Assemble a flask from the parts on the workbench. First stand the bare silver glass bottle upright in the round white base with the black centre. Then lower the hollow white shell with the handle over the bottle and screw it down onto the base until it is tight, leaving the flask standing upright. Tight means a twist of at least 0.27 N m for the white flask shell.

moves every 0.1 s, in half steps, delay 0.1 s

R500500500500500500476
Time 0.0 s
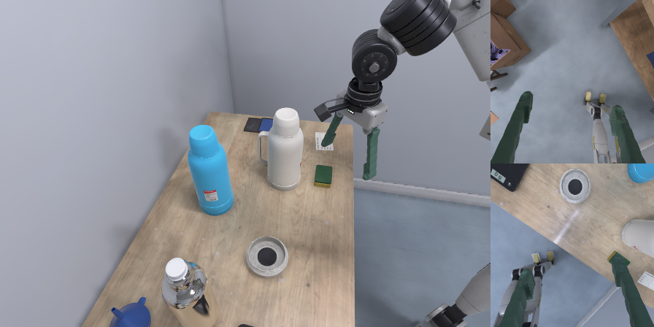C544 R558623373500600500450500586124e607531428 L653623177500600500450500587124e725534181

R481502489496498507500
R454506472490496518500
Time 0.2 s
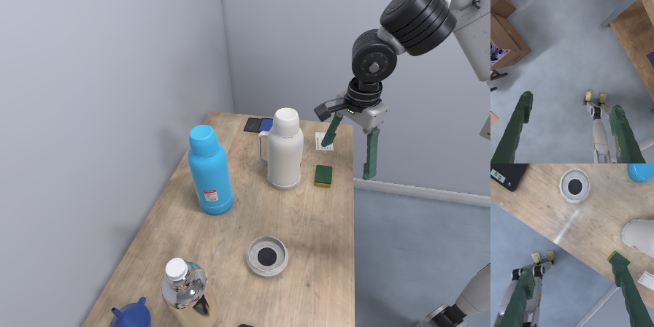C544 R556623372498600499449500586122e606531428 L653623177500600500450500587124e725534181

R431508460485496524500
R417510452482496529500
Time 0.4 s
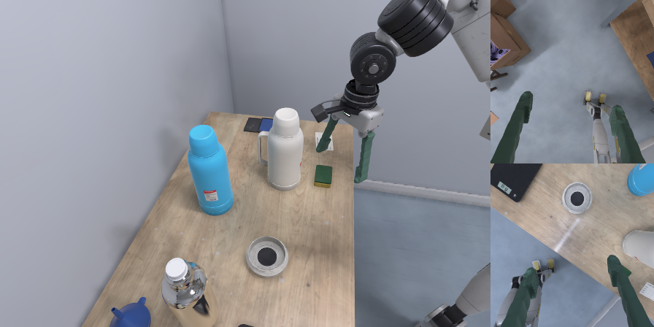C544 R549624368490599493448500585100e605533429 L653623177500600500450500587124e725534181

R409510450481494531500
R406510446481494531500
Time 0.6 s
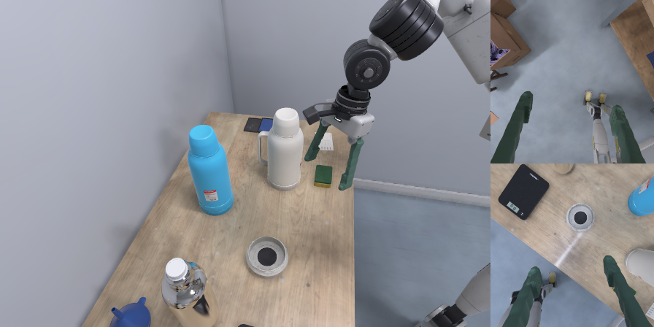C544 R539625362479597486446500584100e602536429 L653623177500600500450500587124e725534181

R406510446481494531500
R405510448481494531500
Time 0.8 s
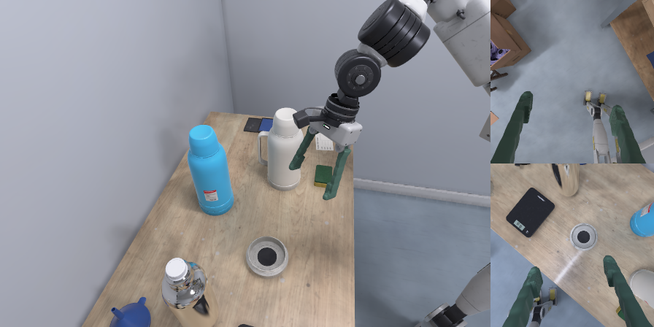C544 R529626356469593480444500583100e599539429 L653623177500600500450500587124e725534181

R404510450480494528500
R404510451480494528500
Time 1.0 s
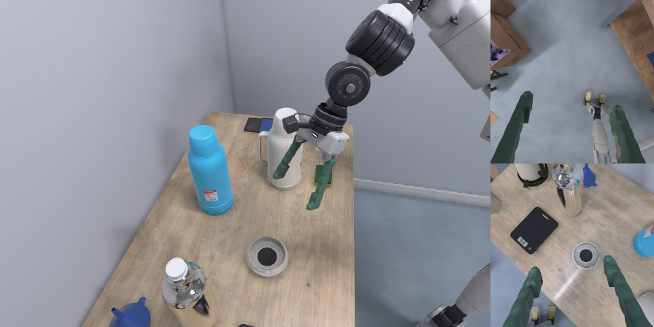C544 R518627351461588472442500582100e595543429 L653623177500600500450500587124e725534181

R404510451480494528500
R404510451481494526500
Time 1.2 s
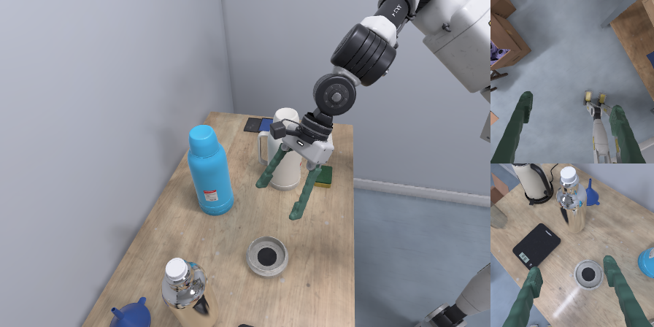C544 R508629345454582466440500580100e591547428 L653623177500600500450500587124e725534181

R405510452482494524500
R405510452483494523500
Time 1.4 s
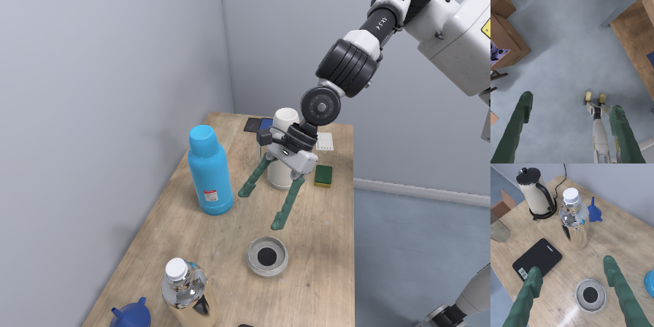C544 R497630340448575459439500579100e587551425 L653623177500600500450500587124e725534181

R404510454483494523500
R404510454483494523500
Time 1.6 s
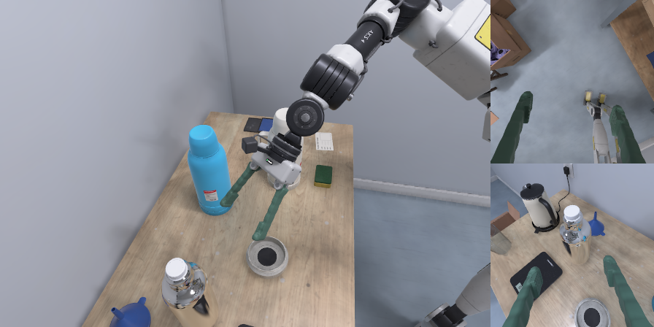C544 R487631335444569454437500577100e582555421 L653623177500600500450500587124e725534181

R415512460485496519500
R429508468487496516500
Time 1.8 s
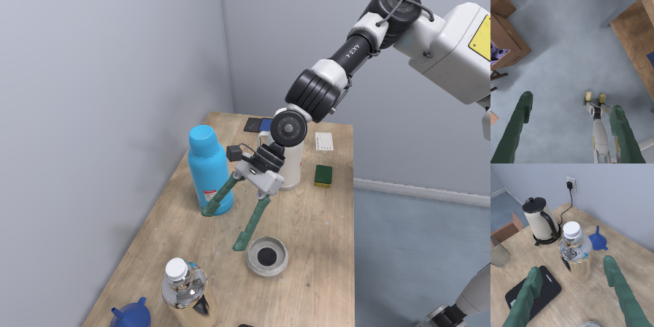C544 R477632330440562450435500576100e578559417 L653623177500600500450500587124e725534181

R455504478489498512500
R484502491494500506500
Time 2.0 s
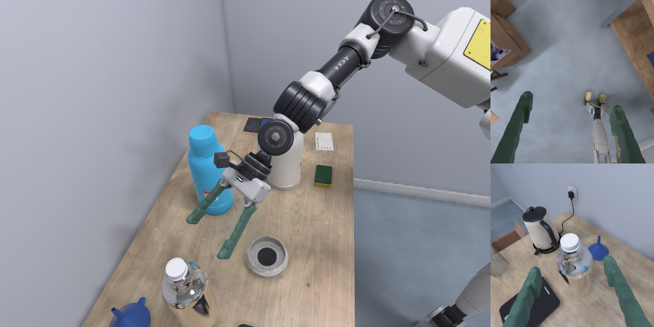C544 R472633327438558447435500576100e576562415 L653623176500600500450500587124e725534181

hold
R502498501
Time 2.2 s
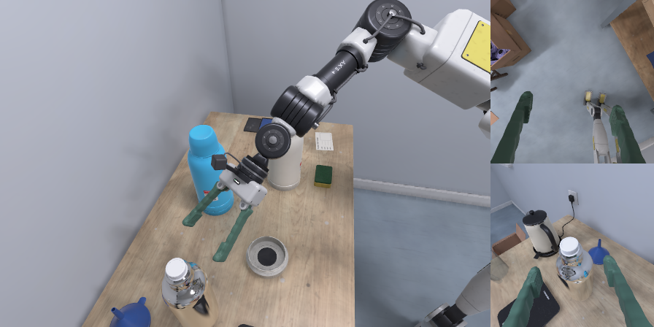C544 R472633327438557446435500576100e575563415 L653623177500600500450500587124e725534181

R500500500500500500484
R486512488
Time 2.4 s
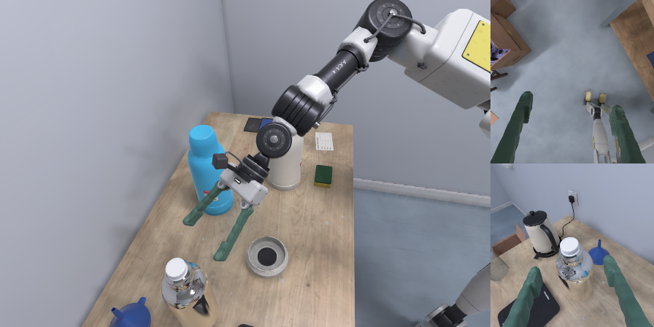C544 R472633327438557446435500576100e575563415 L653623177500600500450500587124e725534181

R467530473
R452544460
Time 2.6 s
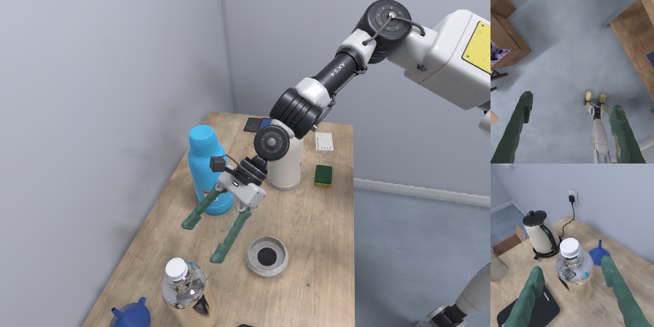C544 R468636324438557446435500576084e573564410 L653623177500600500450500587124e725534181

R446548452
R450546454
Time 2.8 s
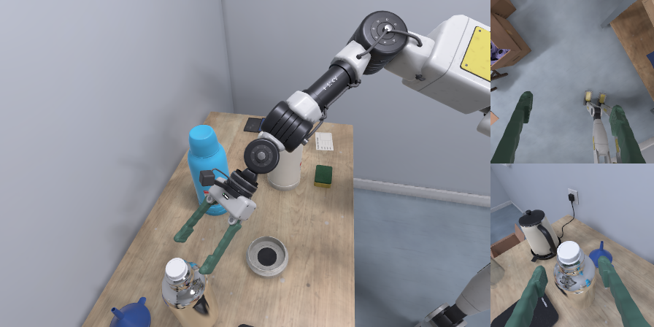C544 R462641319438557446435500576084e569569402 L653623177500600500450500587124e725534181

R457540462499500502500
R472526476
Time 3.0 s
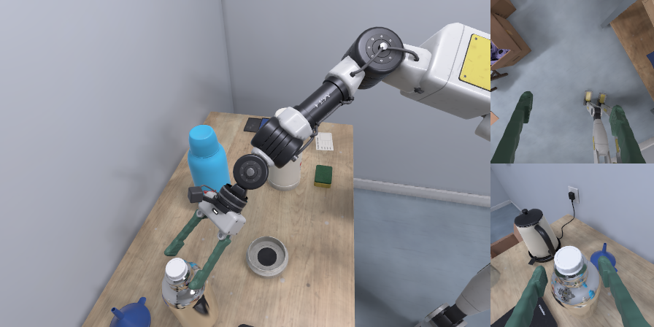C544 R457646315438557446434500576084e566574395 L653623176500600500450500587124e725534181

hold
R498498499
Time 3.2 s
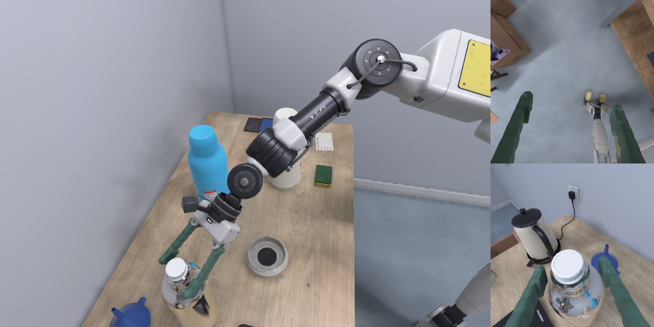C544 R456647313438557446434500576084e566575393 L653623176500600500450500587124e725534181

R500498500500500500460
R500500500500500500460
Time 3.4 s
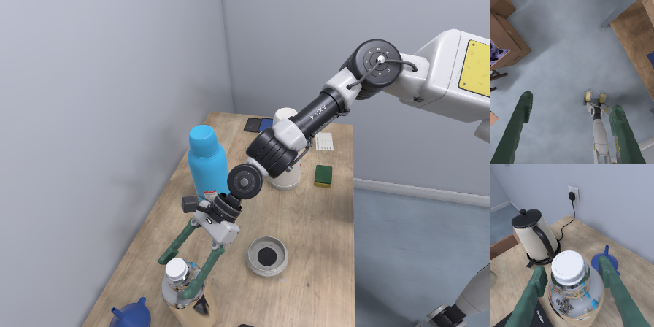C544 R456647313438557446434500575084e566575393 L653623177500600500450500587124e725534181

R500500500500500500460
hold
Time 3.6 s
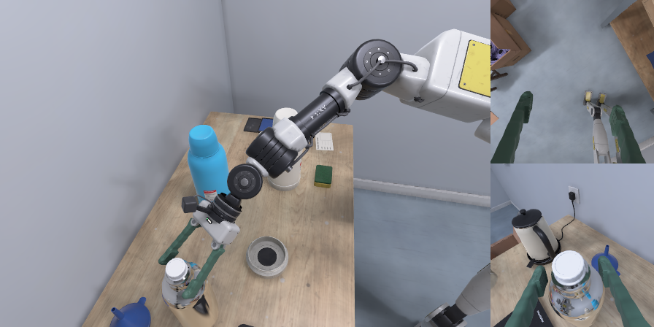C544 R456647313438557446434500576074e566575393 L653623176500600500450500587124e725534181

R500500500500500500460
R500500500500500500460
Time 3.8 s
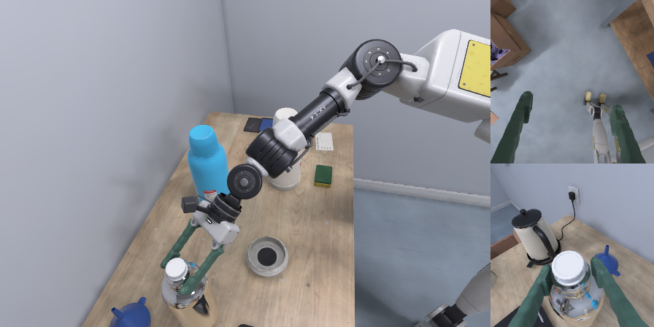C544 R456647313438557446434500576054e566575393 L653623177500600500450500587124e725534181

R500500500500500500490
R500500500500500500490
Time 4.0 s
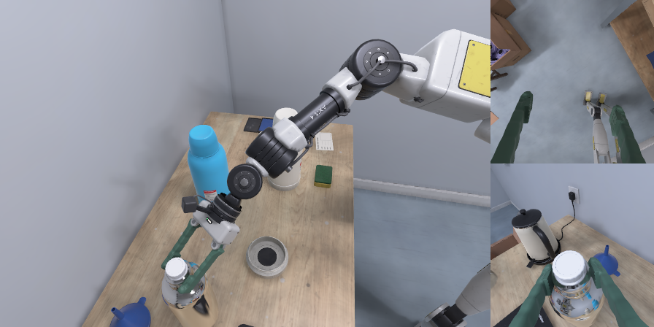C544 R456647313438557446434500575054e566575393 L653623177500600500450500587124e725534181

R500500500500500500490
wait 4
R506468506
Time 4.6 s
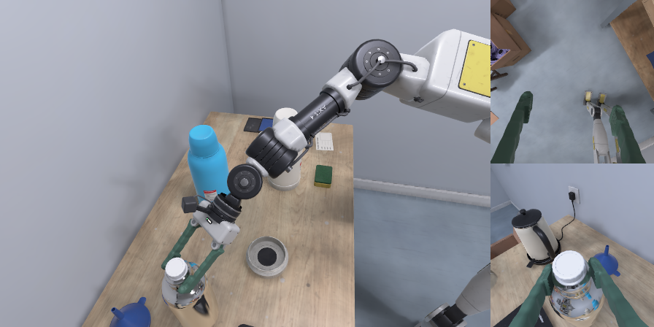C544 R456647313438557446434500575054e566575393 L653623177500600500450500587124e725534181

R515438515500502500500
R532422529499508502500
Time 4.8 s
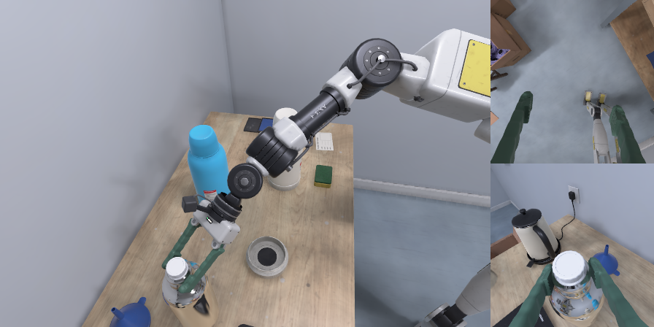C544 R457643314438557446435500576054e567571396 L653623176500600500450500587124e725534181

R553434545500512500500
R568458558500516500500e540450577
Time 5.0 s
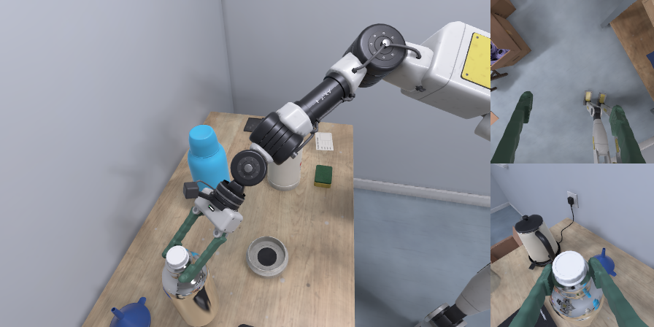C544 R461636318435557449438499578054e571564403 L653623176500600500450500587124e725534181

R576484569498522499500e541464580
R580500574498524499500
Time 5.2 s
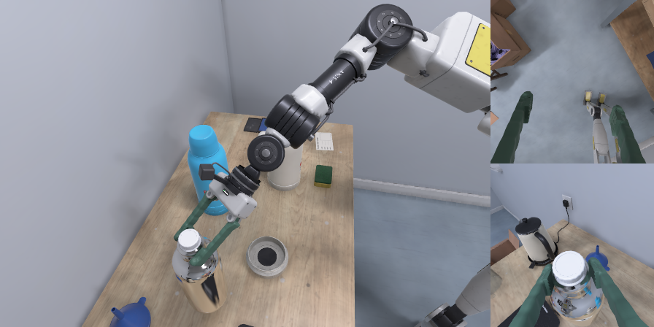C544 R469632325432556454444499583054e575560412 L653623176500600500450500587124e725534181

R582500575499522497500
R582498575499522497500
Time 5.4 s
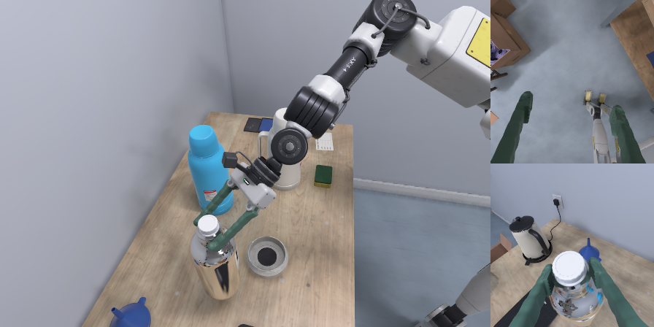C544 R478632334428556460452499587054e580559421 L653623177500600500450500587124e725534181

R583498573500524500500
R582502570500522500500
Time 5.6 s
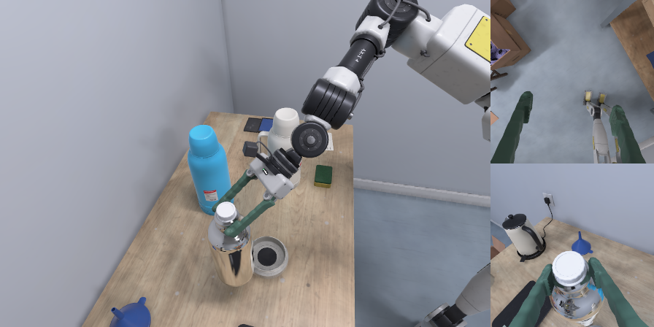C544 R487632342425557467459500591054e585559429 L653623177500600500450500587124e725534181

R575504567498518499500
R560508556498512499500
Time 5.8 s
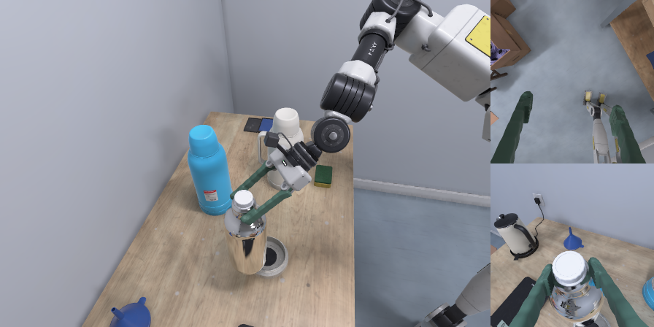C544 R496632350422556473466499594054e589561436 L653623177500600500450500587124e725534181

R546510541500506500500
R524508522
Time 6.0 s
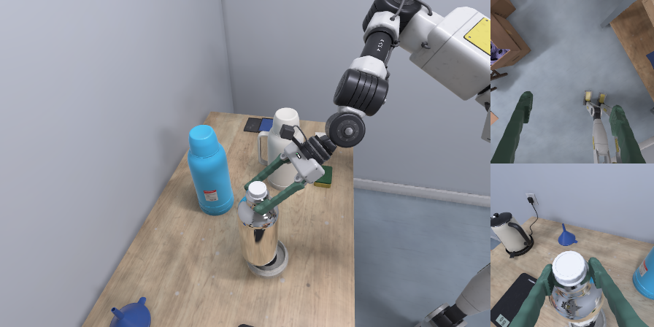C544 R502633356421556475470500595054e592564442 L653623177500600500450500587124e725534181

R508500507
hold
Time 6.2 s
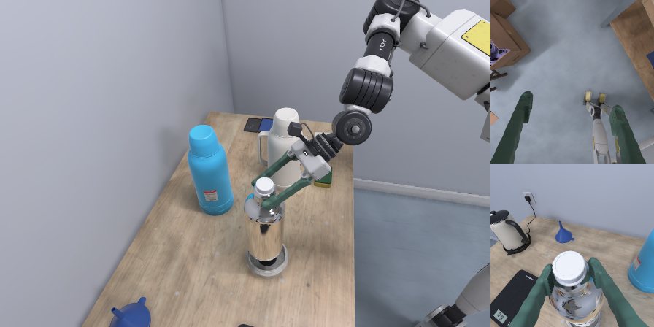C544 R504634358421556475470500595054e593565443 L653623177500600500450500587124e725534181

hold
R504516500
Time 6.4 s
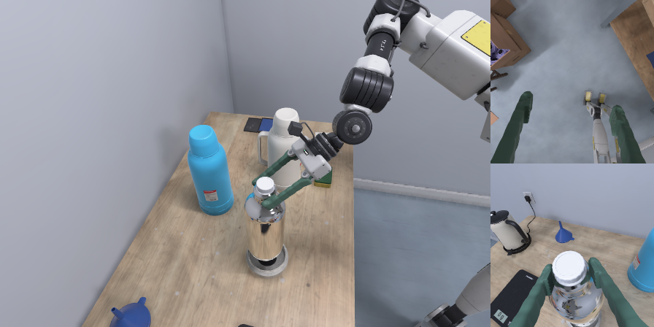C544 R504634357421557476470500595054e593565443 L653623176500600500450500587124e725534181

R506532501
R506536501
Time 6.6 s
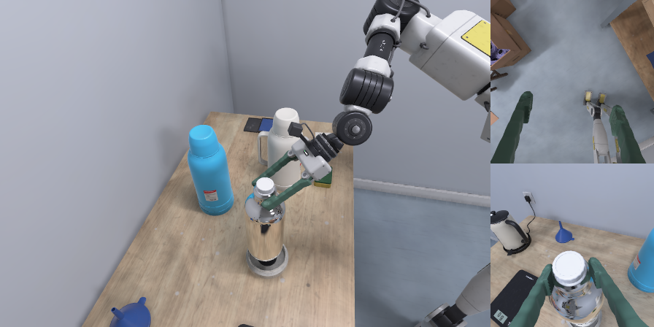C544 R505637357421557476470500595054e592566443 L653623176500600500450500587124e725534181

R502528501
R500520500
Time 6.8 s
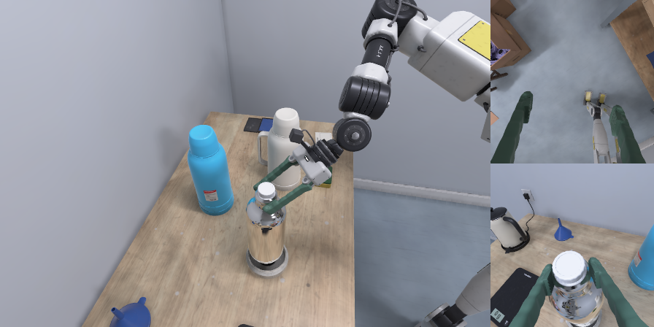C544 R505641357421556476470500595054e591568443 L653623177500600500450500587124e725534181

R501514498501500498524
R503506499
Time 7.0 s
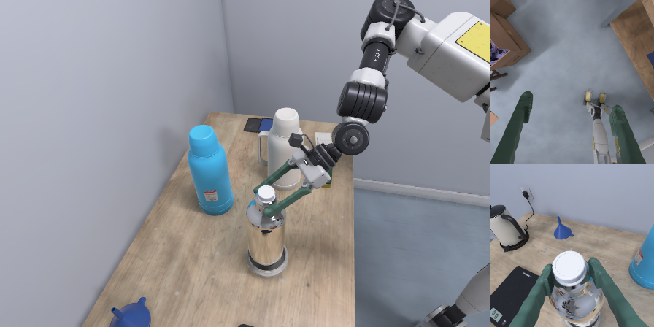C544 R505643357421556476470500595054e591568442 L653623177500600500450500587124e725534181

hold
hold
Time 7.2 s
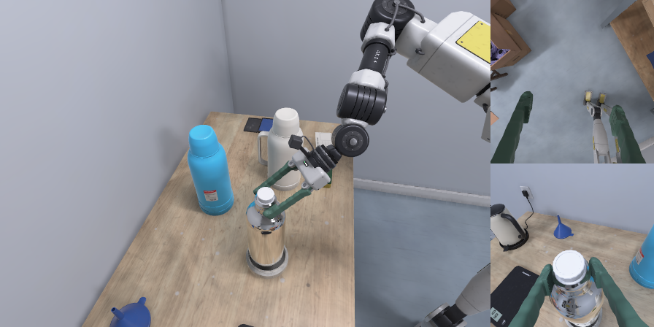C544 R505643357421557476470499596067e591568442 L653623176500600500450500587124e725534181

hold
hold
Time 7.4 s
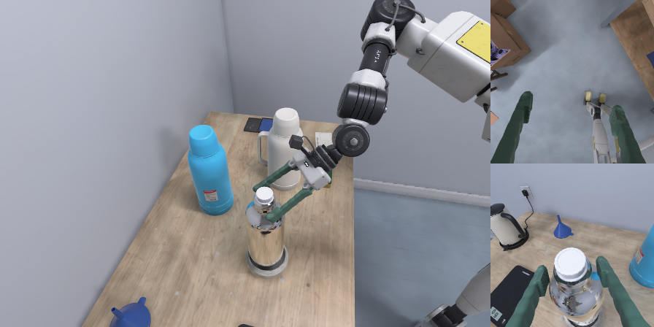C544 R505643357421557476470499595078e591568442 L653623177500600500450500587124e725534181

hold
R500500500
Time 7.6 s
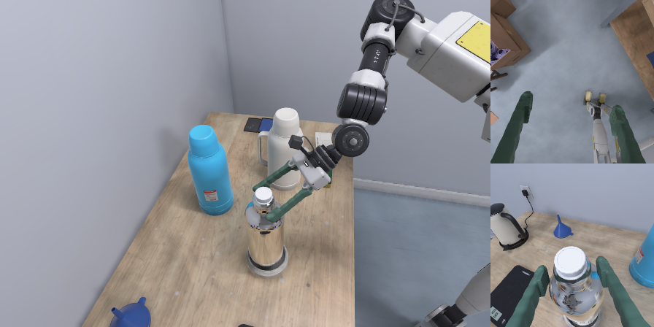C544 R505643357421557476470499595078e591568442 L653623177500600500450500587124e725534181

hold
hold
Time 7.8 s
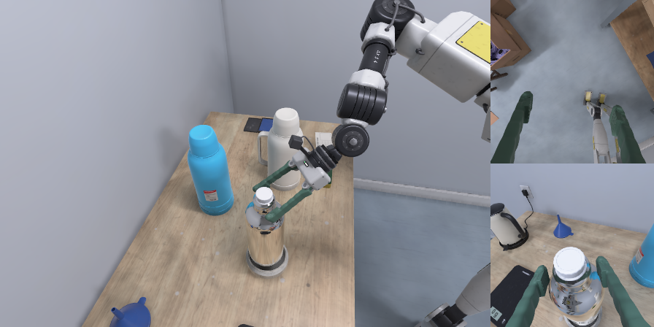C544 R505643357421557476470499596078e591568442 L653623177500600500450500587124e725534181

hold
R526478510500502500522
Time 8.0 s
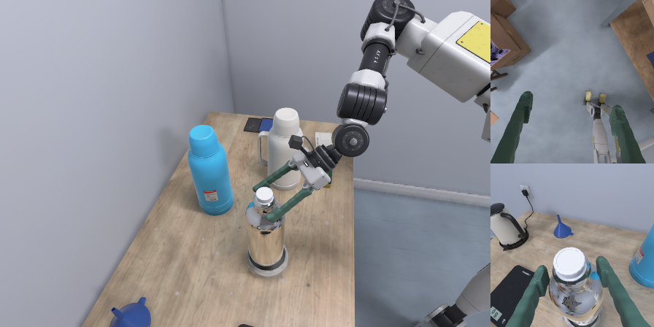C544 R505643357421557476470499596078e591568442 L653623177500600500450500587124e725534181

R553456525498502499540
R561442543499506497540
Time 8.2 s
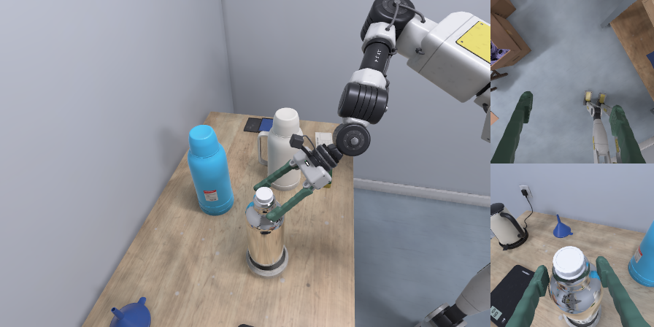C544 R509640359421557476471500596081e595570447 L653623176500600500450500587124e725534181

R557440559501514494538
R543438572503520490500
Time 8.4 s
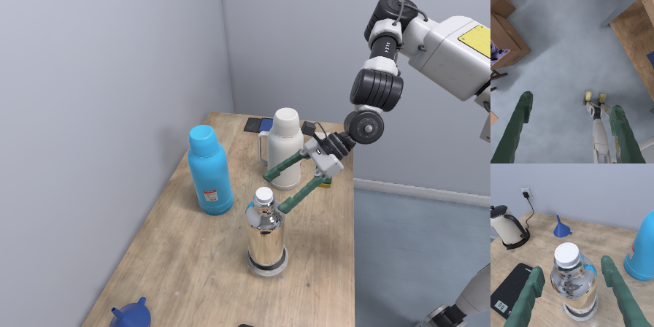C544 R516634364421558478473501596107e599571452 L653623177500600500450500587124e726534181

R530438583505522487500
R528440591503524486500
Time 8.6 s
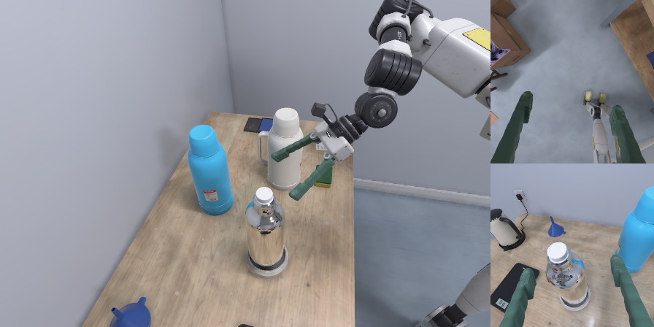C544 R520627372422561484480501598124e603570454 L653623177500600500450500587124e725534181

R528442593503526486500
R528454591502526488500e530470507
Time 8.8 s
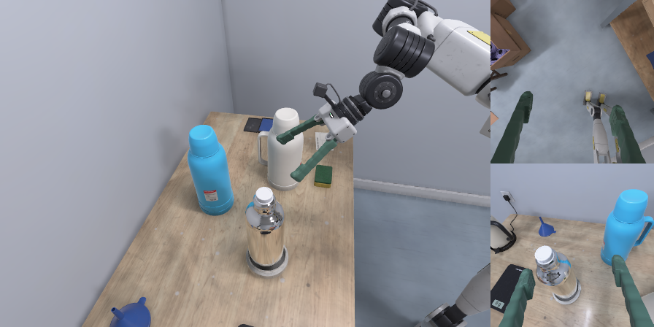C544 R523620382425565491489501599124e607570457 L653623176500600500450500587124e725534181

R527466583502526488500e538458510
R527476583502524488500e551446507
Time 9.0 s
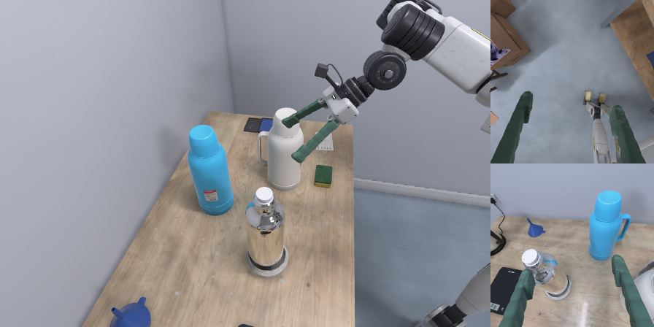C544 R526616392427568498498501600124e611567458 L653623177500600500450500587124e725534181

R528486593501526487500e565442511
R533498602499528486500e572442510
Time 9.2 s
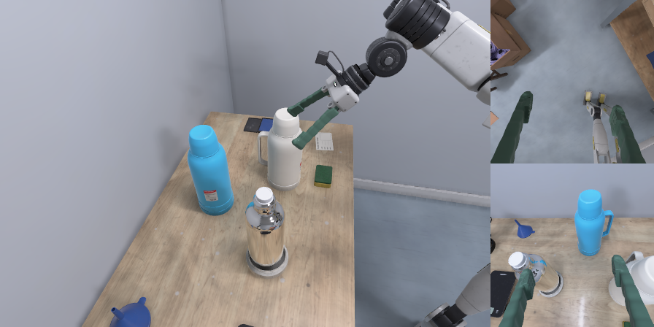C544 R529613401430572504507500600124e618562460 L653623176500600500450500587124e725534181

R536514604500528484500e575440505
R536528604499528486500e574440498
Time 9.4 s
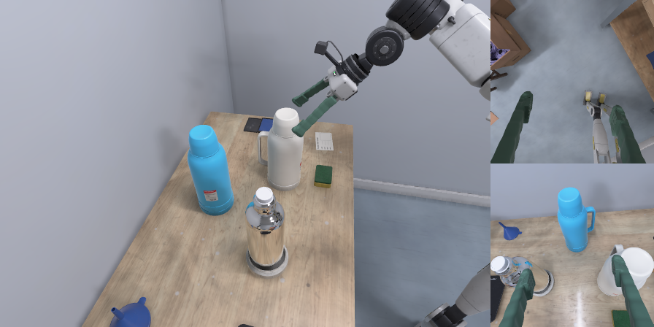C544 R532614412435575511517501598124e626555461 L653623176500600500450500587124e725534181

R534538601496528486500e571442491
R530538594496526486500e554462493
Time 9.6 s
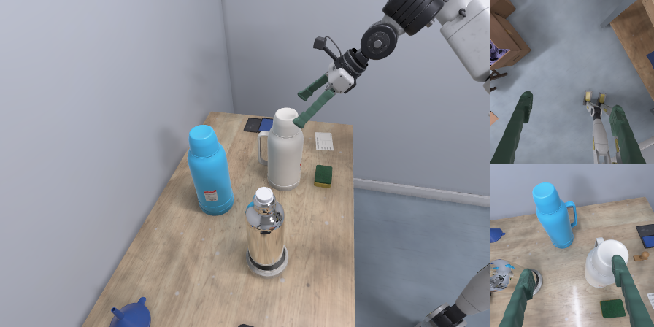C544 R536618424441579517528500596124e634549461 L653623177500600500450500587124e725534181

R527534579498522487500e535476494
R520524559498516492500e525474491
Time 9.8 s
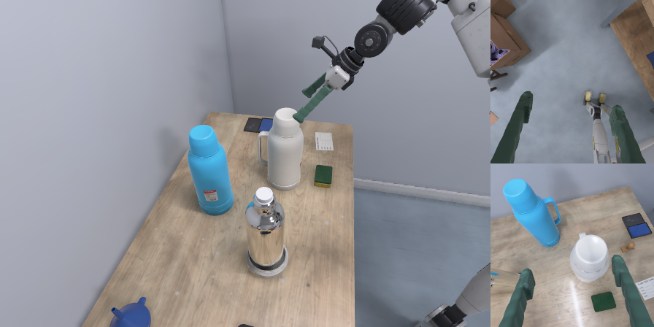C544 R539622434447582521537500593124e638547460 L653623176500600500450500587124e725535181

R510512531e514480492
hold
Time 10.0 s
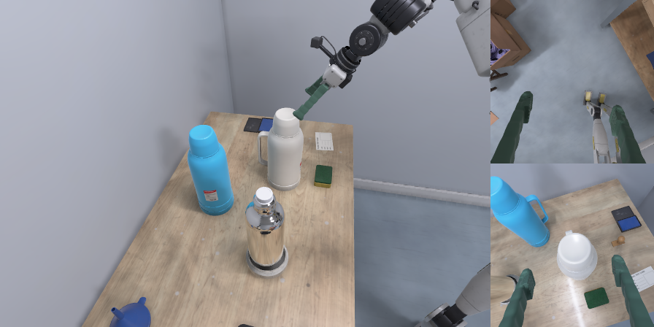C544 R541624440450583523542500591124e640544459 L653622177500600500450500587124e725534181

hold
R500500500500502500500
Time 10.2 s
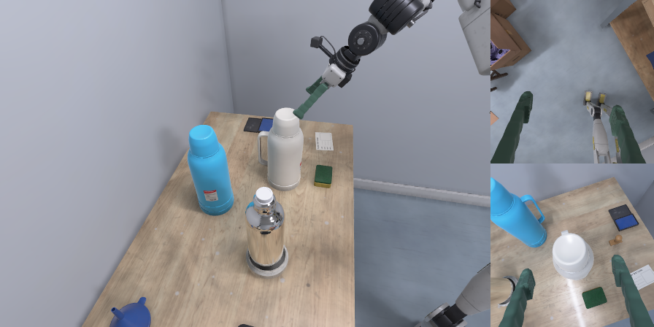C544 R541624440450584523542500591124e640544459 L653623177500600500450500587124e725534181

hold
hold
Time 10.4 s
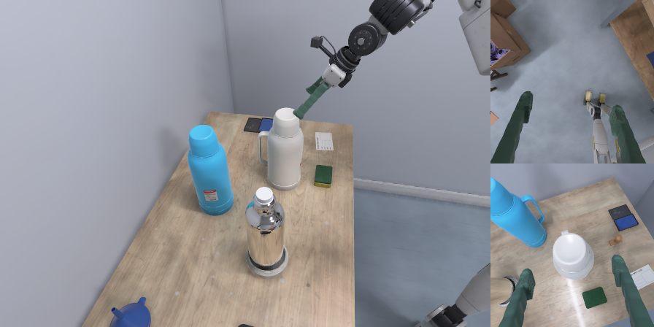C544 R541624440450584523542500591124e640544459 L653623176500600500450500587124e725534181

R482528508500500500494
R462560515
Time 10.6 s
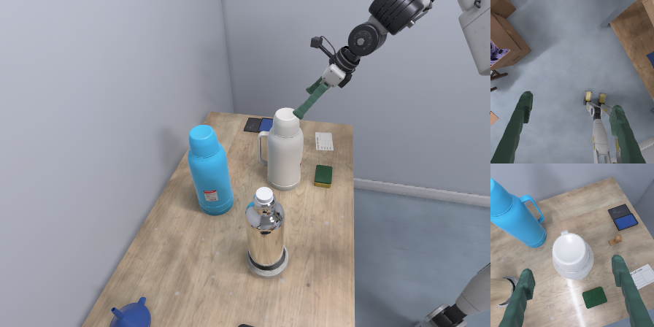C544 R541625440450583523542500591124e639546460 L653623177500600500450500587124e725534181

R451578519
R450580520
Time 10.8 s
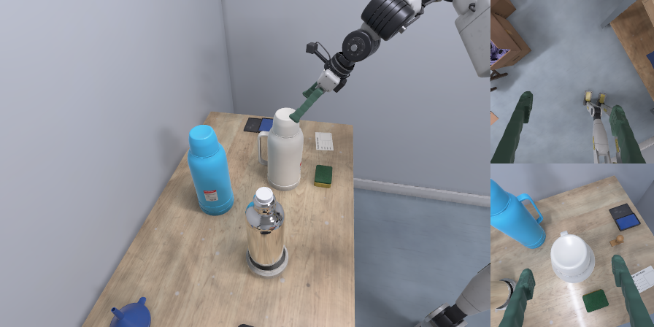C544 R536633442451584523542500591120e633550461 L653623176500600500450500587124e725534181

R455572519
R466558516
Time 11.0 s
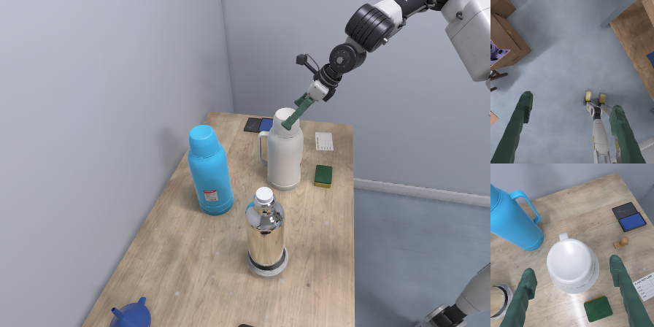C544 R531642444451584523542500591118e628556462 L653623177500600500450500587124e725534181

R482532508
hold
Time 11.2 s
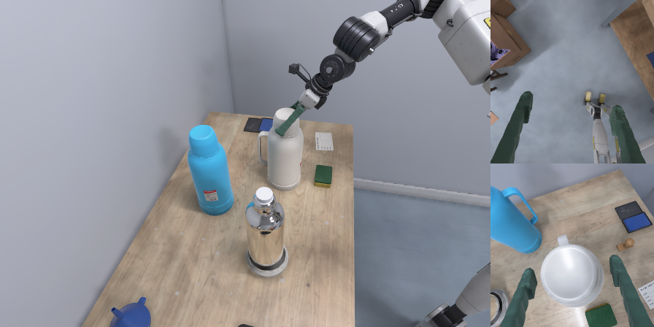C544 R527647446451584523543500591118e625558462 L653623177500600500450500587124e725534181

hold
R500498500500500500460
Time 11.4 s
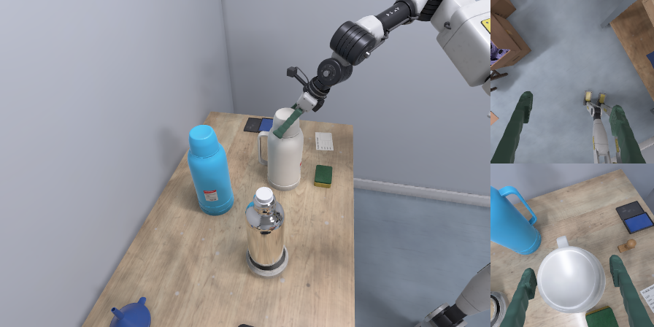C544 R527648446450584523542500591118e626558462 L653623177500600500450500587124e725534181

R500500500500500500460
R500502500500500500460
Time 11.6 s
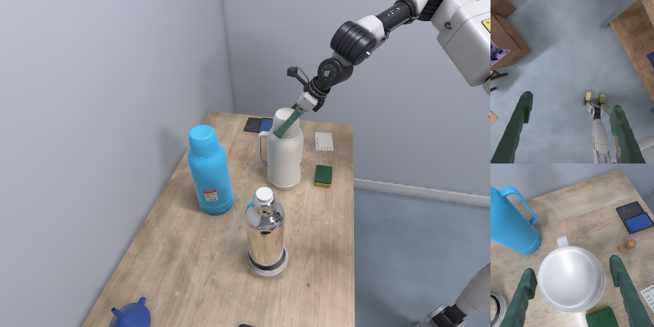C544 R527647446450584523542500591118e626558462 L653623176500600500450500587124e725534181

R500500500500500500460
R500500500500500500460
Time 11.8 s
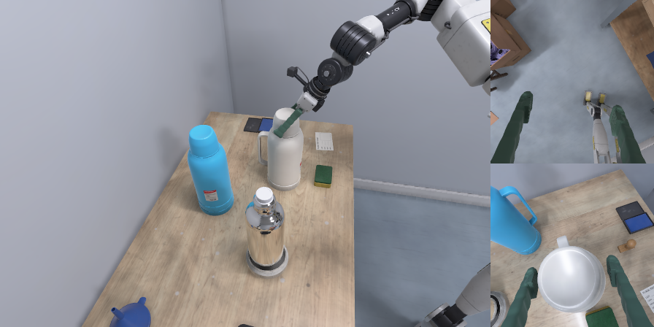C544 R527648446450584523542500591096e625558462 L653623177500600500450500587124e725534181

R500500500500500500460
R500500500500500500490
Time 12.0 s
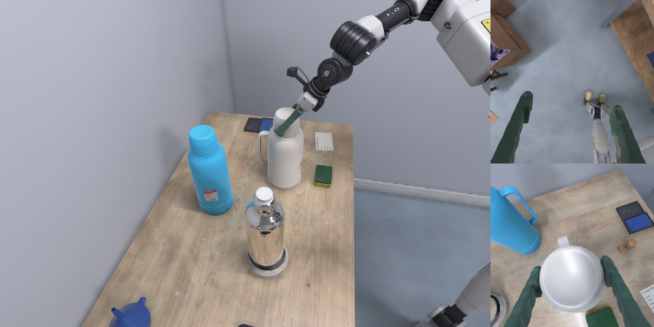C544 R527648446451584523542500591091e625558462 L653623177500600500450500587124e725534181

R500500500500500500490
R500500500500500500490
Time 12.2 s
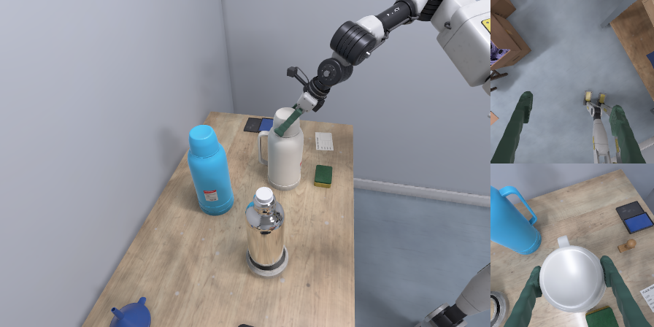C544 R527648446451584523542500591091e625558462 L653623177500600500450500587124e725534181

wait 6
R499466497500498500500
R498430495500494500500
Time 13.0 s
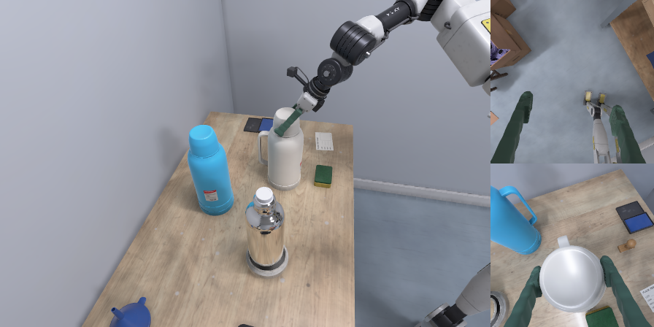C544 R527647446451584523542500591091e626557462 L653623177500600500450500587124e725534181

R497406485500484500500
R496400475501474503500
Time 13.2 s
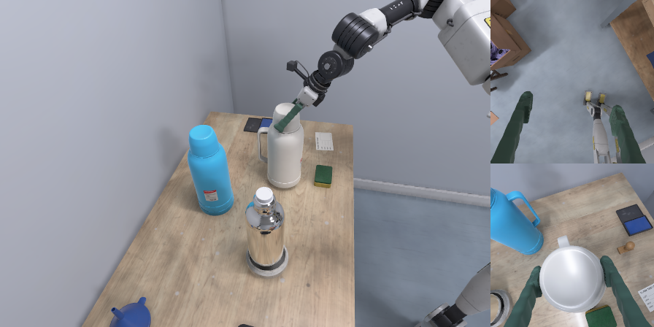C544 R527638445450584521539500592091e629554461 L653623177500600500450500587124e725534181

R492398468501468503500
R491400467500464500500e529464489
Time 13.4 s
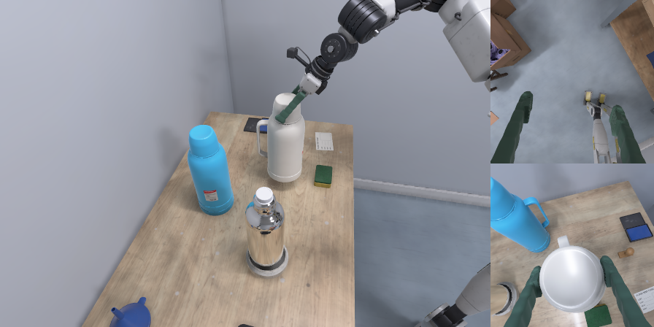C544 R526627442447584516528500596091e633550461 L653623176500600500450500587124e725534181

R491400467500464500500
R490400465499466502500
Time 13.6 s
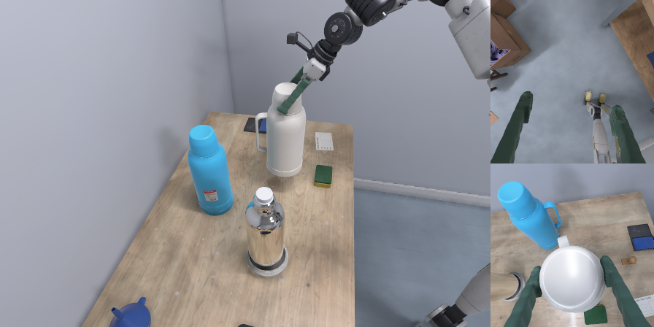C544 R525616438446584508515500599091e635546459 L653623177500600500450500587124e725534181

R491402463499466502500
R490402460499466502500
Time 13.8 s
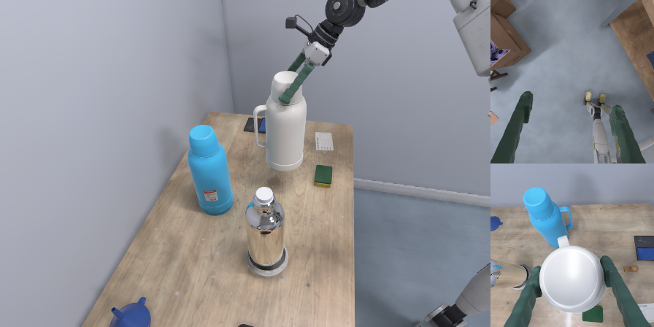C544 R524605434446584501501500600091e636542457 L653623177500600500450500587124e725534181

R488408452499468502500
R484414443501470503500
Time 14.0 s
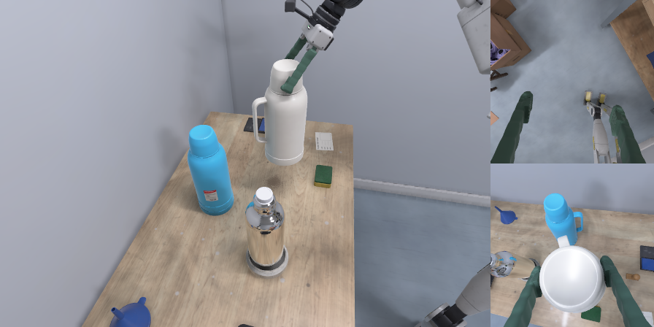C544 R523594429446584493488500599091e635538453 L653623177500600500450500587124e725534181

R482422433502474501500e485452453
R482426426500476500500e481452448
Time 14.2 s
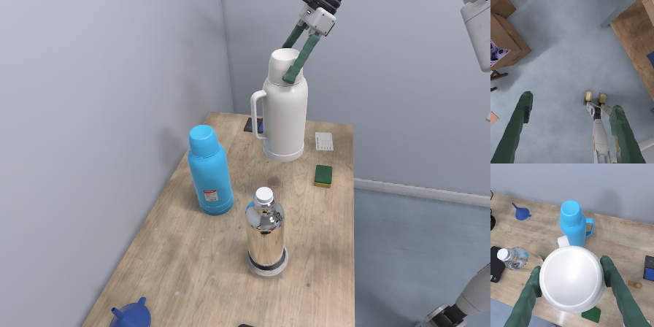C544 R521585423447584488477500597091e634532448 L653623177500600500450500587124e725534181

R479434418499478502500e476460448
R478440415499480502500e469474453
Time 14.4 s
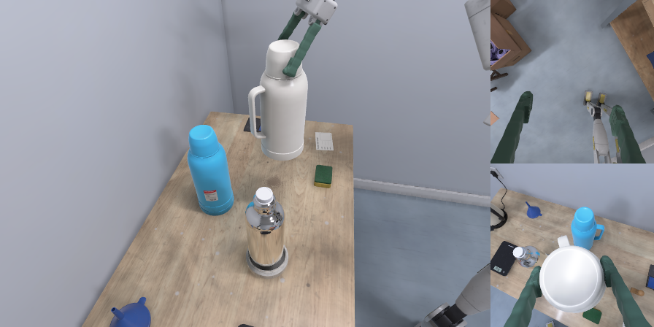C544 R519577414449584483469500595091e631527441 L653623177500600500450500587124e725534181

R478444415499482502500e461482455
R478446415499482502500e456484455
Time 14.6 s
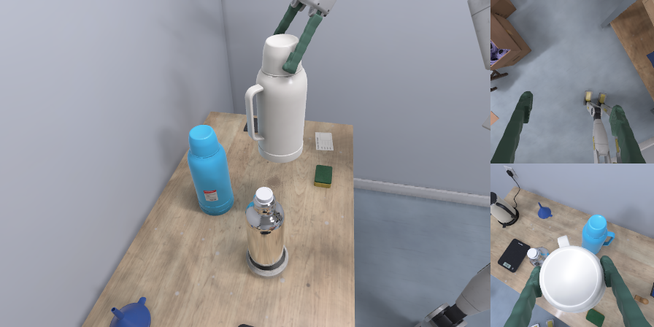C544 R517571404450584479462500592091e626525436 L653623176500600500450500587124e725534181

R479446413499482502500e459480446
R478448412499482502500e459480438
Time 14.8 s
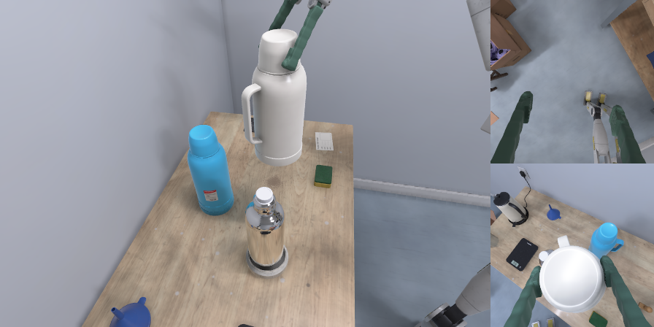C544 R515565395451584476455500589091e622523430 L653623177500600500450500587124e725534181

R476458407500480500500e457484437
R476470402499478502500e459488438
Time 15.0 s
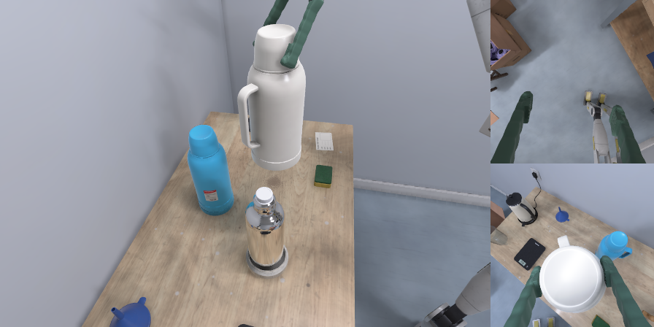C544 R512559385453584472449500586091e616520422 L653623177500600500450500587124e725534181

R475490400499476502500e463496447
R476506402499476502500
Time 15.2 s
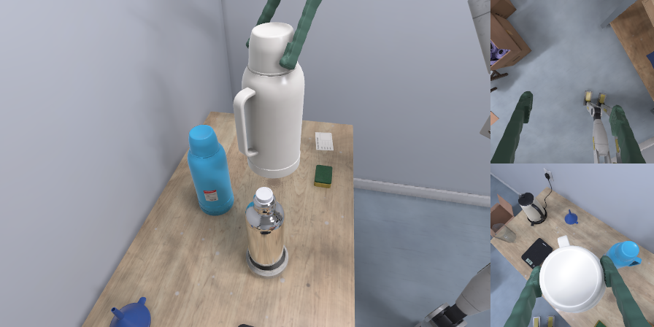C544 R510557373456584468442500581091e612520415 L653623176500600500450500587124e725534181

R479508418499478502500
R485510437500482500500
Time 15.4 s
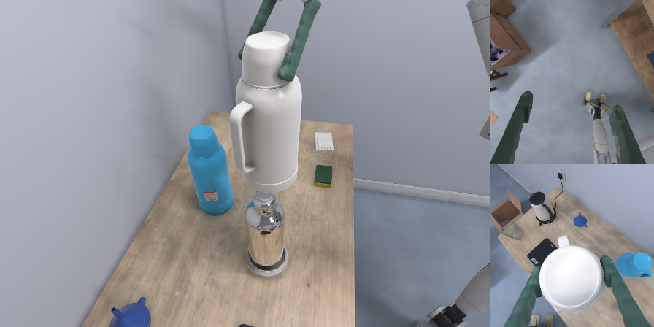C544 R507558363459584464434500576091e608520410 L653623176500600500450500587124e725534181

R493506467
R499500490499498502500
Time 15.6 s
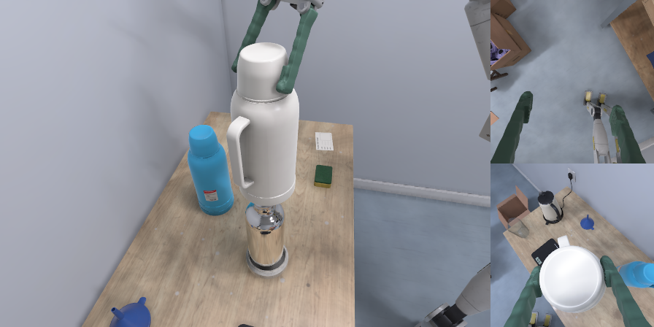C544 R505559357462584462430500572091e606520407 L653623176500600500450500587124e725534181

hold
hold
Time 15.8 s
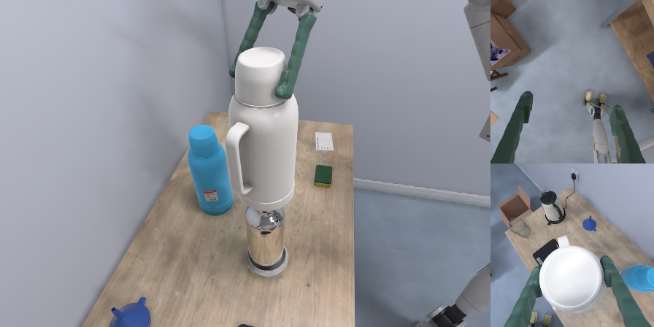C544 R505559356461584462430500571091e606521408 L653623176500600500450500587124e725534181

hold
hold
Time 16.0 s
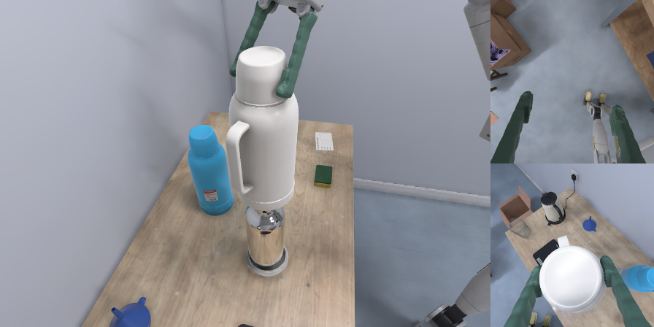C544 R505559357461584462430500571091e606521408 L653623177500600500450500587124e725534181

hold
hold
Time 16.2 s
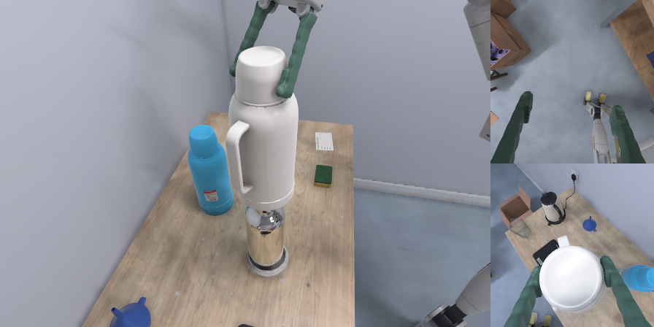C544 R505559356461584462430500571091e606521408 L653623176500600500450500587124e725534181

R502504501
R502532501500494500500
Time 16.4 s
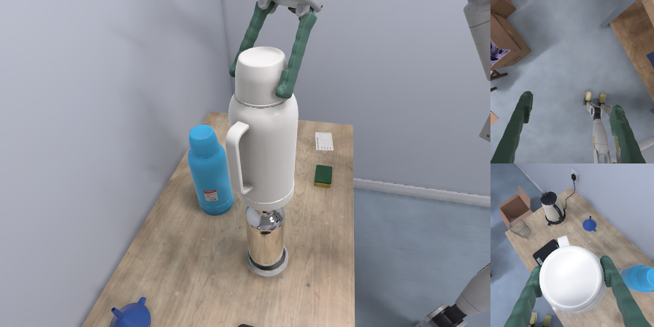C544 R505559356461584462430500572091e606521409 L653623176500600500450500587124e725534181

R500564500500486500500
R498586499500480500500
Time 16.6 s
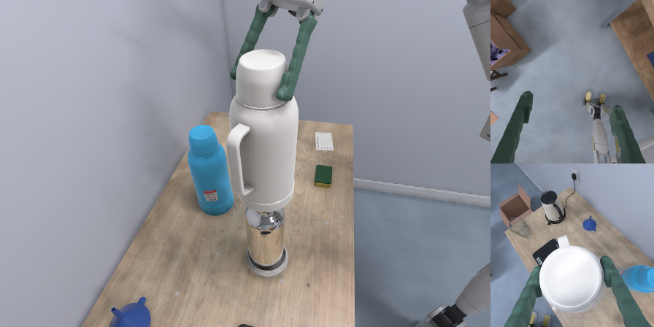C544 R506564356462584461428500569091e605524413 L653623176500600500450500587124e725534181

R498596499498474499500
R501600498498470499500
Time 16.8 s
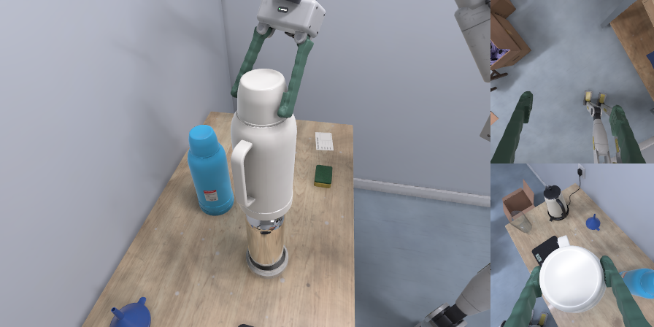C544 R505574356465584458422499563091e602529419 L653623177500600500450500587124e725534181

R503598499500468500500
R504596500500466500500
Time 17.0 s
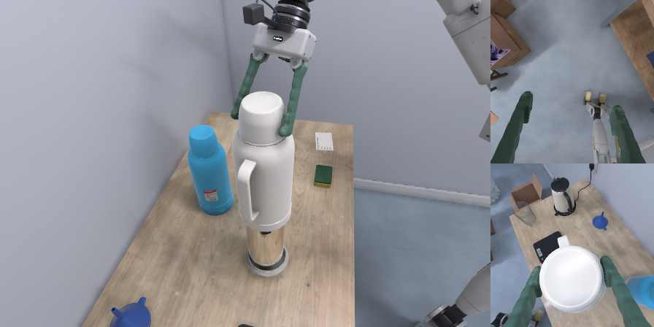C544 R505586356471584454415500553091e599534423 L653623177500600500450500587124e725534181

R505598498500466500500
R503600499500466500500
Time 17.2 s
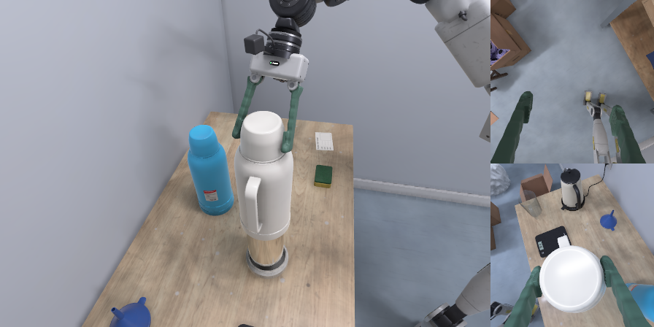C544 R506597356477584450409500541091e596539425 L653623177500600500450500587124e725534181

R502600501501468498500
R502598501500468500500
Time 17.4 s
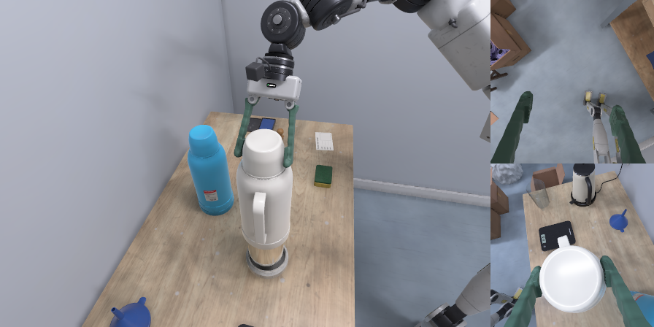C544 R506608356484584448404500529091e592543425 L653623177500600500450500587124e725534181

R503594499500468500500
R504582500500472500500
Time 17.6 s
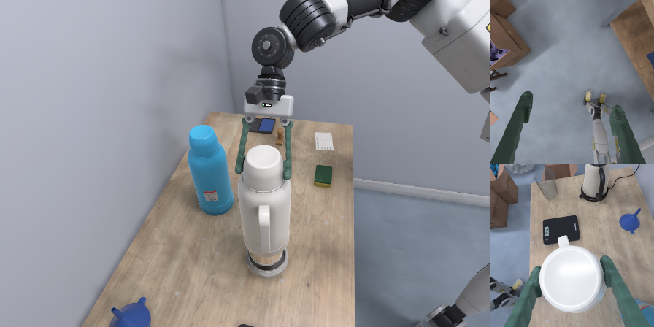C544 R506619356491584446401500517091e588548424 L653623177500600500450500587124e725534181

R502564501500480500500
R502534501500488500500
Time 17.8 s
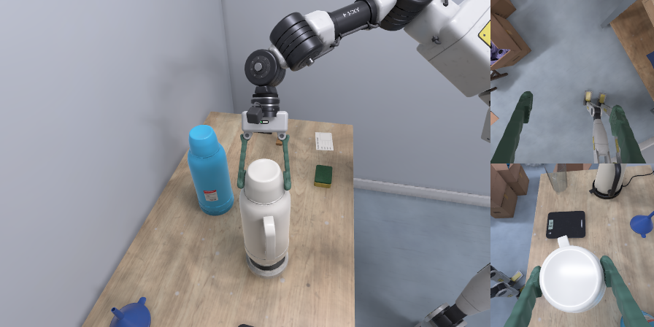C544 R506628356496584445400500507091e585551423 L653623177500600500450500587124e725534181

hold
hold
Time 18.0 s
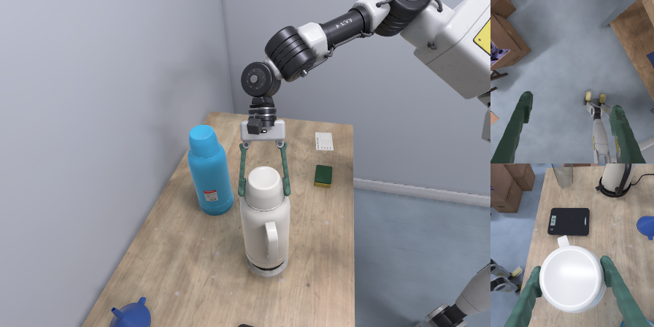C544 R506631356499584445400500503091e585551422 L653623177500600500450500587124e725534181

hold
hold
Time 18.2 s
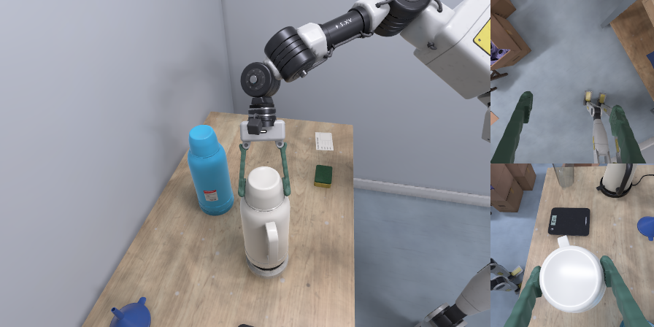C544 R507631356498584445400500503091e585551422 L653623177500600500450500587124e725534181

hold
R499504497
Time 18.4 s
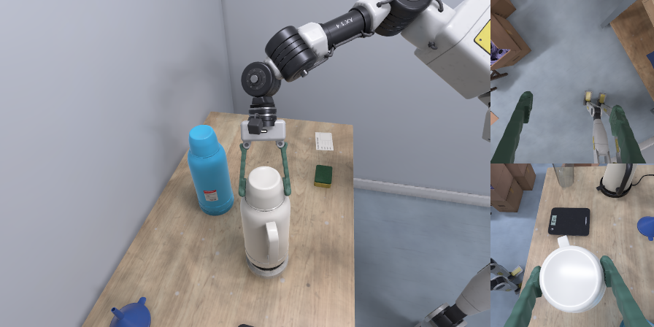C544 R507631356498584445400500503091e585551422 L653623176500600500450500587124e725534181

R500510496498500499500
R499518497
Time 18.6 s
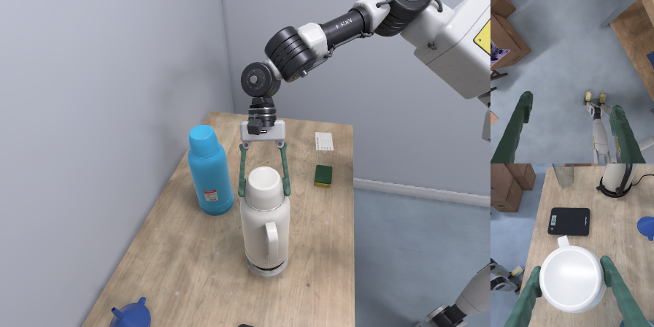C544 R507631355498584445400500503091e584552422 L653623177500600500450500587124e725534181

R500522500
R502524501
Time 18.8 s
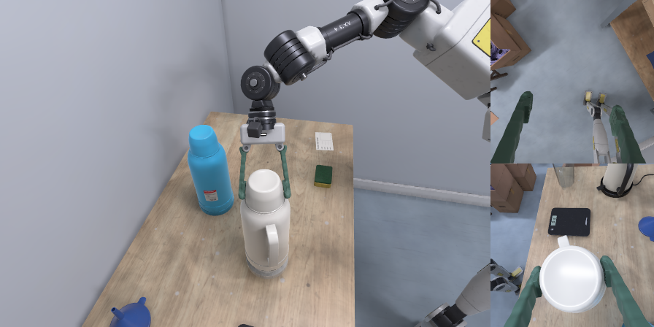C544 R506634355499583445400501503091e584553422 L653623177500600500450500587124e725534181

R500522500
R500520500
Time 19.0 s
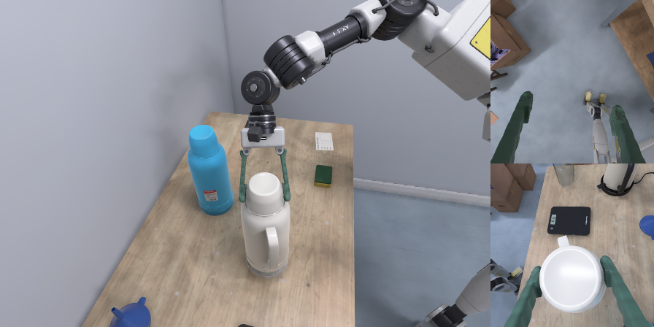C544 R507637355499583445400501503091e583555423 L653623177500600500450500587124e725534181

R500518500
R501514503
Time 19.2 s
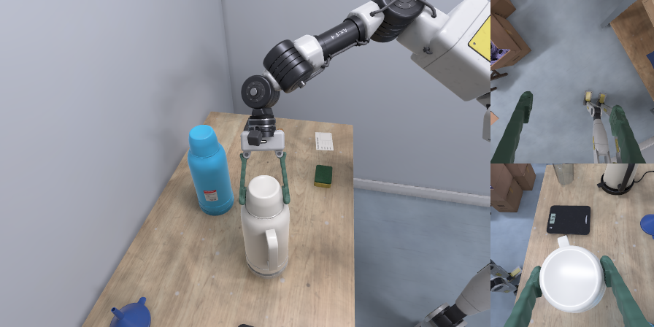C544 R506638355499583445400500503091e583555423 L653623177500600500450500587124e725534181

hold
hold
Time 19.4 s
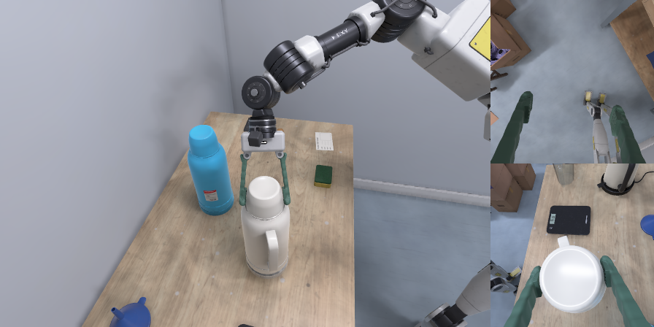C544 R507638355498583445400500503091e583555423 L653623176500600500450500587124e725534181

hold
R500500504
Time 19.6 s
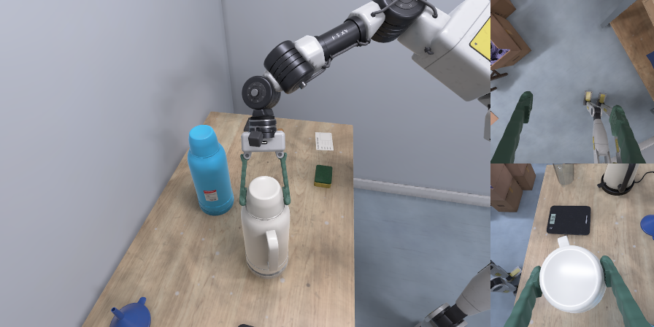C544 R507638355499583445400500503091e583555423 L653623176500600500450500587124e725534181

R500490504
R500484500
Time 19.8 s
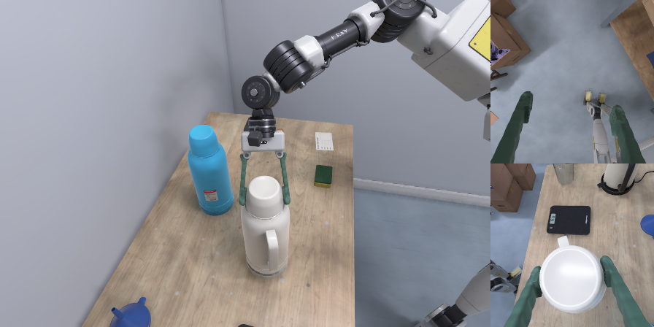C544 R507638355499583445400501503091e583555423 L653623176500600500450500587124e725534181

hold
hold
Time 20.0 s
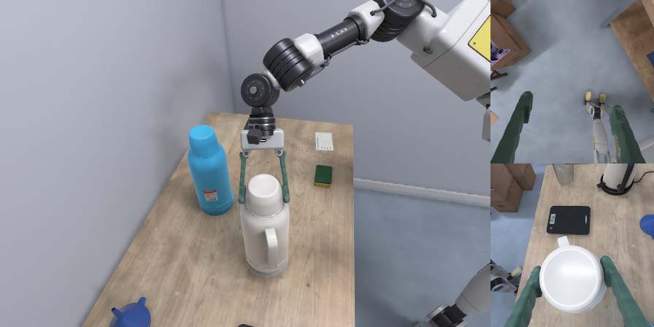C544 R506636355499583445400501503091e583554423 L653623177500600500450500587124e725534181

hold
hold
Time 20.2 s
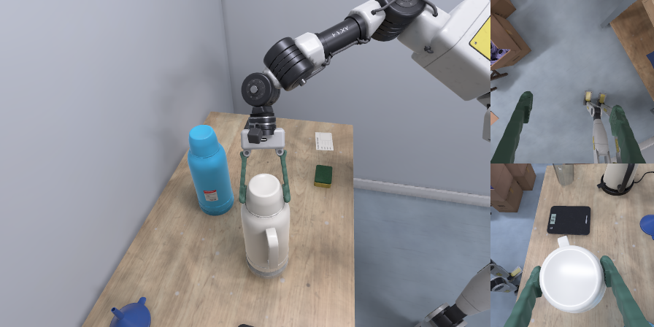C544 R507636355499583445400500503091e583554423 L653623176500600500450500587124e725534181

R500494500499500502500
R503492499
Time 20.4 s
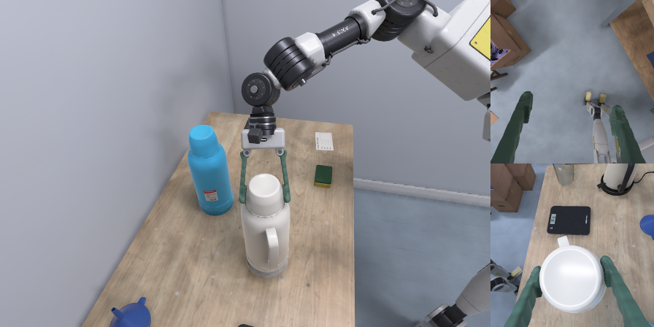C544 R507636355499583445400500503091e584554423 L653623177500600500450500587124e725534181

R504500500
R502514501
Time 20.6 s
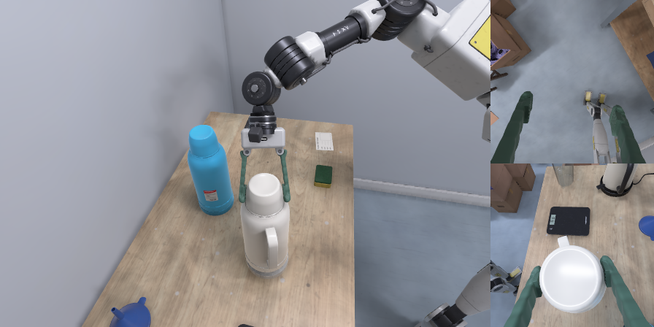C544 R507635355498583444400500503091e584554424 L653623177500600500450500587124e725534181

R500522500
R497520501
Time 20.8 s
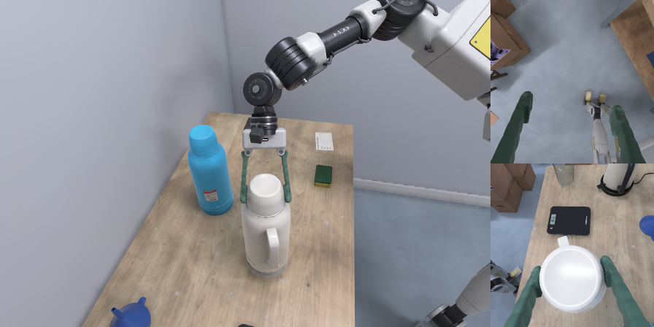C544 R507638355498583444400500503091e583555424 L653623177500600500450500587124e725534181

hold
R502502501
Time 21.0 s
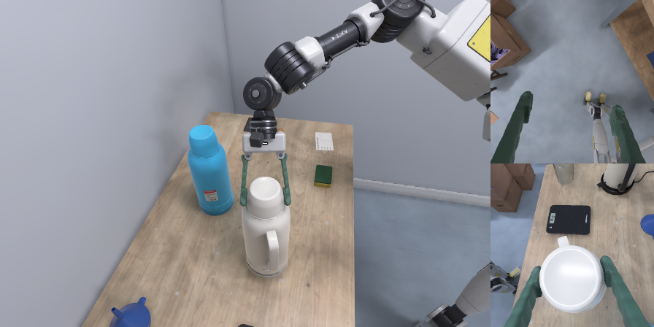C544 R507640355498583444400500503091e583556424 L653623177500600500450500587124e725534181

hold
hold
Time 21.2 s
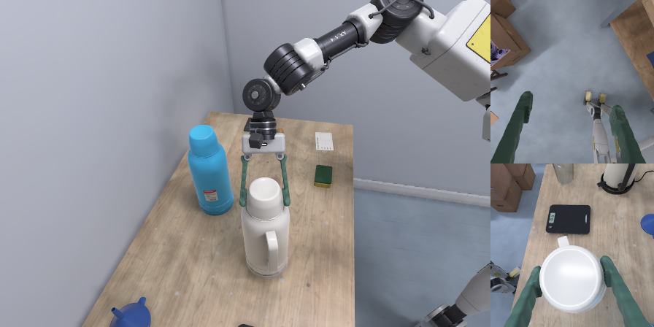C544 R507640355498583444400500503091e583556424 L653623177500600500450500587124e725534181

hold
hold
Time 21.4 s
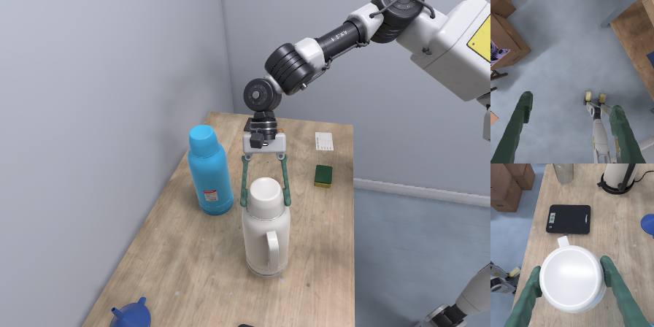C544 R507640355498583444400500503091e583556424 L653623177500600500450500587124e725534181

R498512499500508500500
R498522499500518500500
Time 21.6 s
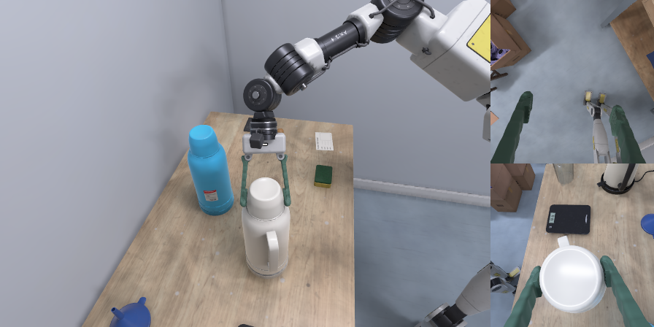C544 R507640355498583444400500504091e583556425 L653623177500600500450500587124e725534181

R499518502500528500500
R498520504500534500500
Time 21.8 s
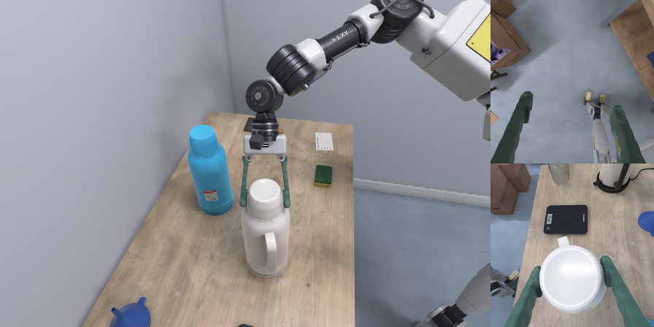C544 R507640355493583445401499512091e585557428 L653623177500600500450500587124e725534181

R496520503500538500500
R496520503500540500500
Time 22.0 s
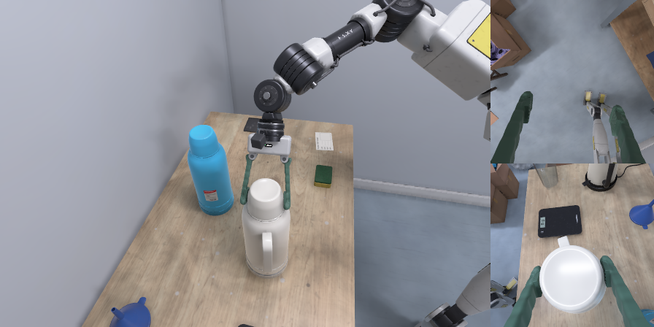C544 R506641355485583446403499526091e587558432 L653623177500600500450500587124e725534181

R498518504500540500500
R498520504500538500500
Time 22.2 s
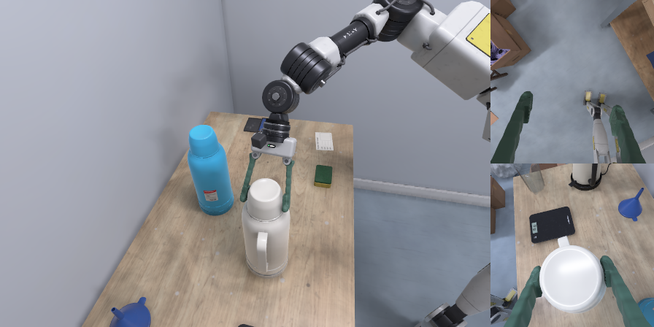C544 R506641355477583449408499540091e589559435 L653623177500600500450500587124e725534181

R498520504501538498500
R498520504501540498500
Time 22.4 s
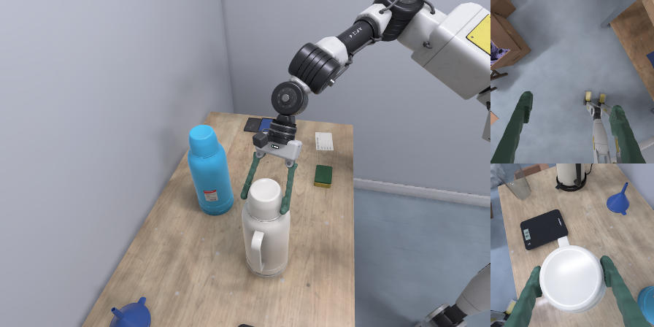C544 R506641356470583453415499553091e590559436 L653623177500600500450500587124e725534181

R500520504501540498500
R500520504501538498500
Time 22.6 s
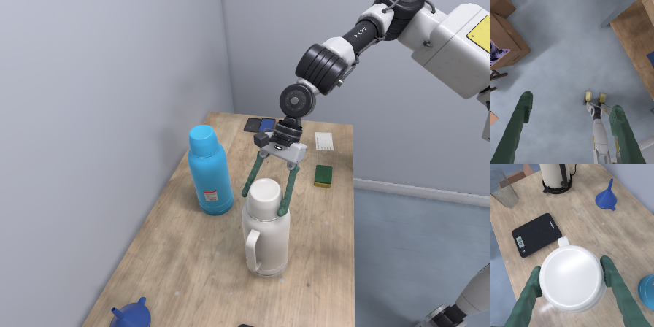C544 R505641356463583458424499565091e590559437 L653623177500600500450500587124e725534181

R500520504501538498500
R500520504501540498500
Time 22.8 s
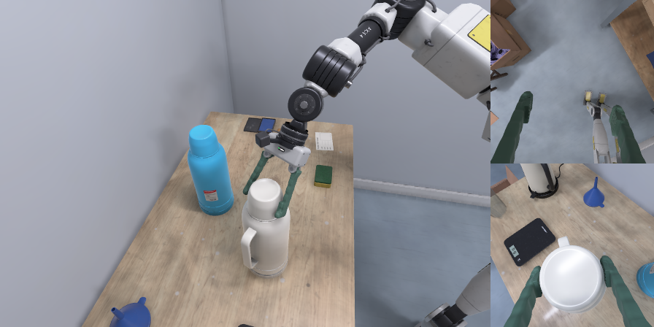C544 R505641356457583464435499576091e590558436 L653623177500600500450500587124e725534181

R502520505501540498500
R502520505501538498500
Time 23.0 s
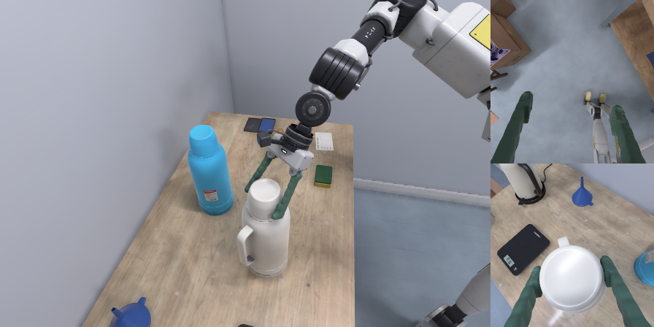C544 R505641356452582470447499585091e589556433 L653623177500600500450500587124e725534181

R501520507501538498500
R501518507499540497500
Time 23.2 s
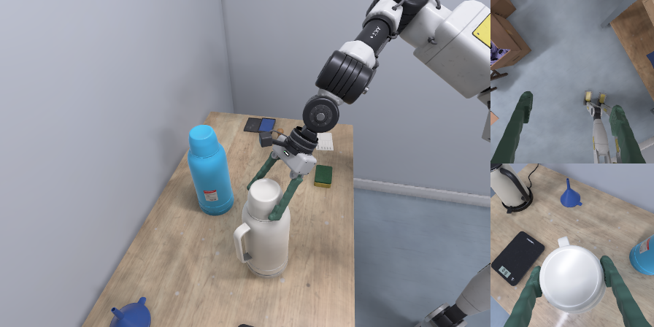C544 R505641357448582478460499591091e588553429 L653623176500600500450500587124e725534181

R502510505501538498500
R502504505501532498517
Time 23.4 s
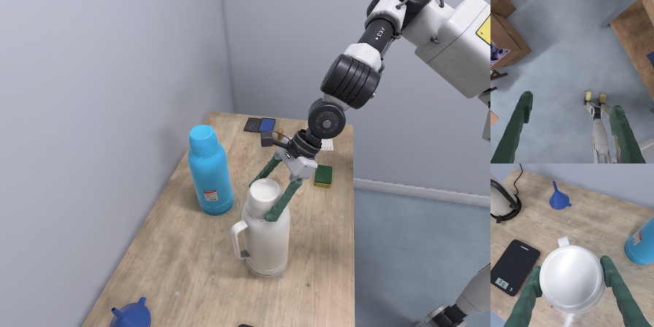C544 R505641357445582486474499596091e586551424 L653623176500600500450500587124e725534181

R502502505499518497500
R501502503500504496523
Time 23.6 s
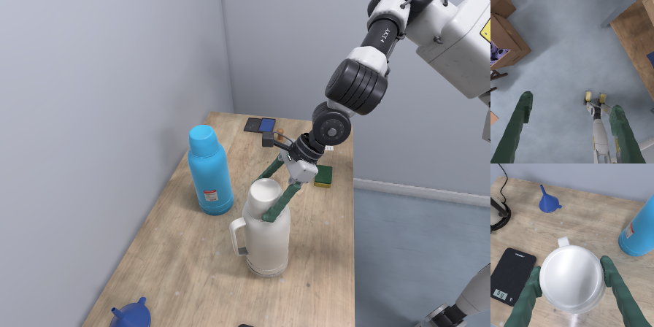C544 R505641358444582491484499599090e586549422 L653623176500600500450500587124e725534181

R504504502502492488500
R503502499504484480500
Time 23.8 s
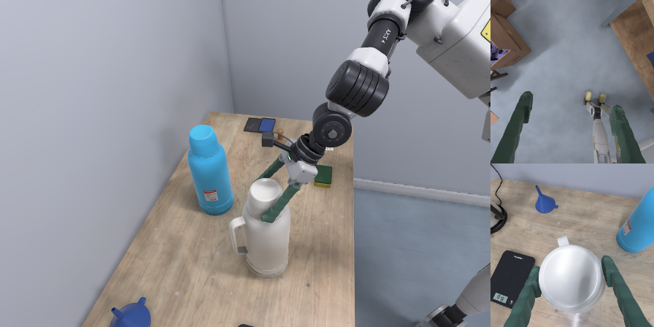C544 R505641358446584491483499599106e586549421 L653623177500600500450500587124e725534181

R504504497505480475500
R504504497506480473500
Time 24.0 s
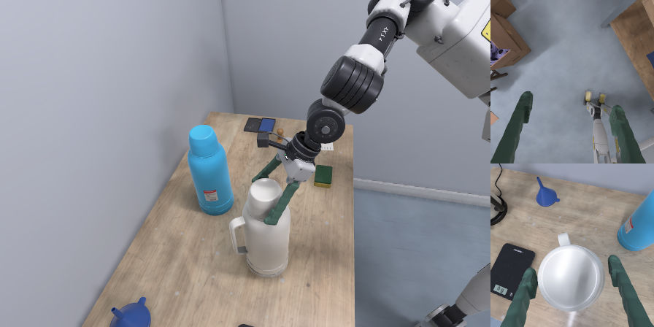C544 R505641358454588489476499597114e585548420 L653622177500600500450500587124e725534181

R503504499508482473500
R504502500509482475500
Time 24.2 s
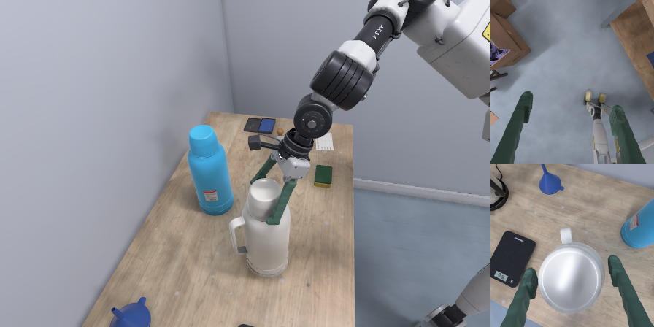C544 R506642358464593488469500595114e584547415 L653623177500600500450500587124e725534181

R506502501509482475500
R504502502511480476500
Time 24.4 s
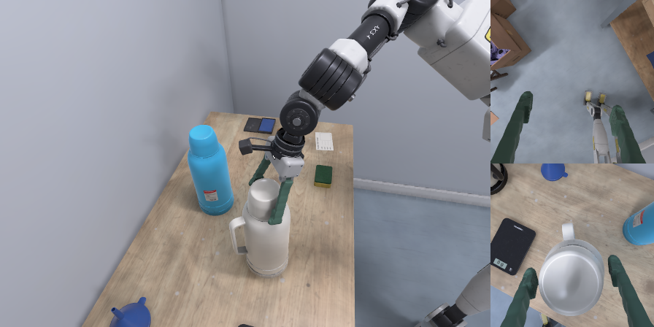C544 R506642358474596490462500593114e582546410 L653623177500600500450500587124e725534181

R502502501514480475500
R503502499514482475500e474510426
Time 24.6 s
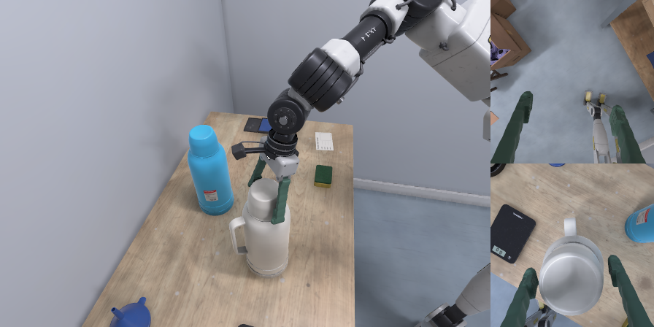C544 R507642358484598492455500589114e580546402 L653623177500600500450500587124e725534181

R503502499512482479500
R504504502512482482500e474524431
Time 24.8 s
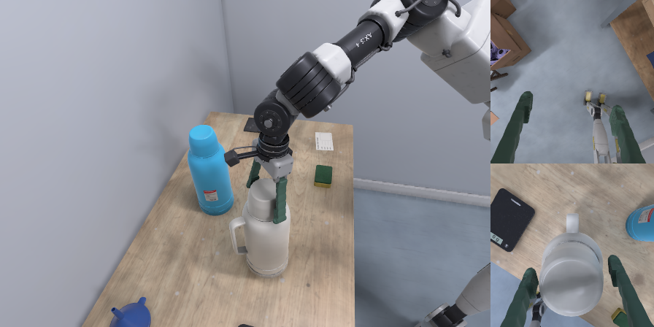C544 R507642358493600496449500586114e577547394 L653623176500600500450500587124e725534181

R502500501509470489500
R502502501502454496500e493508484
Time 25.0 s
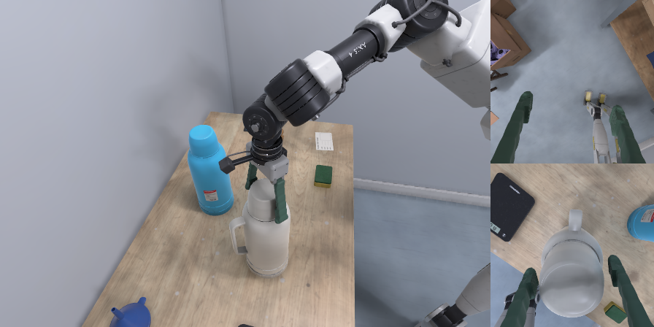C544 R507642358499600499442500581114e575549389 L653623176500600500450500587124e725534181

R502500501500432500500e497504501
R502502501502416501500e498504499
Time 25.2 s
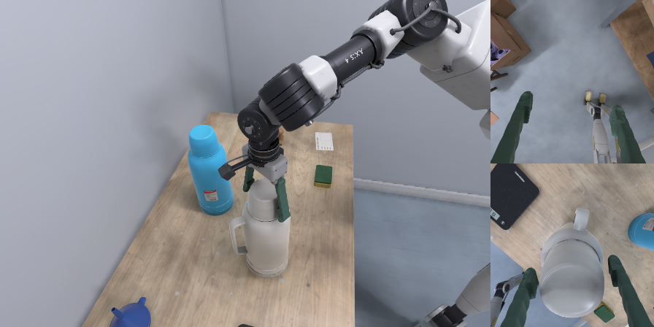C544 R507642358500600499426501567114e575550389 L653623176500600500450500587124e726534181

R500502500502410501500e499502497
R498500499500408500500e500500500
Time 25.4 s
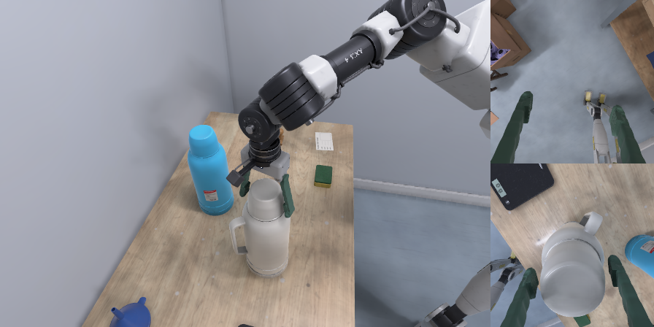C544 R508642358500600500408500539114e575550388 L653623177500600500450500587124e725534181

R498498499500406500500e500500500
R500500500500406500500e500500500
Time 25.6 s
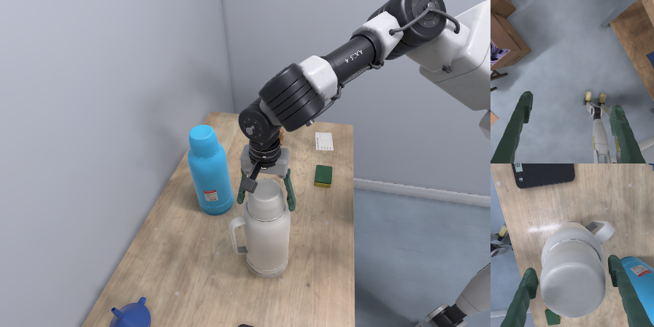C544 R507642358500600500400500504114e575550388 L653623176500600500450500587124e725534181

R502500501500408500500e500500500
R500498500500408500500e500500500
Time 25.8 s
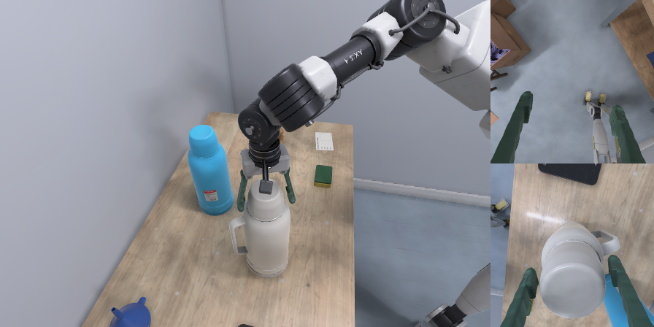C544 R507642358500600500405500469114e575550388 L653623177500600500450500587124e725534181

R500502500500408500500e500500500
R498500499500408500500e501498498
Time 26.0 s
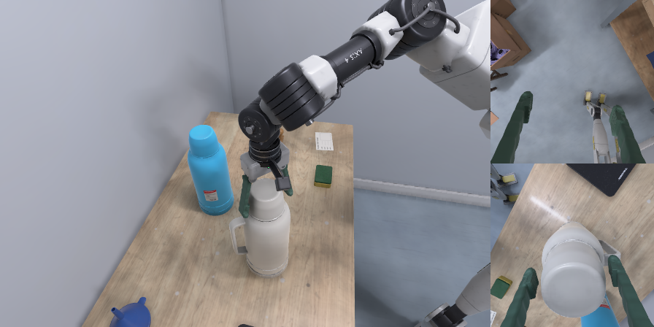C544 R508642358500600500422500438114e575550388 L653623177500600500450500587124e725534181

R500502500500408500500e500502500
R500500500500408500500e499504502
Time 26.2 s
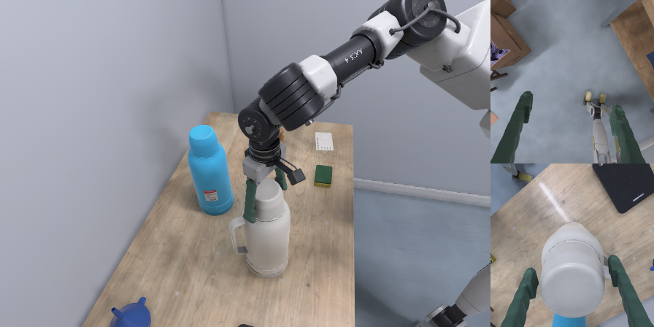C544 R507642358500600500449500414114e575550388 L653623177500600500450500587124e725534181

R499498502500408500500e501500503
R500500500500408500500e502498501
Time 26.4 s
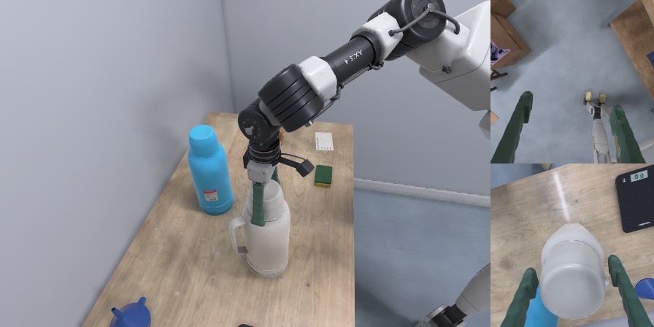C544 R507642358500600500482500402114e575550388 L653623177500600500450500587124e725534181

R500502500500408500500e500500500
R500500500500408500500e500500500
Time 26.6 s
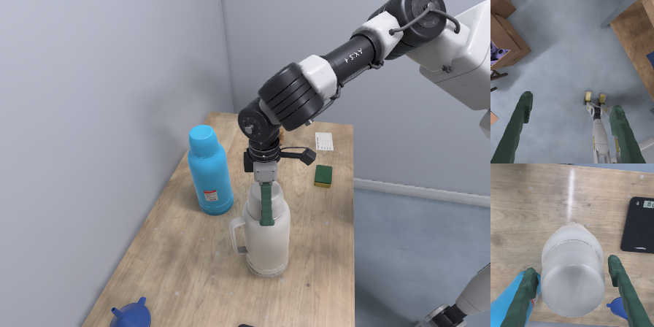C544 R508642358500600500517500401114e574550388 L653623177500600500450500587124e725534181

R498498499500408500500e502498501
R500502500500406500500e499502502
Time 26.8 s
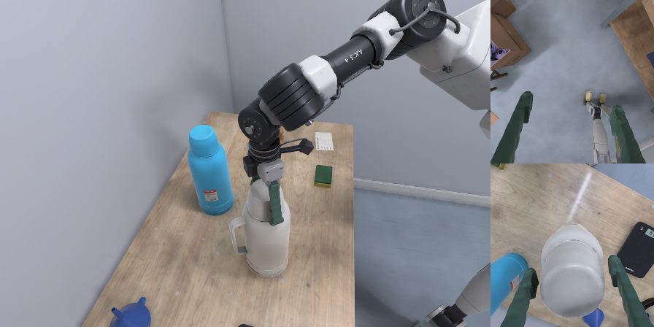C544 R507642358500600500550500413114e575550388 L653623177500600500450500587124e725534181

R500500500500406500500e501500503
R500500500500408500500e500500500
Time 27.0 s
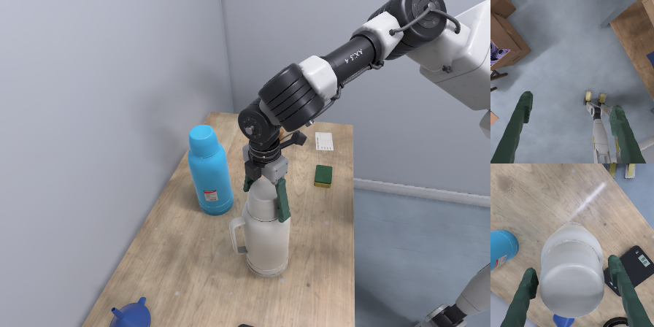C544 R507642358500600500578500437114e575550388 L653623176500600500450500587124e725534181

R500500500500408500500e500500500
R500500500500410500500e500500500
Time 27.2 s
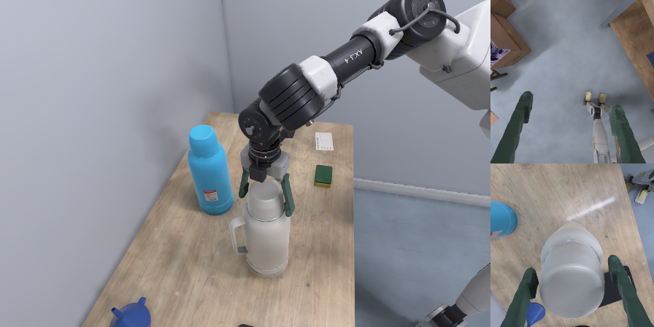C544 R507642358500600500595500468114e575550388 L653623177500600500450500587124e725534181

R500502500500414500500e500500500
R500500500500420500500e500500500
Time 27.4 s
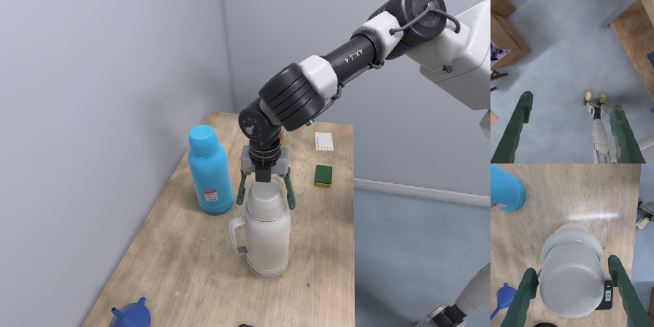C544 R507642358500600500600500502114e575550388 L653623177500600500450500587124e725534181

R500498500500434500500
R500500500500454500500e498502499
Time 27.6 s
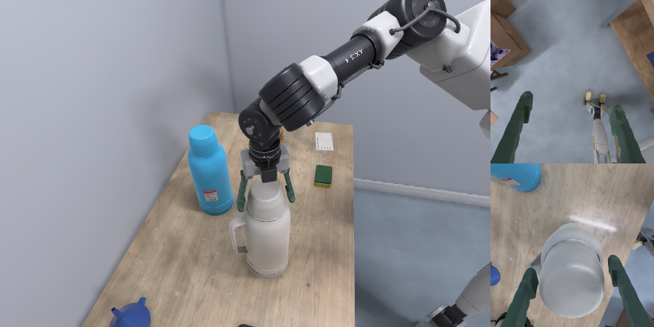C544 R507642358500600500595500530114e575550388 L653623177500600500450500587124e725534181

R500500500500476500500
hold
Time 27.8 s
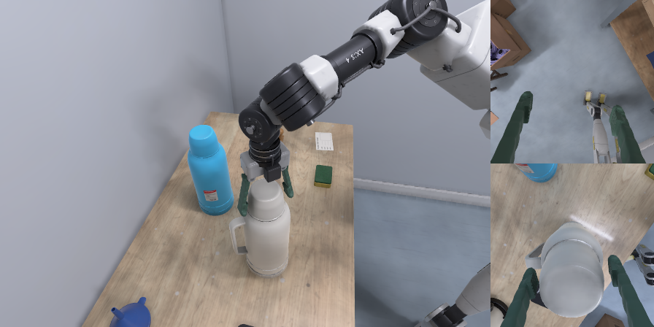C544 R507642358500600500590500544114e575550389 L653623177500600500450500587124e725534181

hold
R500500500500500500460
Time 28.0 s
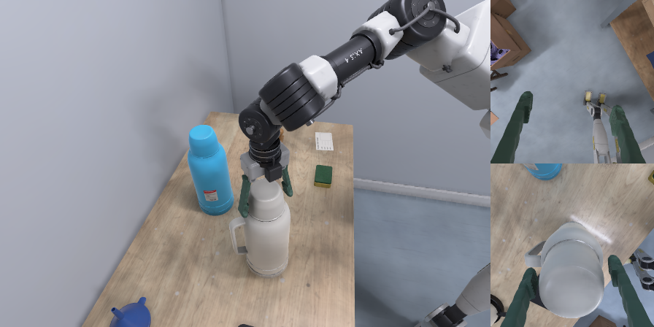C544 R507642358500600500589500545114e575550389 L653623177500600500450500587124e725534181

R501500498500500500460
R501500498500500500460
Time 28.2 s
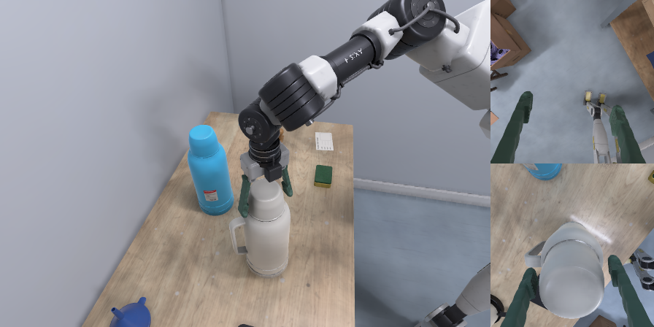C544 R507642358500600500589500545108e575550389 L653623177500600500450500587124e725534181

R500500500500500500460
R500500500500500500460
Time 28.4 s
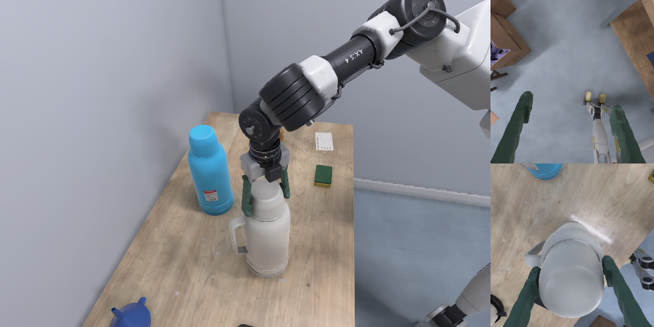C544 R507642358500600500589500545091e575550389 L653623177500600500450500587124e725534181

R500500500500500500490
R502500501500500500490
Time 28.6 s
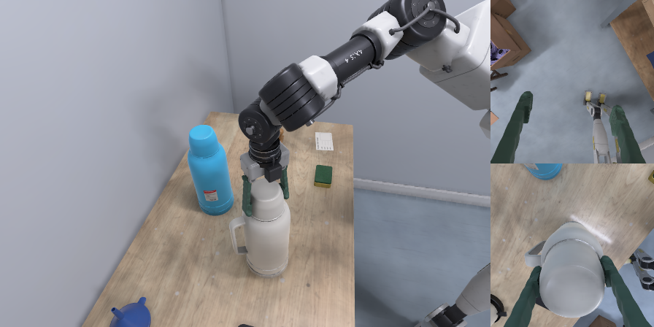C544 R507642358500600500589500545090e575550388 L653623176500600500450500587124e725534181

R502500501500500500490
hold
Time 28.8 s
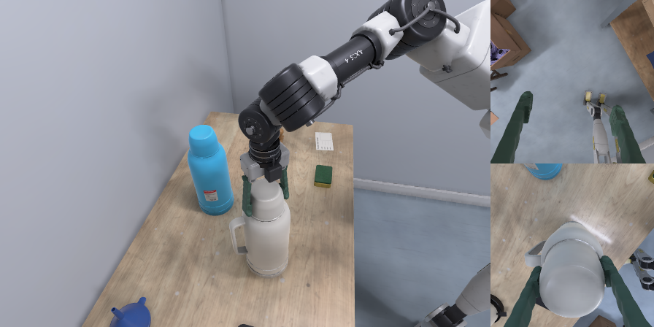C544 R507642358500600500589500545090e575550389 L653623176500600500450500587124e725534181

hold
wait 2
R500508500500508500500
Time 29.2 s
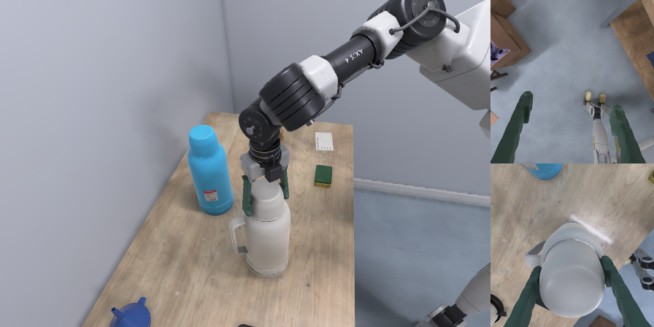C544 R507642358500600500589500545090e575550389 L653623176500600500450500587124e725534181

R500516500500518500500
R500516500500534500500
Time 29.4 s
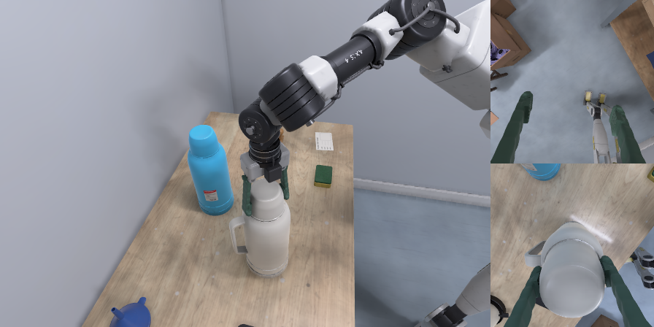C544 R507642358500600500592500540090e574550388 L653623177500600500450500587124e725534181

R499518502500552500500
R499518502498574499500
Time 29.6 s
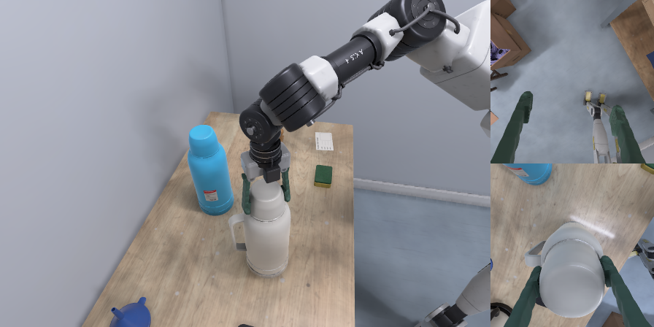C544 R507642358500600500598500521090e574551389 L653623177500600500450500587124e725534181

R499516502500594500500e488528514
R501516503500602500500
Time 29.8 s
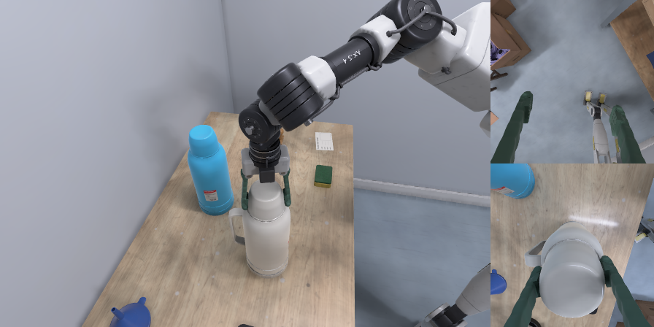C544 R507642358500600500599500487090e573553389 L653623176500600500450500587124e725534181

R501516503498602499500
R500516500500602500500
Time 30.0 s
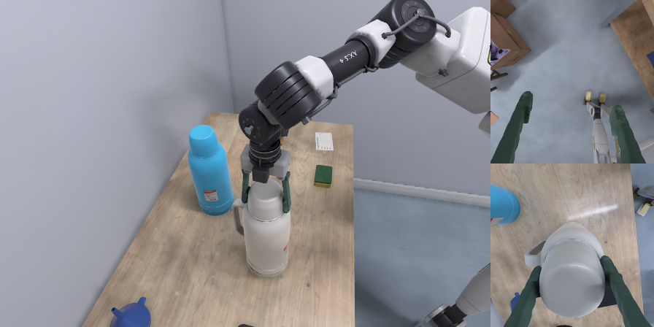C544 R507642358500600500587500450090e572555390 L653623177500600500450500587124e725534181

R500516500500600500500
R499516502498598499500e490526510
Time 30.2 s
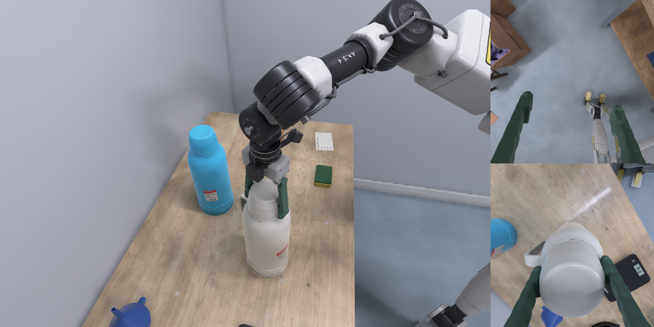C544 R507642358500600500561501421090e571557391 L653623177500600500450500587124e725534181

R499516502498596499500e491522511
R500514500500594500500e495514509
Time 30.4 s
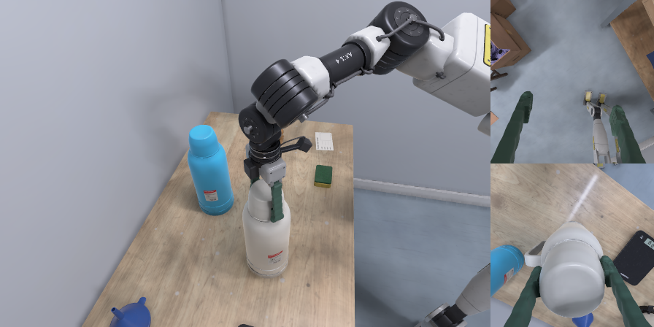C544 R507643358500600500529500404090e571559391 L653623177500600500450500587124e725534181

R502514501500594500500e497508505
R502514501498594499500e498508508
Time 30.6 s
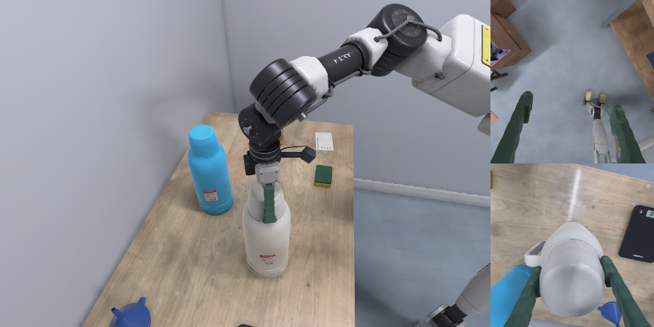C544 R507643358500600500494500400090e571559391 L653623177500600500450500587124e725534181

R500514500498594499500e499504506
R500514500500596500500e500502504
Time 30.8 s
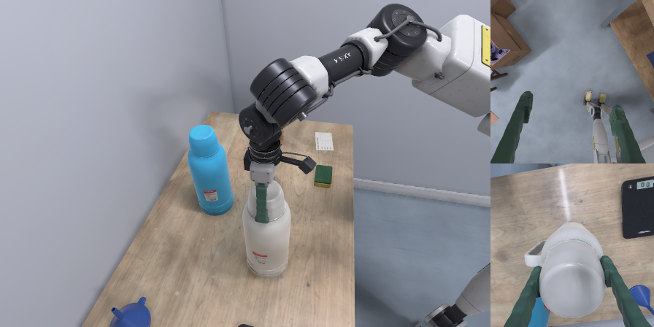C544 R507643358500600500459500409090e571559391 L653623177500600500450500587124e725534181

R500514500500596500500e498508508
R500514500498594499500e498506504
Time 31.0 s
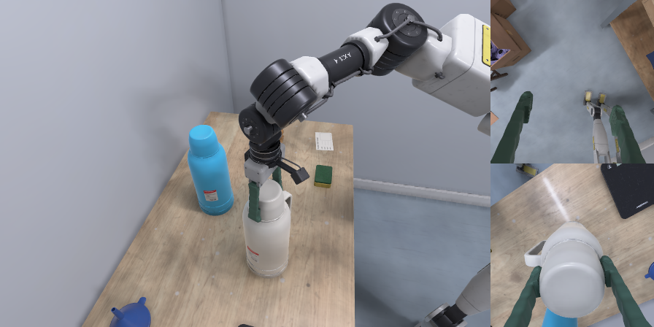C544 R508643358500600500429500430090e571559391 L653623177500600500450500587124e725534181

R499514502498594499500e499502502
R500512500500594500500e497508505
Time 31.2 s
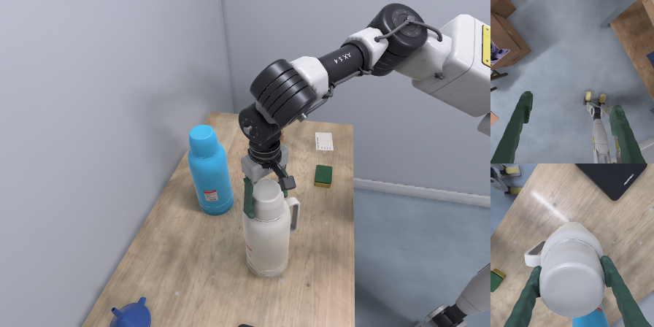C544 R507643358500600500409500459090e571559391 L653623177500600500450500587124e725534181

R500512500500594500500e497508505
R500512500500594500500e500502504
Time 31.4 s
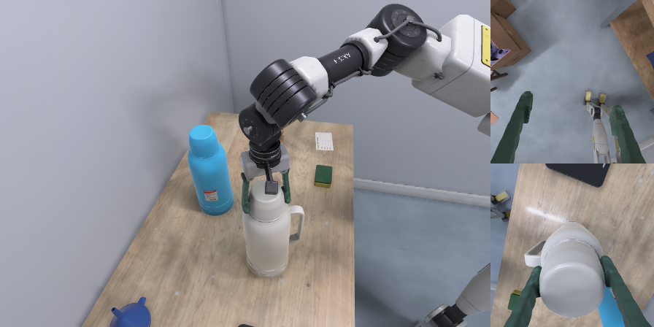C544 R508643358500600500400500494090e570559391 L653623177500600500450500587124e725534181

R500512500500594500500e500502504
R498512499500592500500e500502504
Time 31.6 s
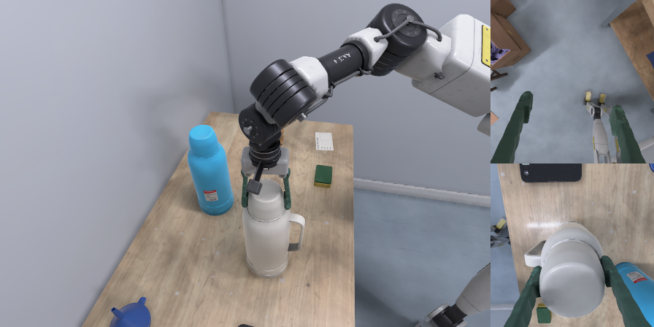C544 R508643358500600500404500529090e571559391 L653623177500600500450500587124e725534181

R498512499500588500500e498506504
R498510499500572500500e501500503
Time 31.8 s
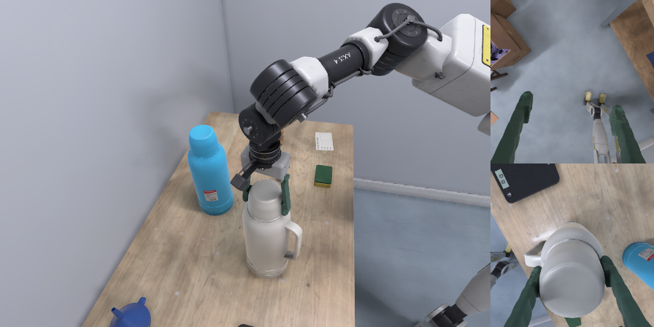C544 R508643358500600500419500559090e571559391 L653623177500600500450500587124e725534181

R498512499500556500500e504490500
R498514499500546500500e504490500
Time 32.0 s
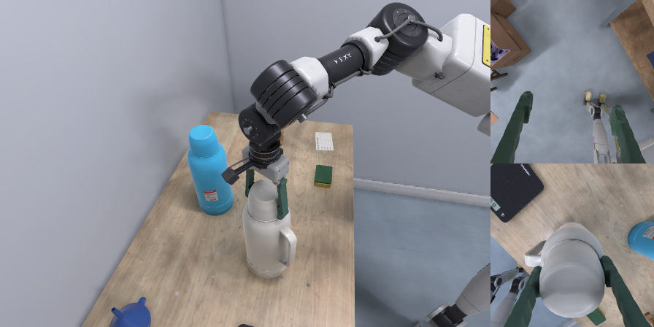C544 R508643358500600500434500575090e571558391 L653623177500600500450500587124e725534181

R498518499500542500500e504492502
R498520499500540500500e505490503
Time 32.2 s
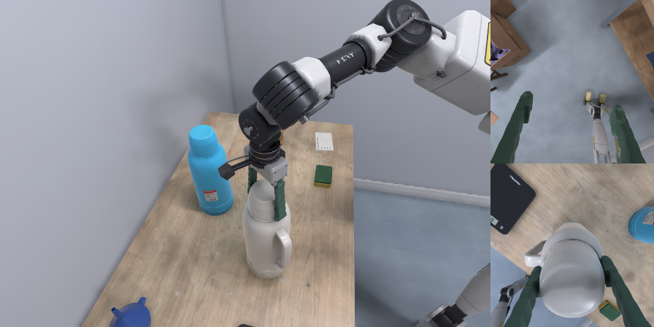C544 R508643358500600500447500585090e572556390 L653623177500600500450500587124e725534181

R498524499500540500500e504494502
R497524501500540500500e503496504
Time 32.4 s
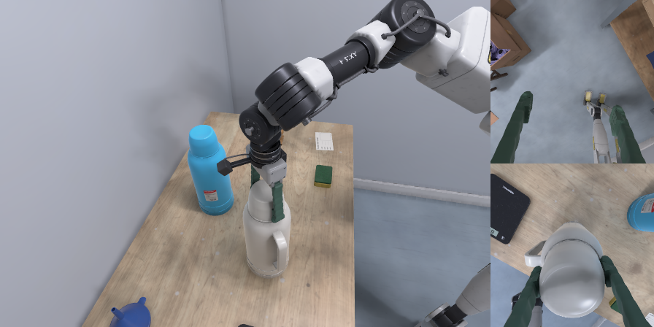C544 R508643358500600500459500591090e572554390 L654623177500600500450500587124e725534181

R497524501500540500500e498506508
R497524501500542500500
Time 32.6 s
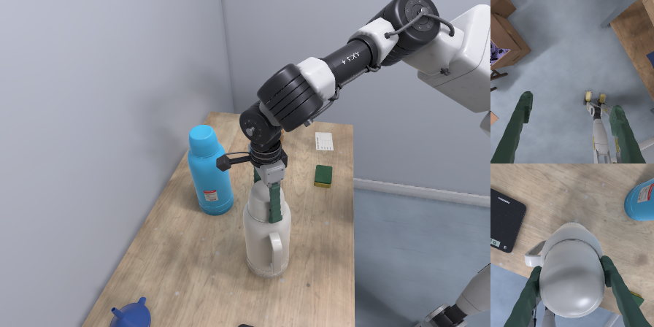C544 R508643358500600500473500596090e573554390 L654623176500600500450500587124e725534181

R496524503500542500500
R496524503500538500500
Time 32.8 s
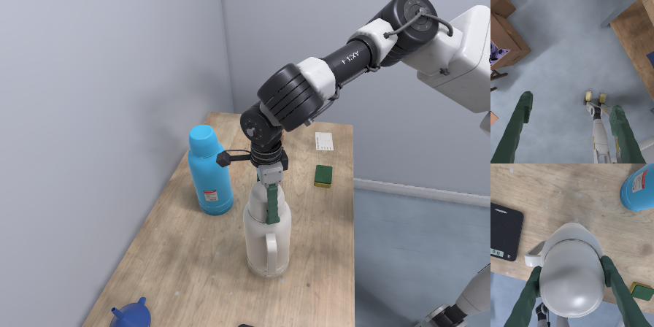C544 R508643357500600500487500599090e573554390 L654623176500600500450500587124e725534181

R495524504501532498500e498506504
R495524504501522498500e498504499
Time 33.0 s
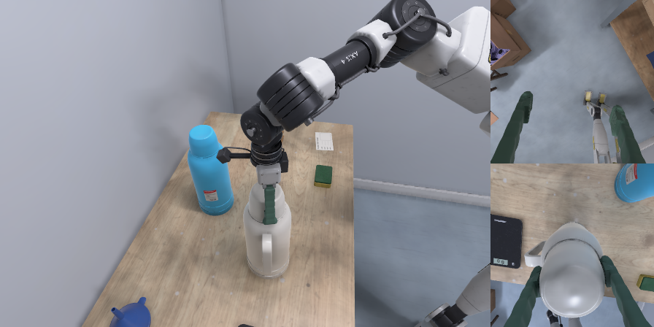C544 R508643357500600500498500600090e573554390 L654623176500600500450500587124e725534181

Re498506504
hold
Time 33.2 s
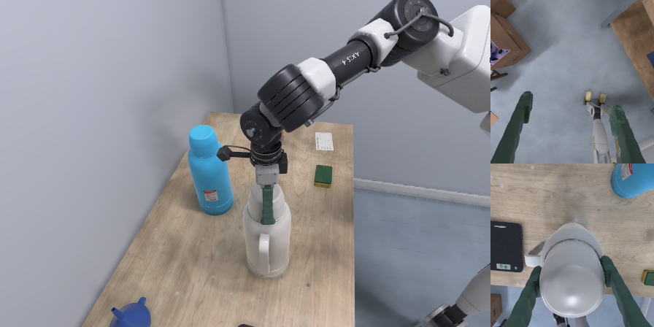C544 R508643357500600500500500600090e573554390 L654623176500600500450500587124e725534181

hold
R498514504
R502504501501504498518
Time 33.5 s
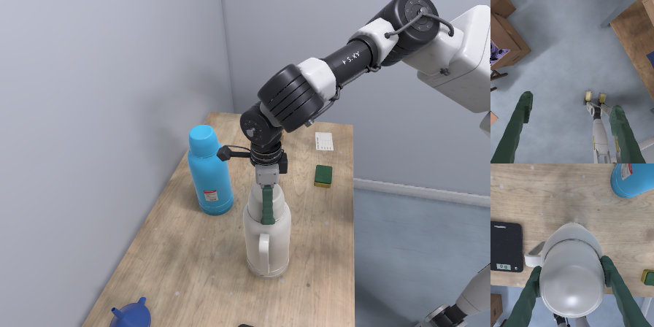C544 R508643357500600500500500600090e573554390 L654623176500600500450500587124e725534181

R502502501
hold
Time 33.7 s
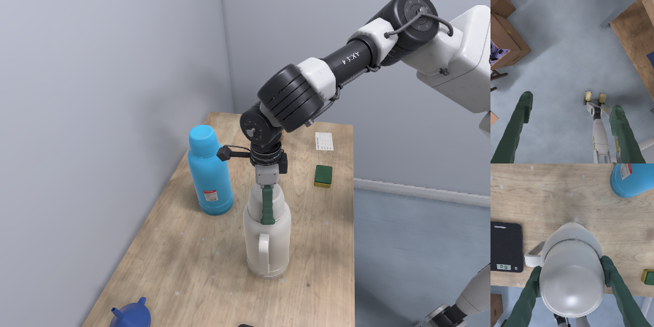C544 R508643357500600500501500600092e573553390 L653623176500600500450500587124e725534181

R500498500500502500500
R501494498500502500516
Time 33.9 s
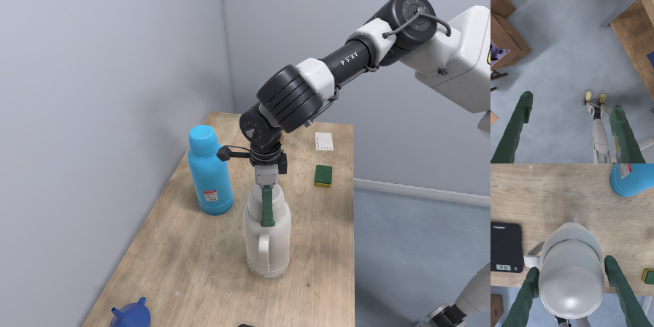C544 R508643358500600500502500600108e573553390 L653623177500600500450500587124e725534181

R503468499500500504500
R504438497500500512500
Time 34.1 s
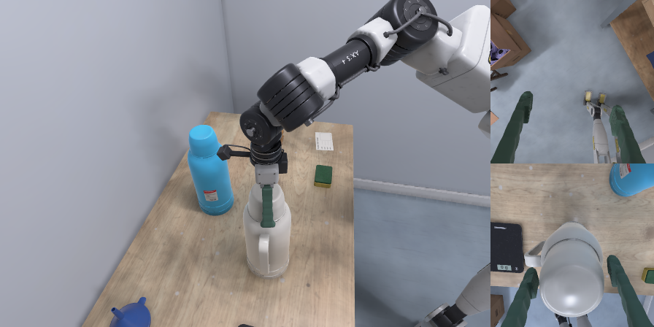C544 R508642357500600500502500600122e574552391 L653623177500600500450500587124e725534181

R509418487499500518500
R519418469502500522500
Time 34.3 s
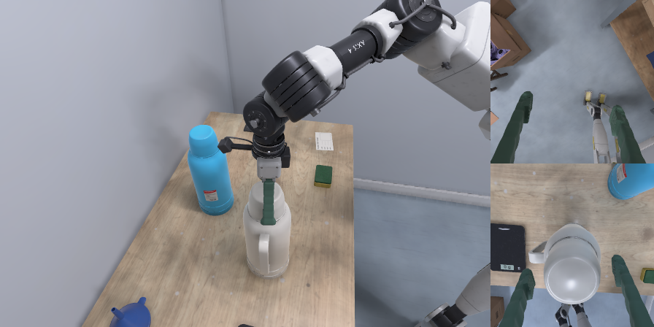C544 R508634357494600500502500600124e578546395 L653623176500600500450500587124e725534181

R528442440502500526500
R532474417501500528500
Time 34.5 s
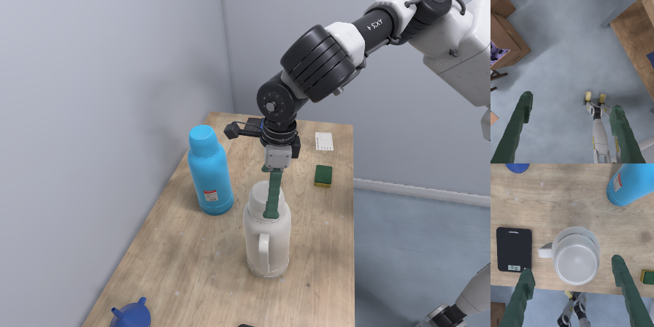C544 R511625352484599501502500600124e581542397 L653622177500600500450500587124e725534181

R527492421500500525500
R520496438500500521500
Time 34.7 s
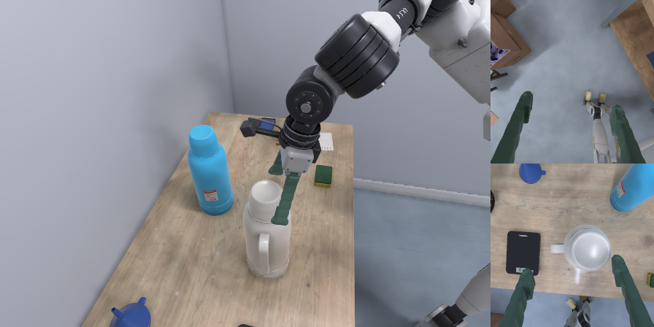C544 R515623343474597501502500600124e583540397 L653623177500600500450500587124e725534181

R512498466
R506500489499500502500
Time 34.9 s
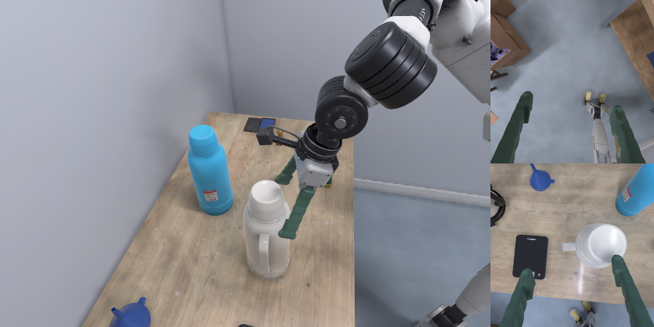C544 R517623337467594501503499600124e583539395 L653623176500600500450500587124e725534181

hold
hold
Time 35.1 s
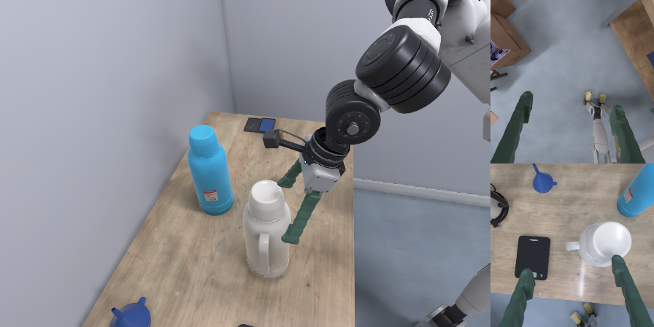C544 R517622337467594501503500600124e583539395 L653623176500600500450500587124e725534181

hold
hold
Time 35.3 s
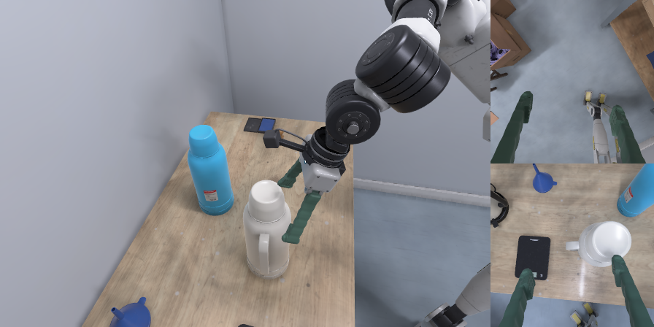C544 R517623337467594501503500600124e583539395 L653623177500600500450500587124e725534181

hold
hold
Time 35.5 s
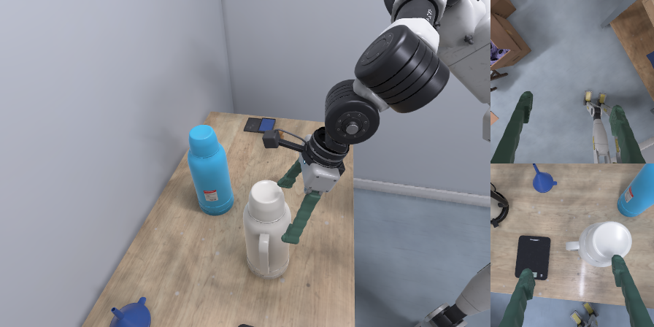C544 R517623337467594501503500600124e583539395 L653623176500600500450500587124e725534181

hold
hold
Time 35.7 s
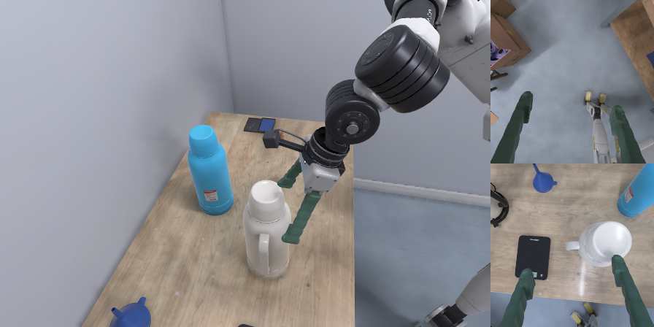C544 R517623337467594501503500600124e583539395 L653623177500600500450500587124e725534181

hold
hold
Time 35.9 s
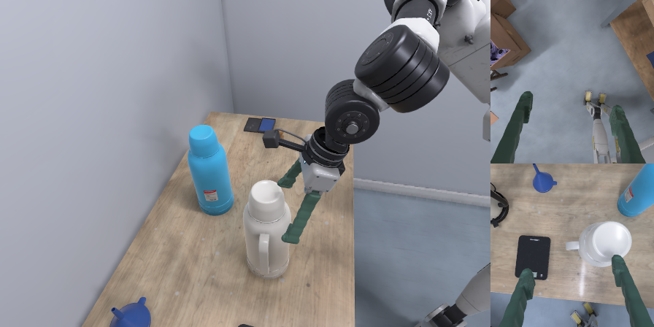C544 R517623337467594501503500600124e583539395 L653623177500600500450500587124e725534181

hold
hold
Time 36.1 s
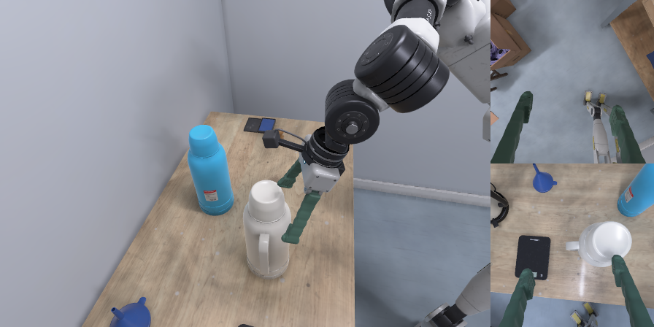C544 R517623337467594501503500600124e583539395 L653623177500600500450500587124e725534181

done
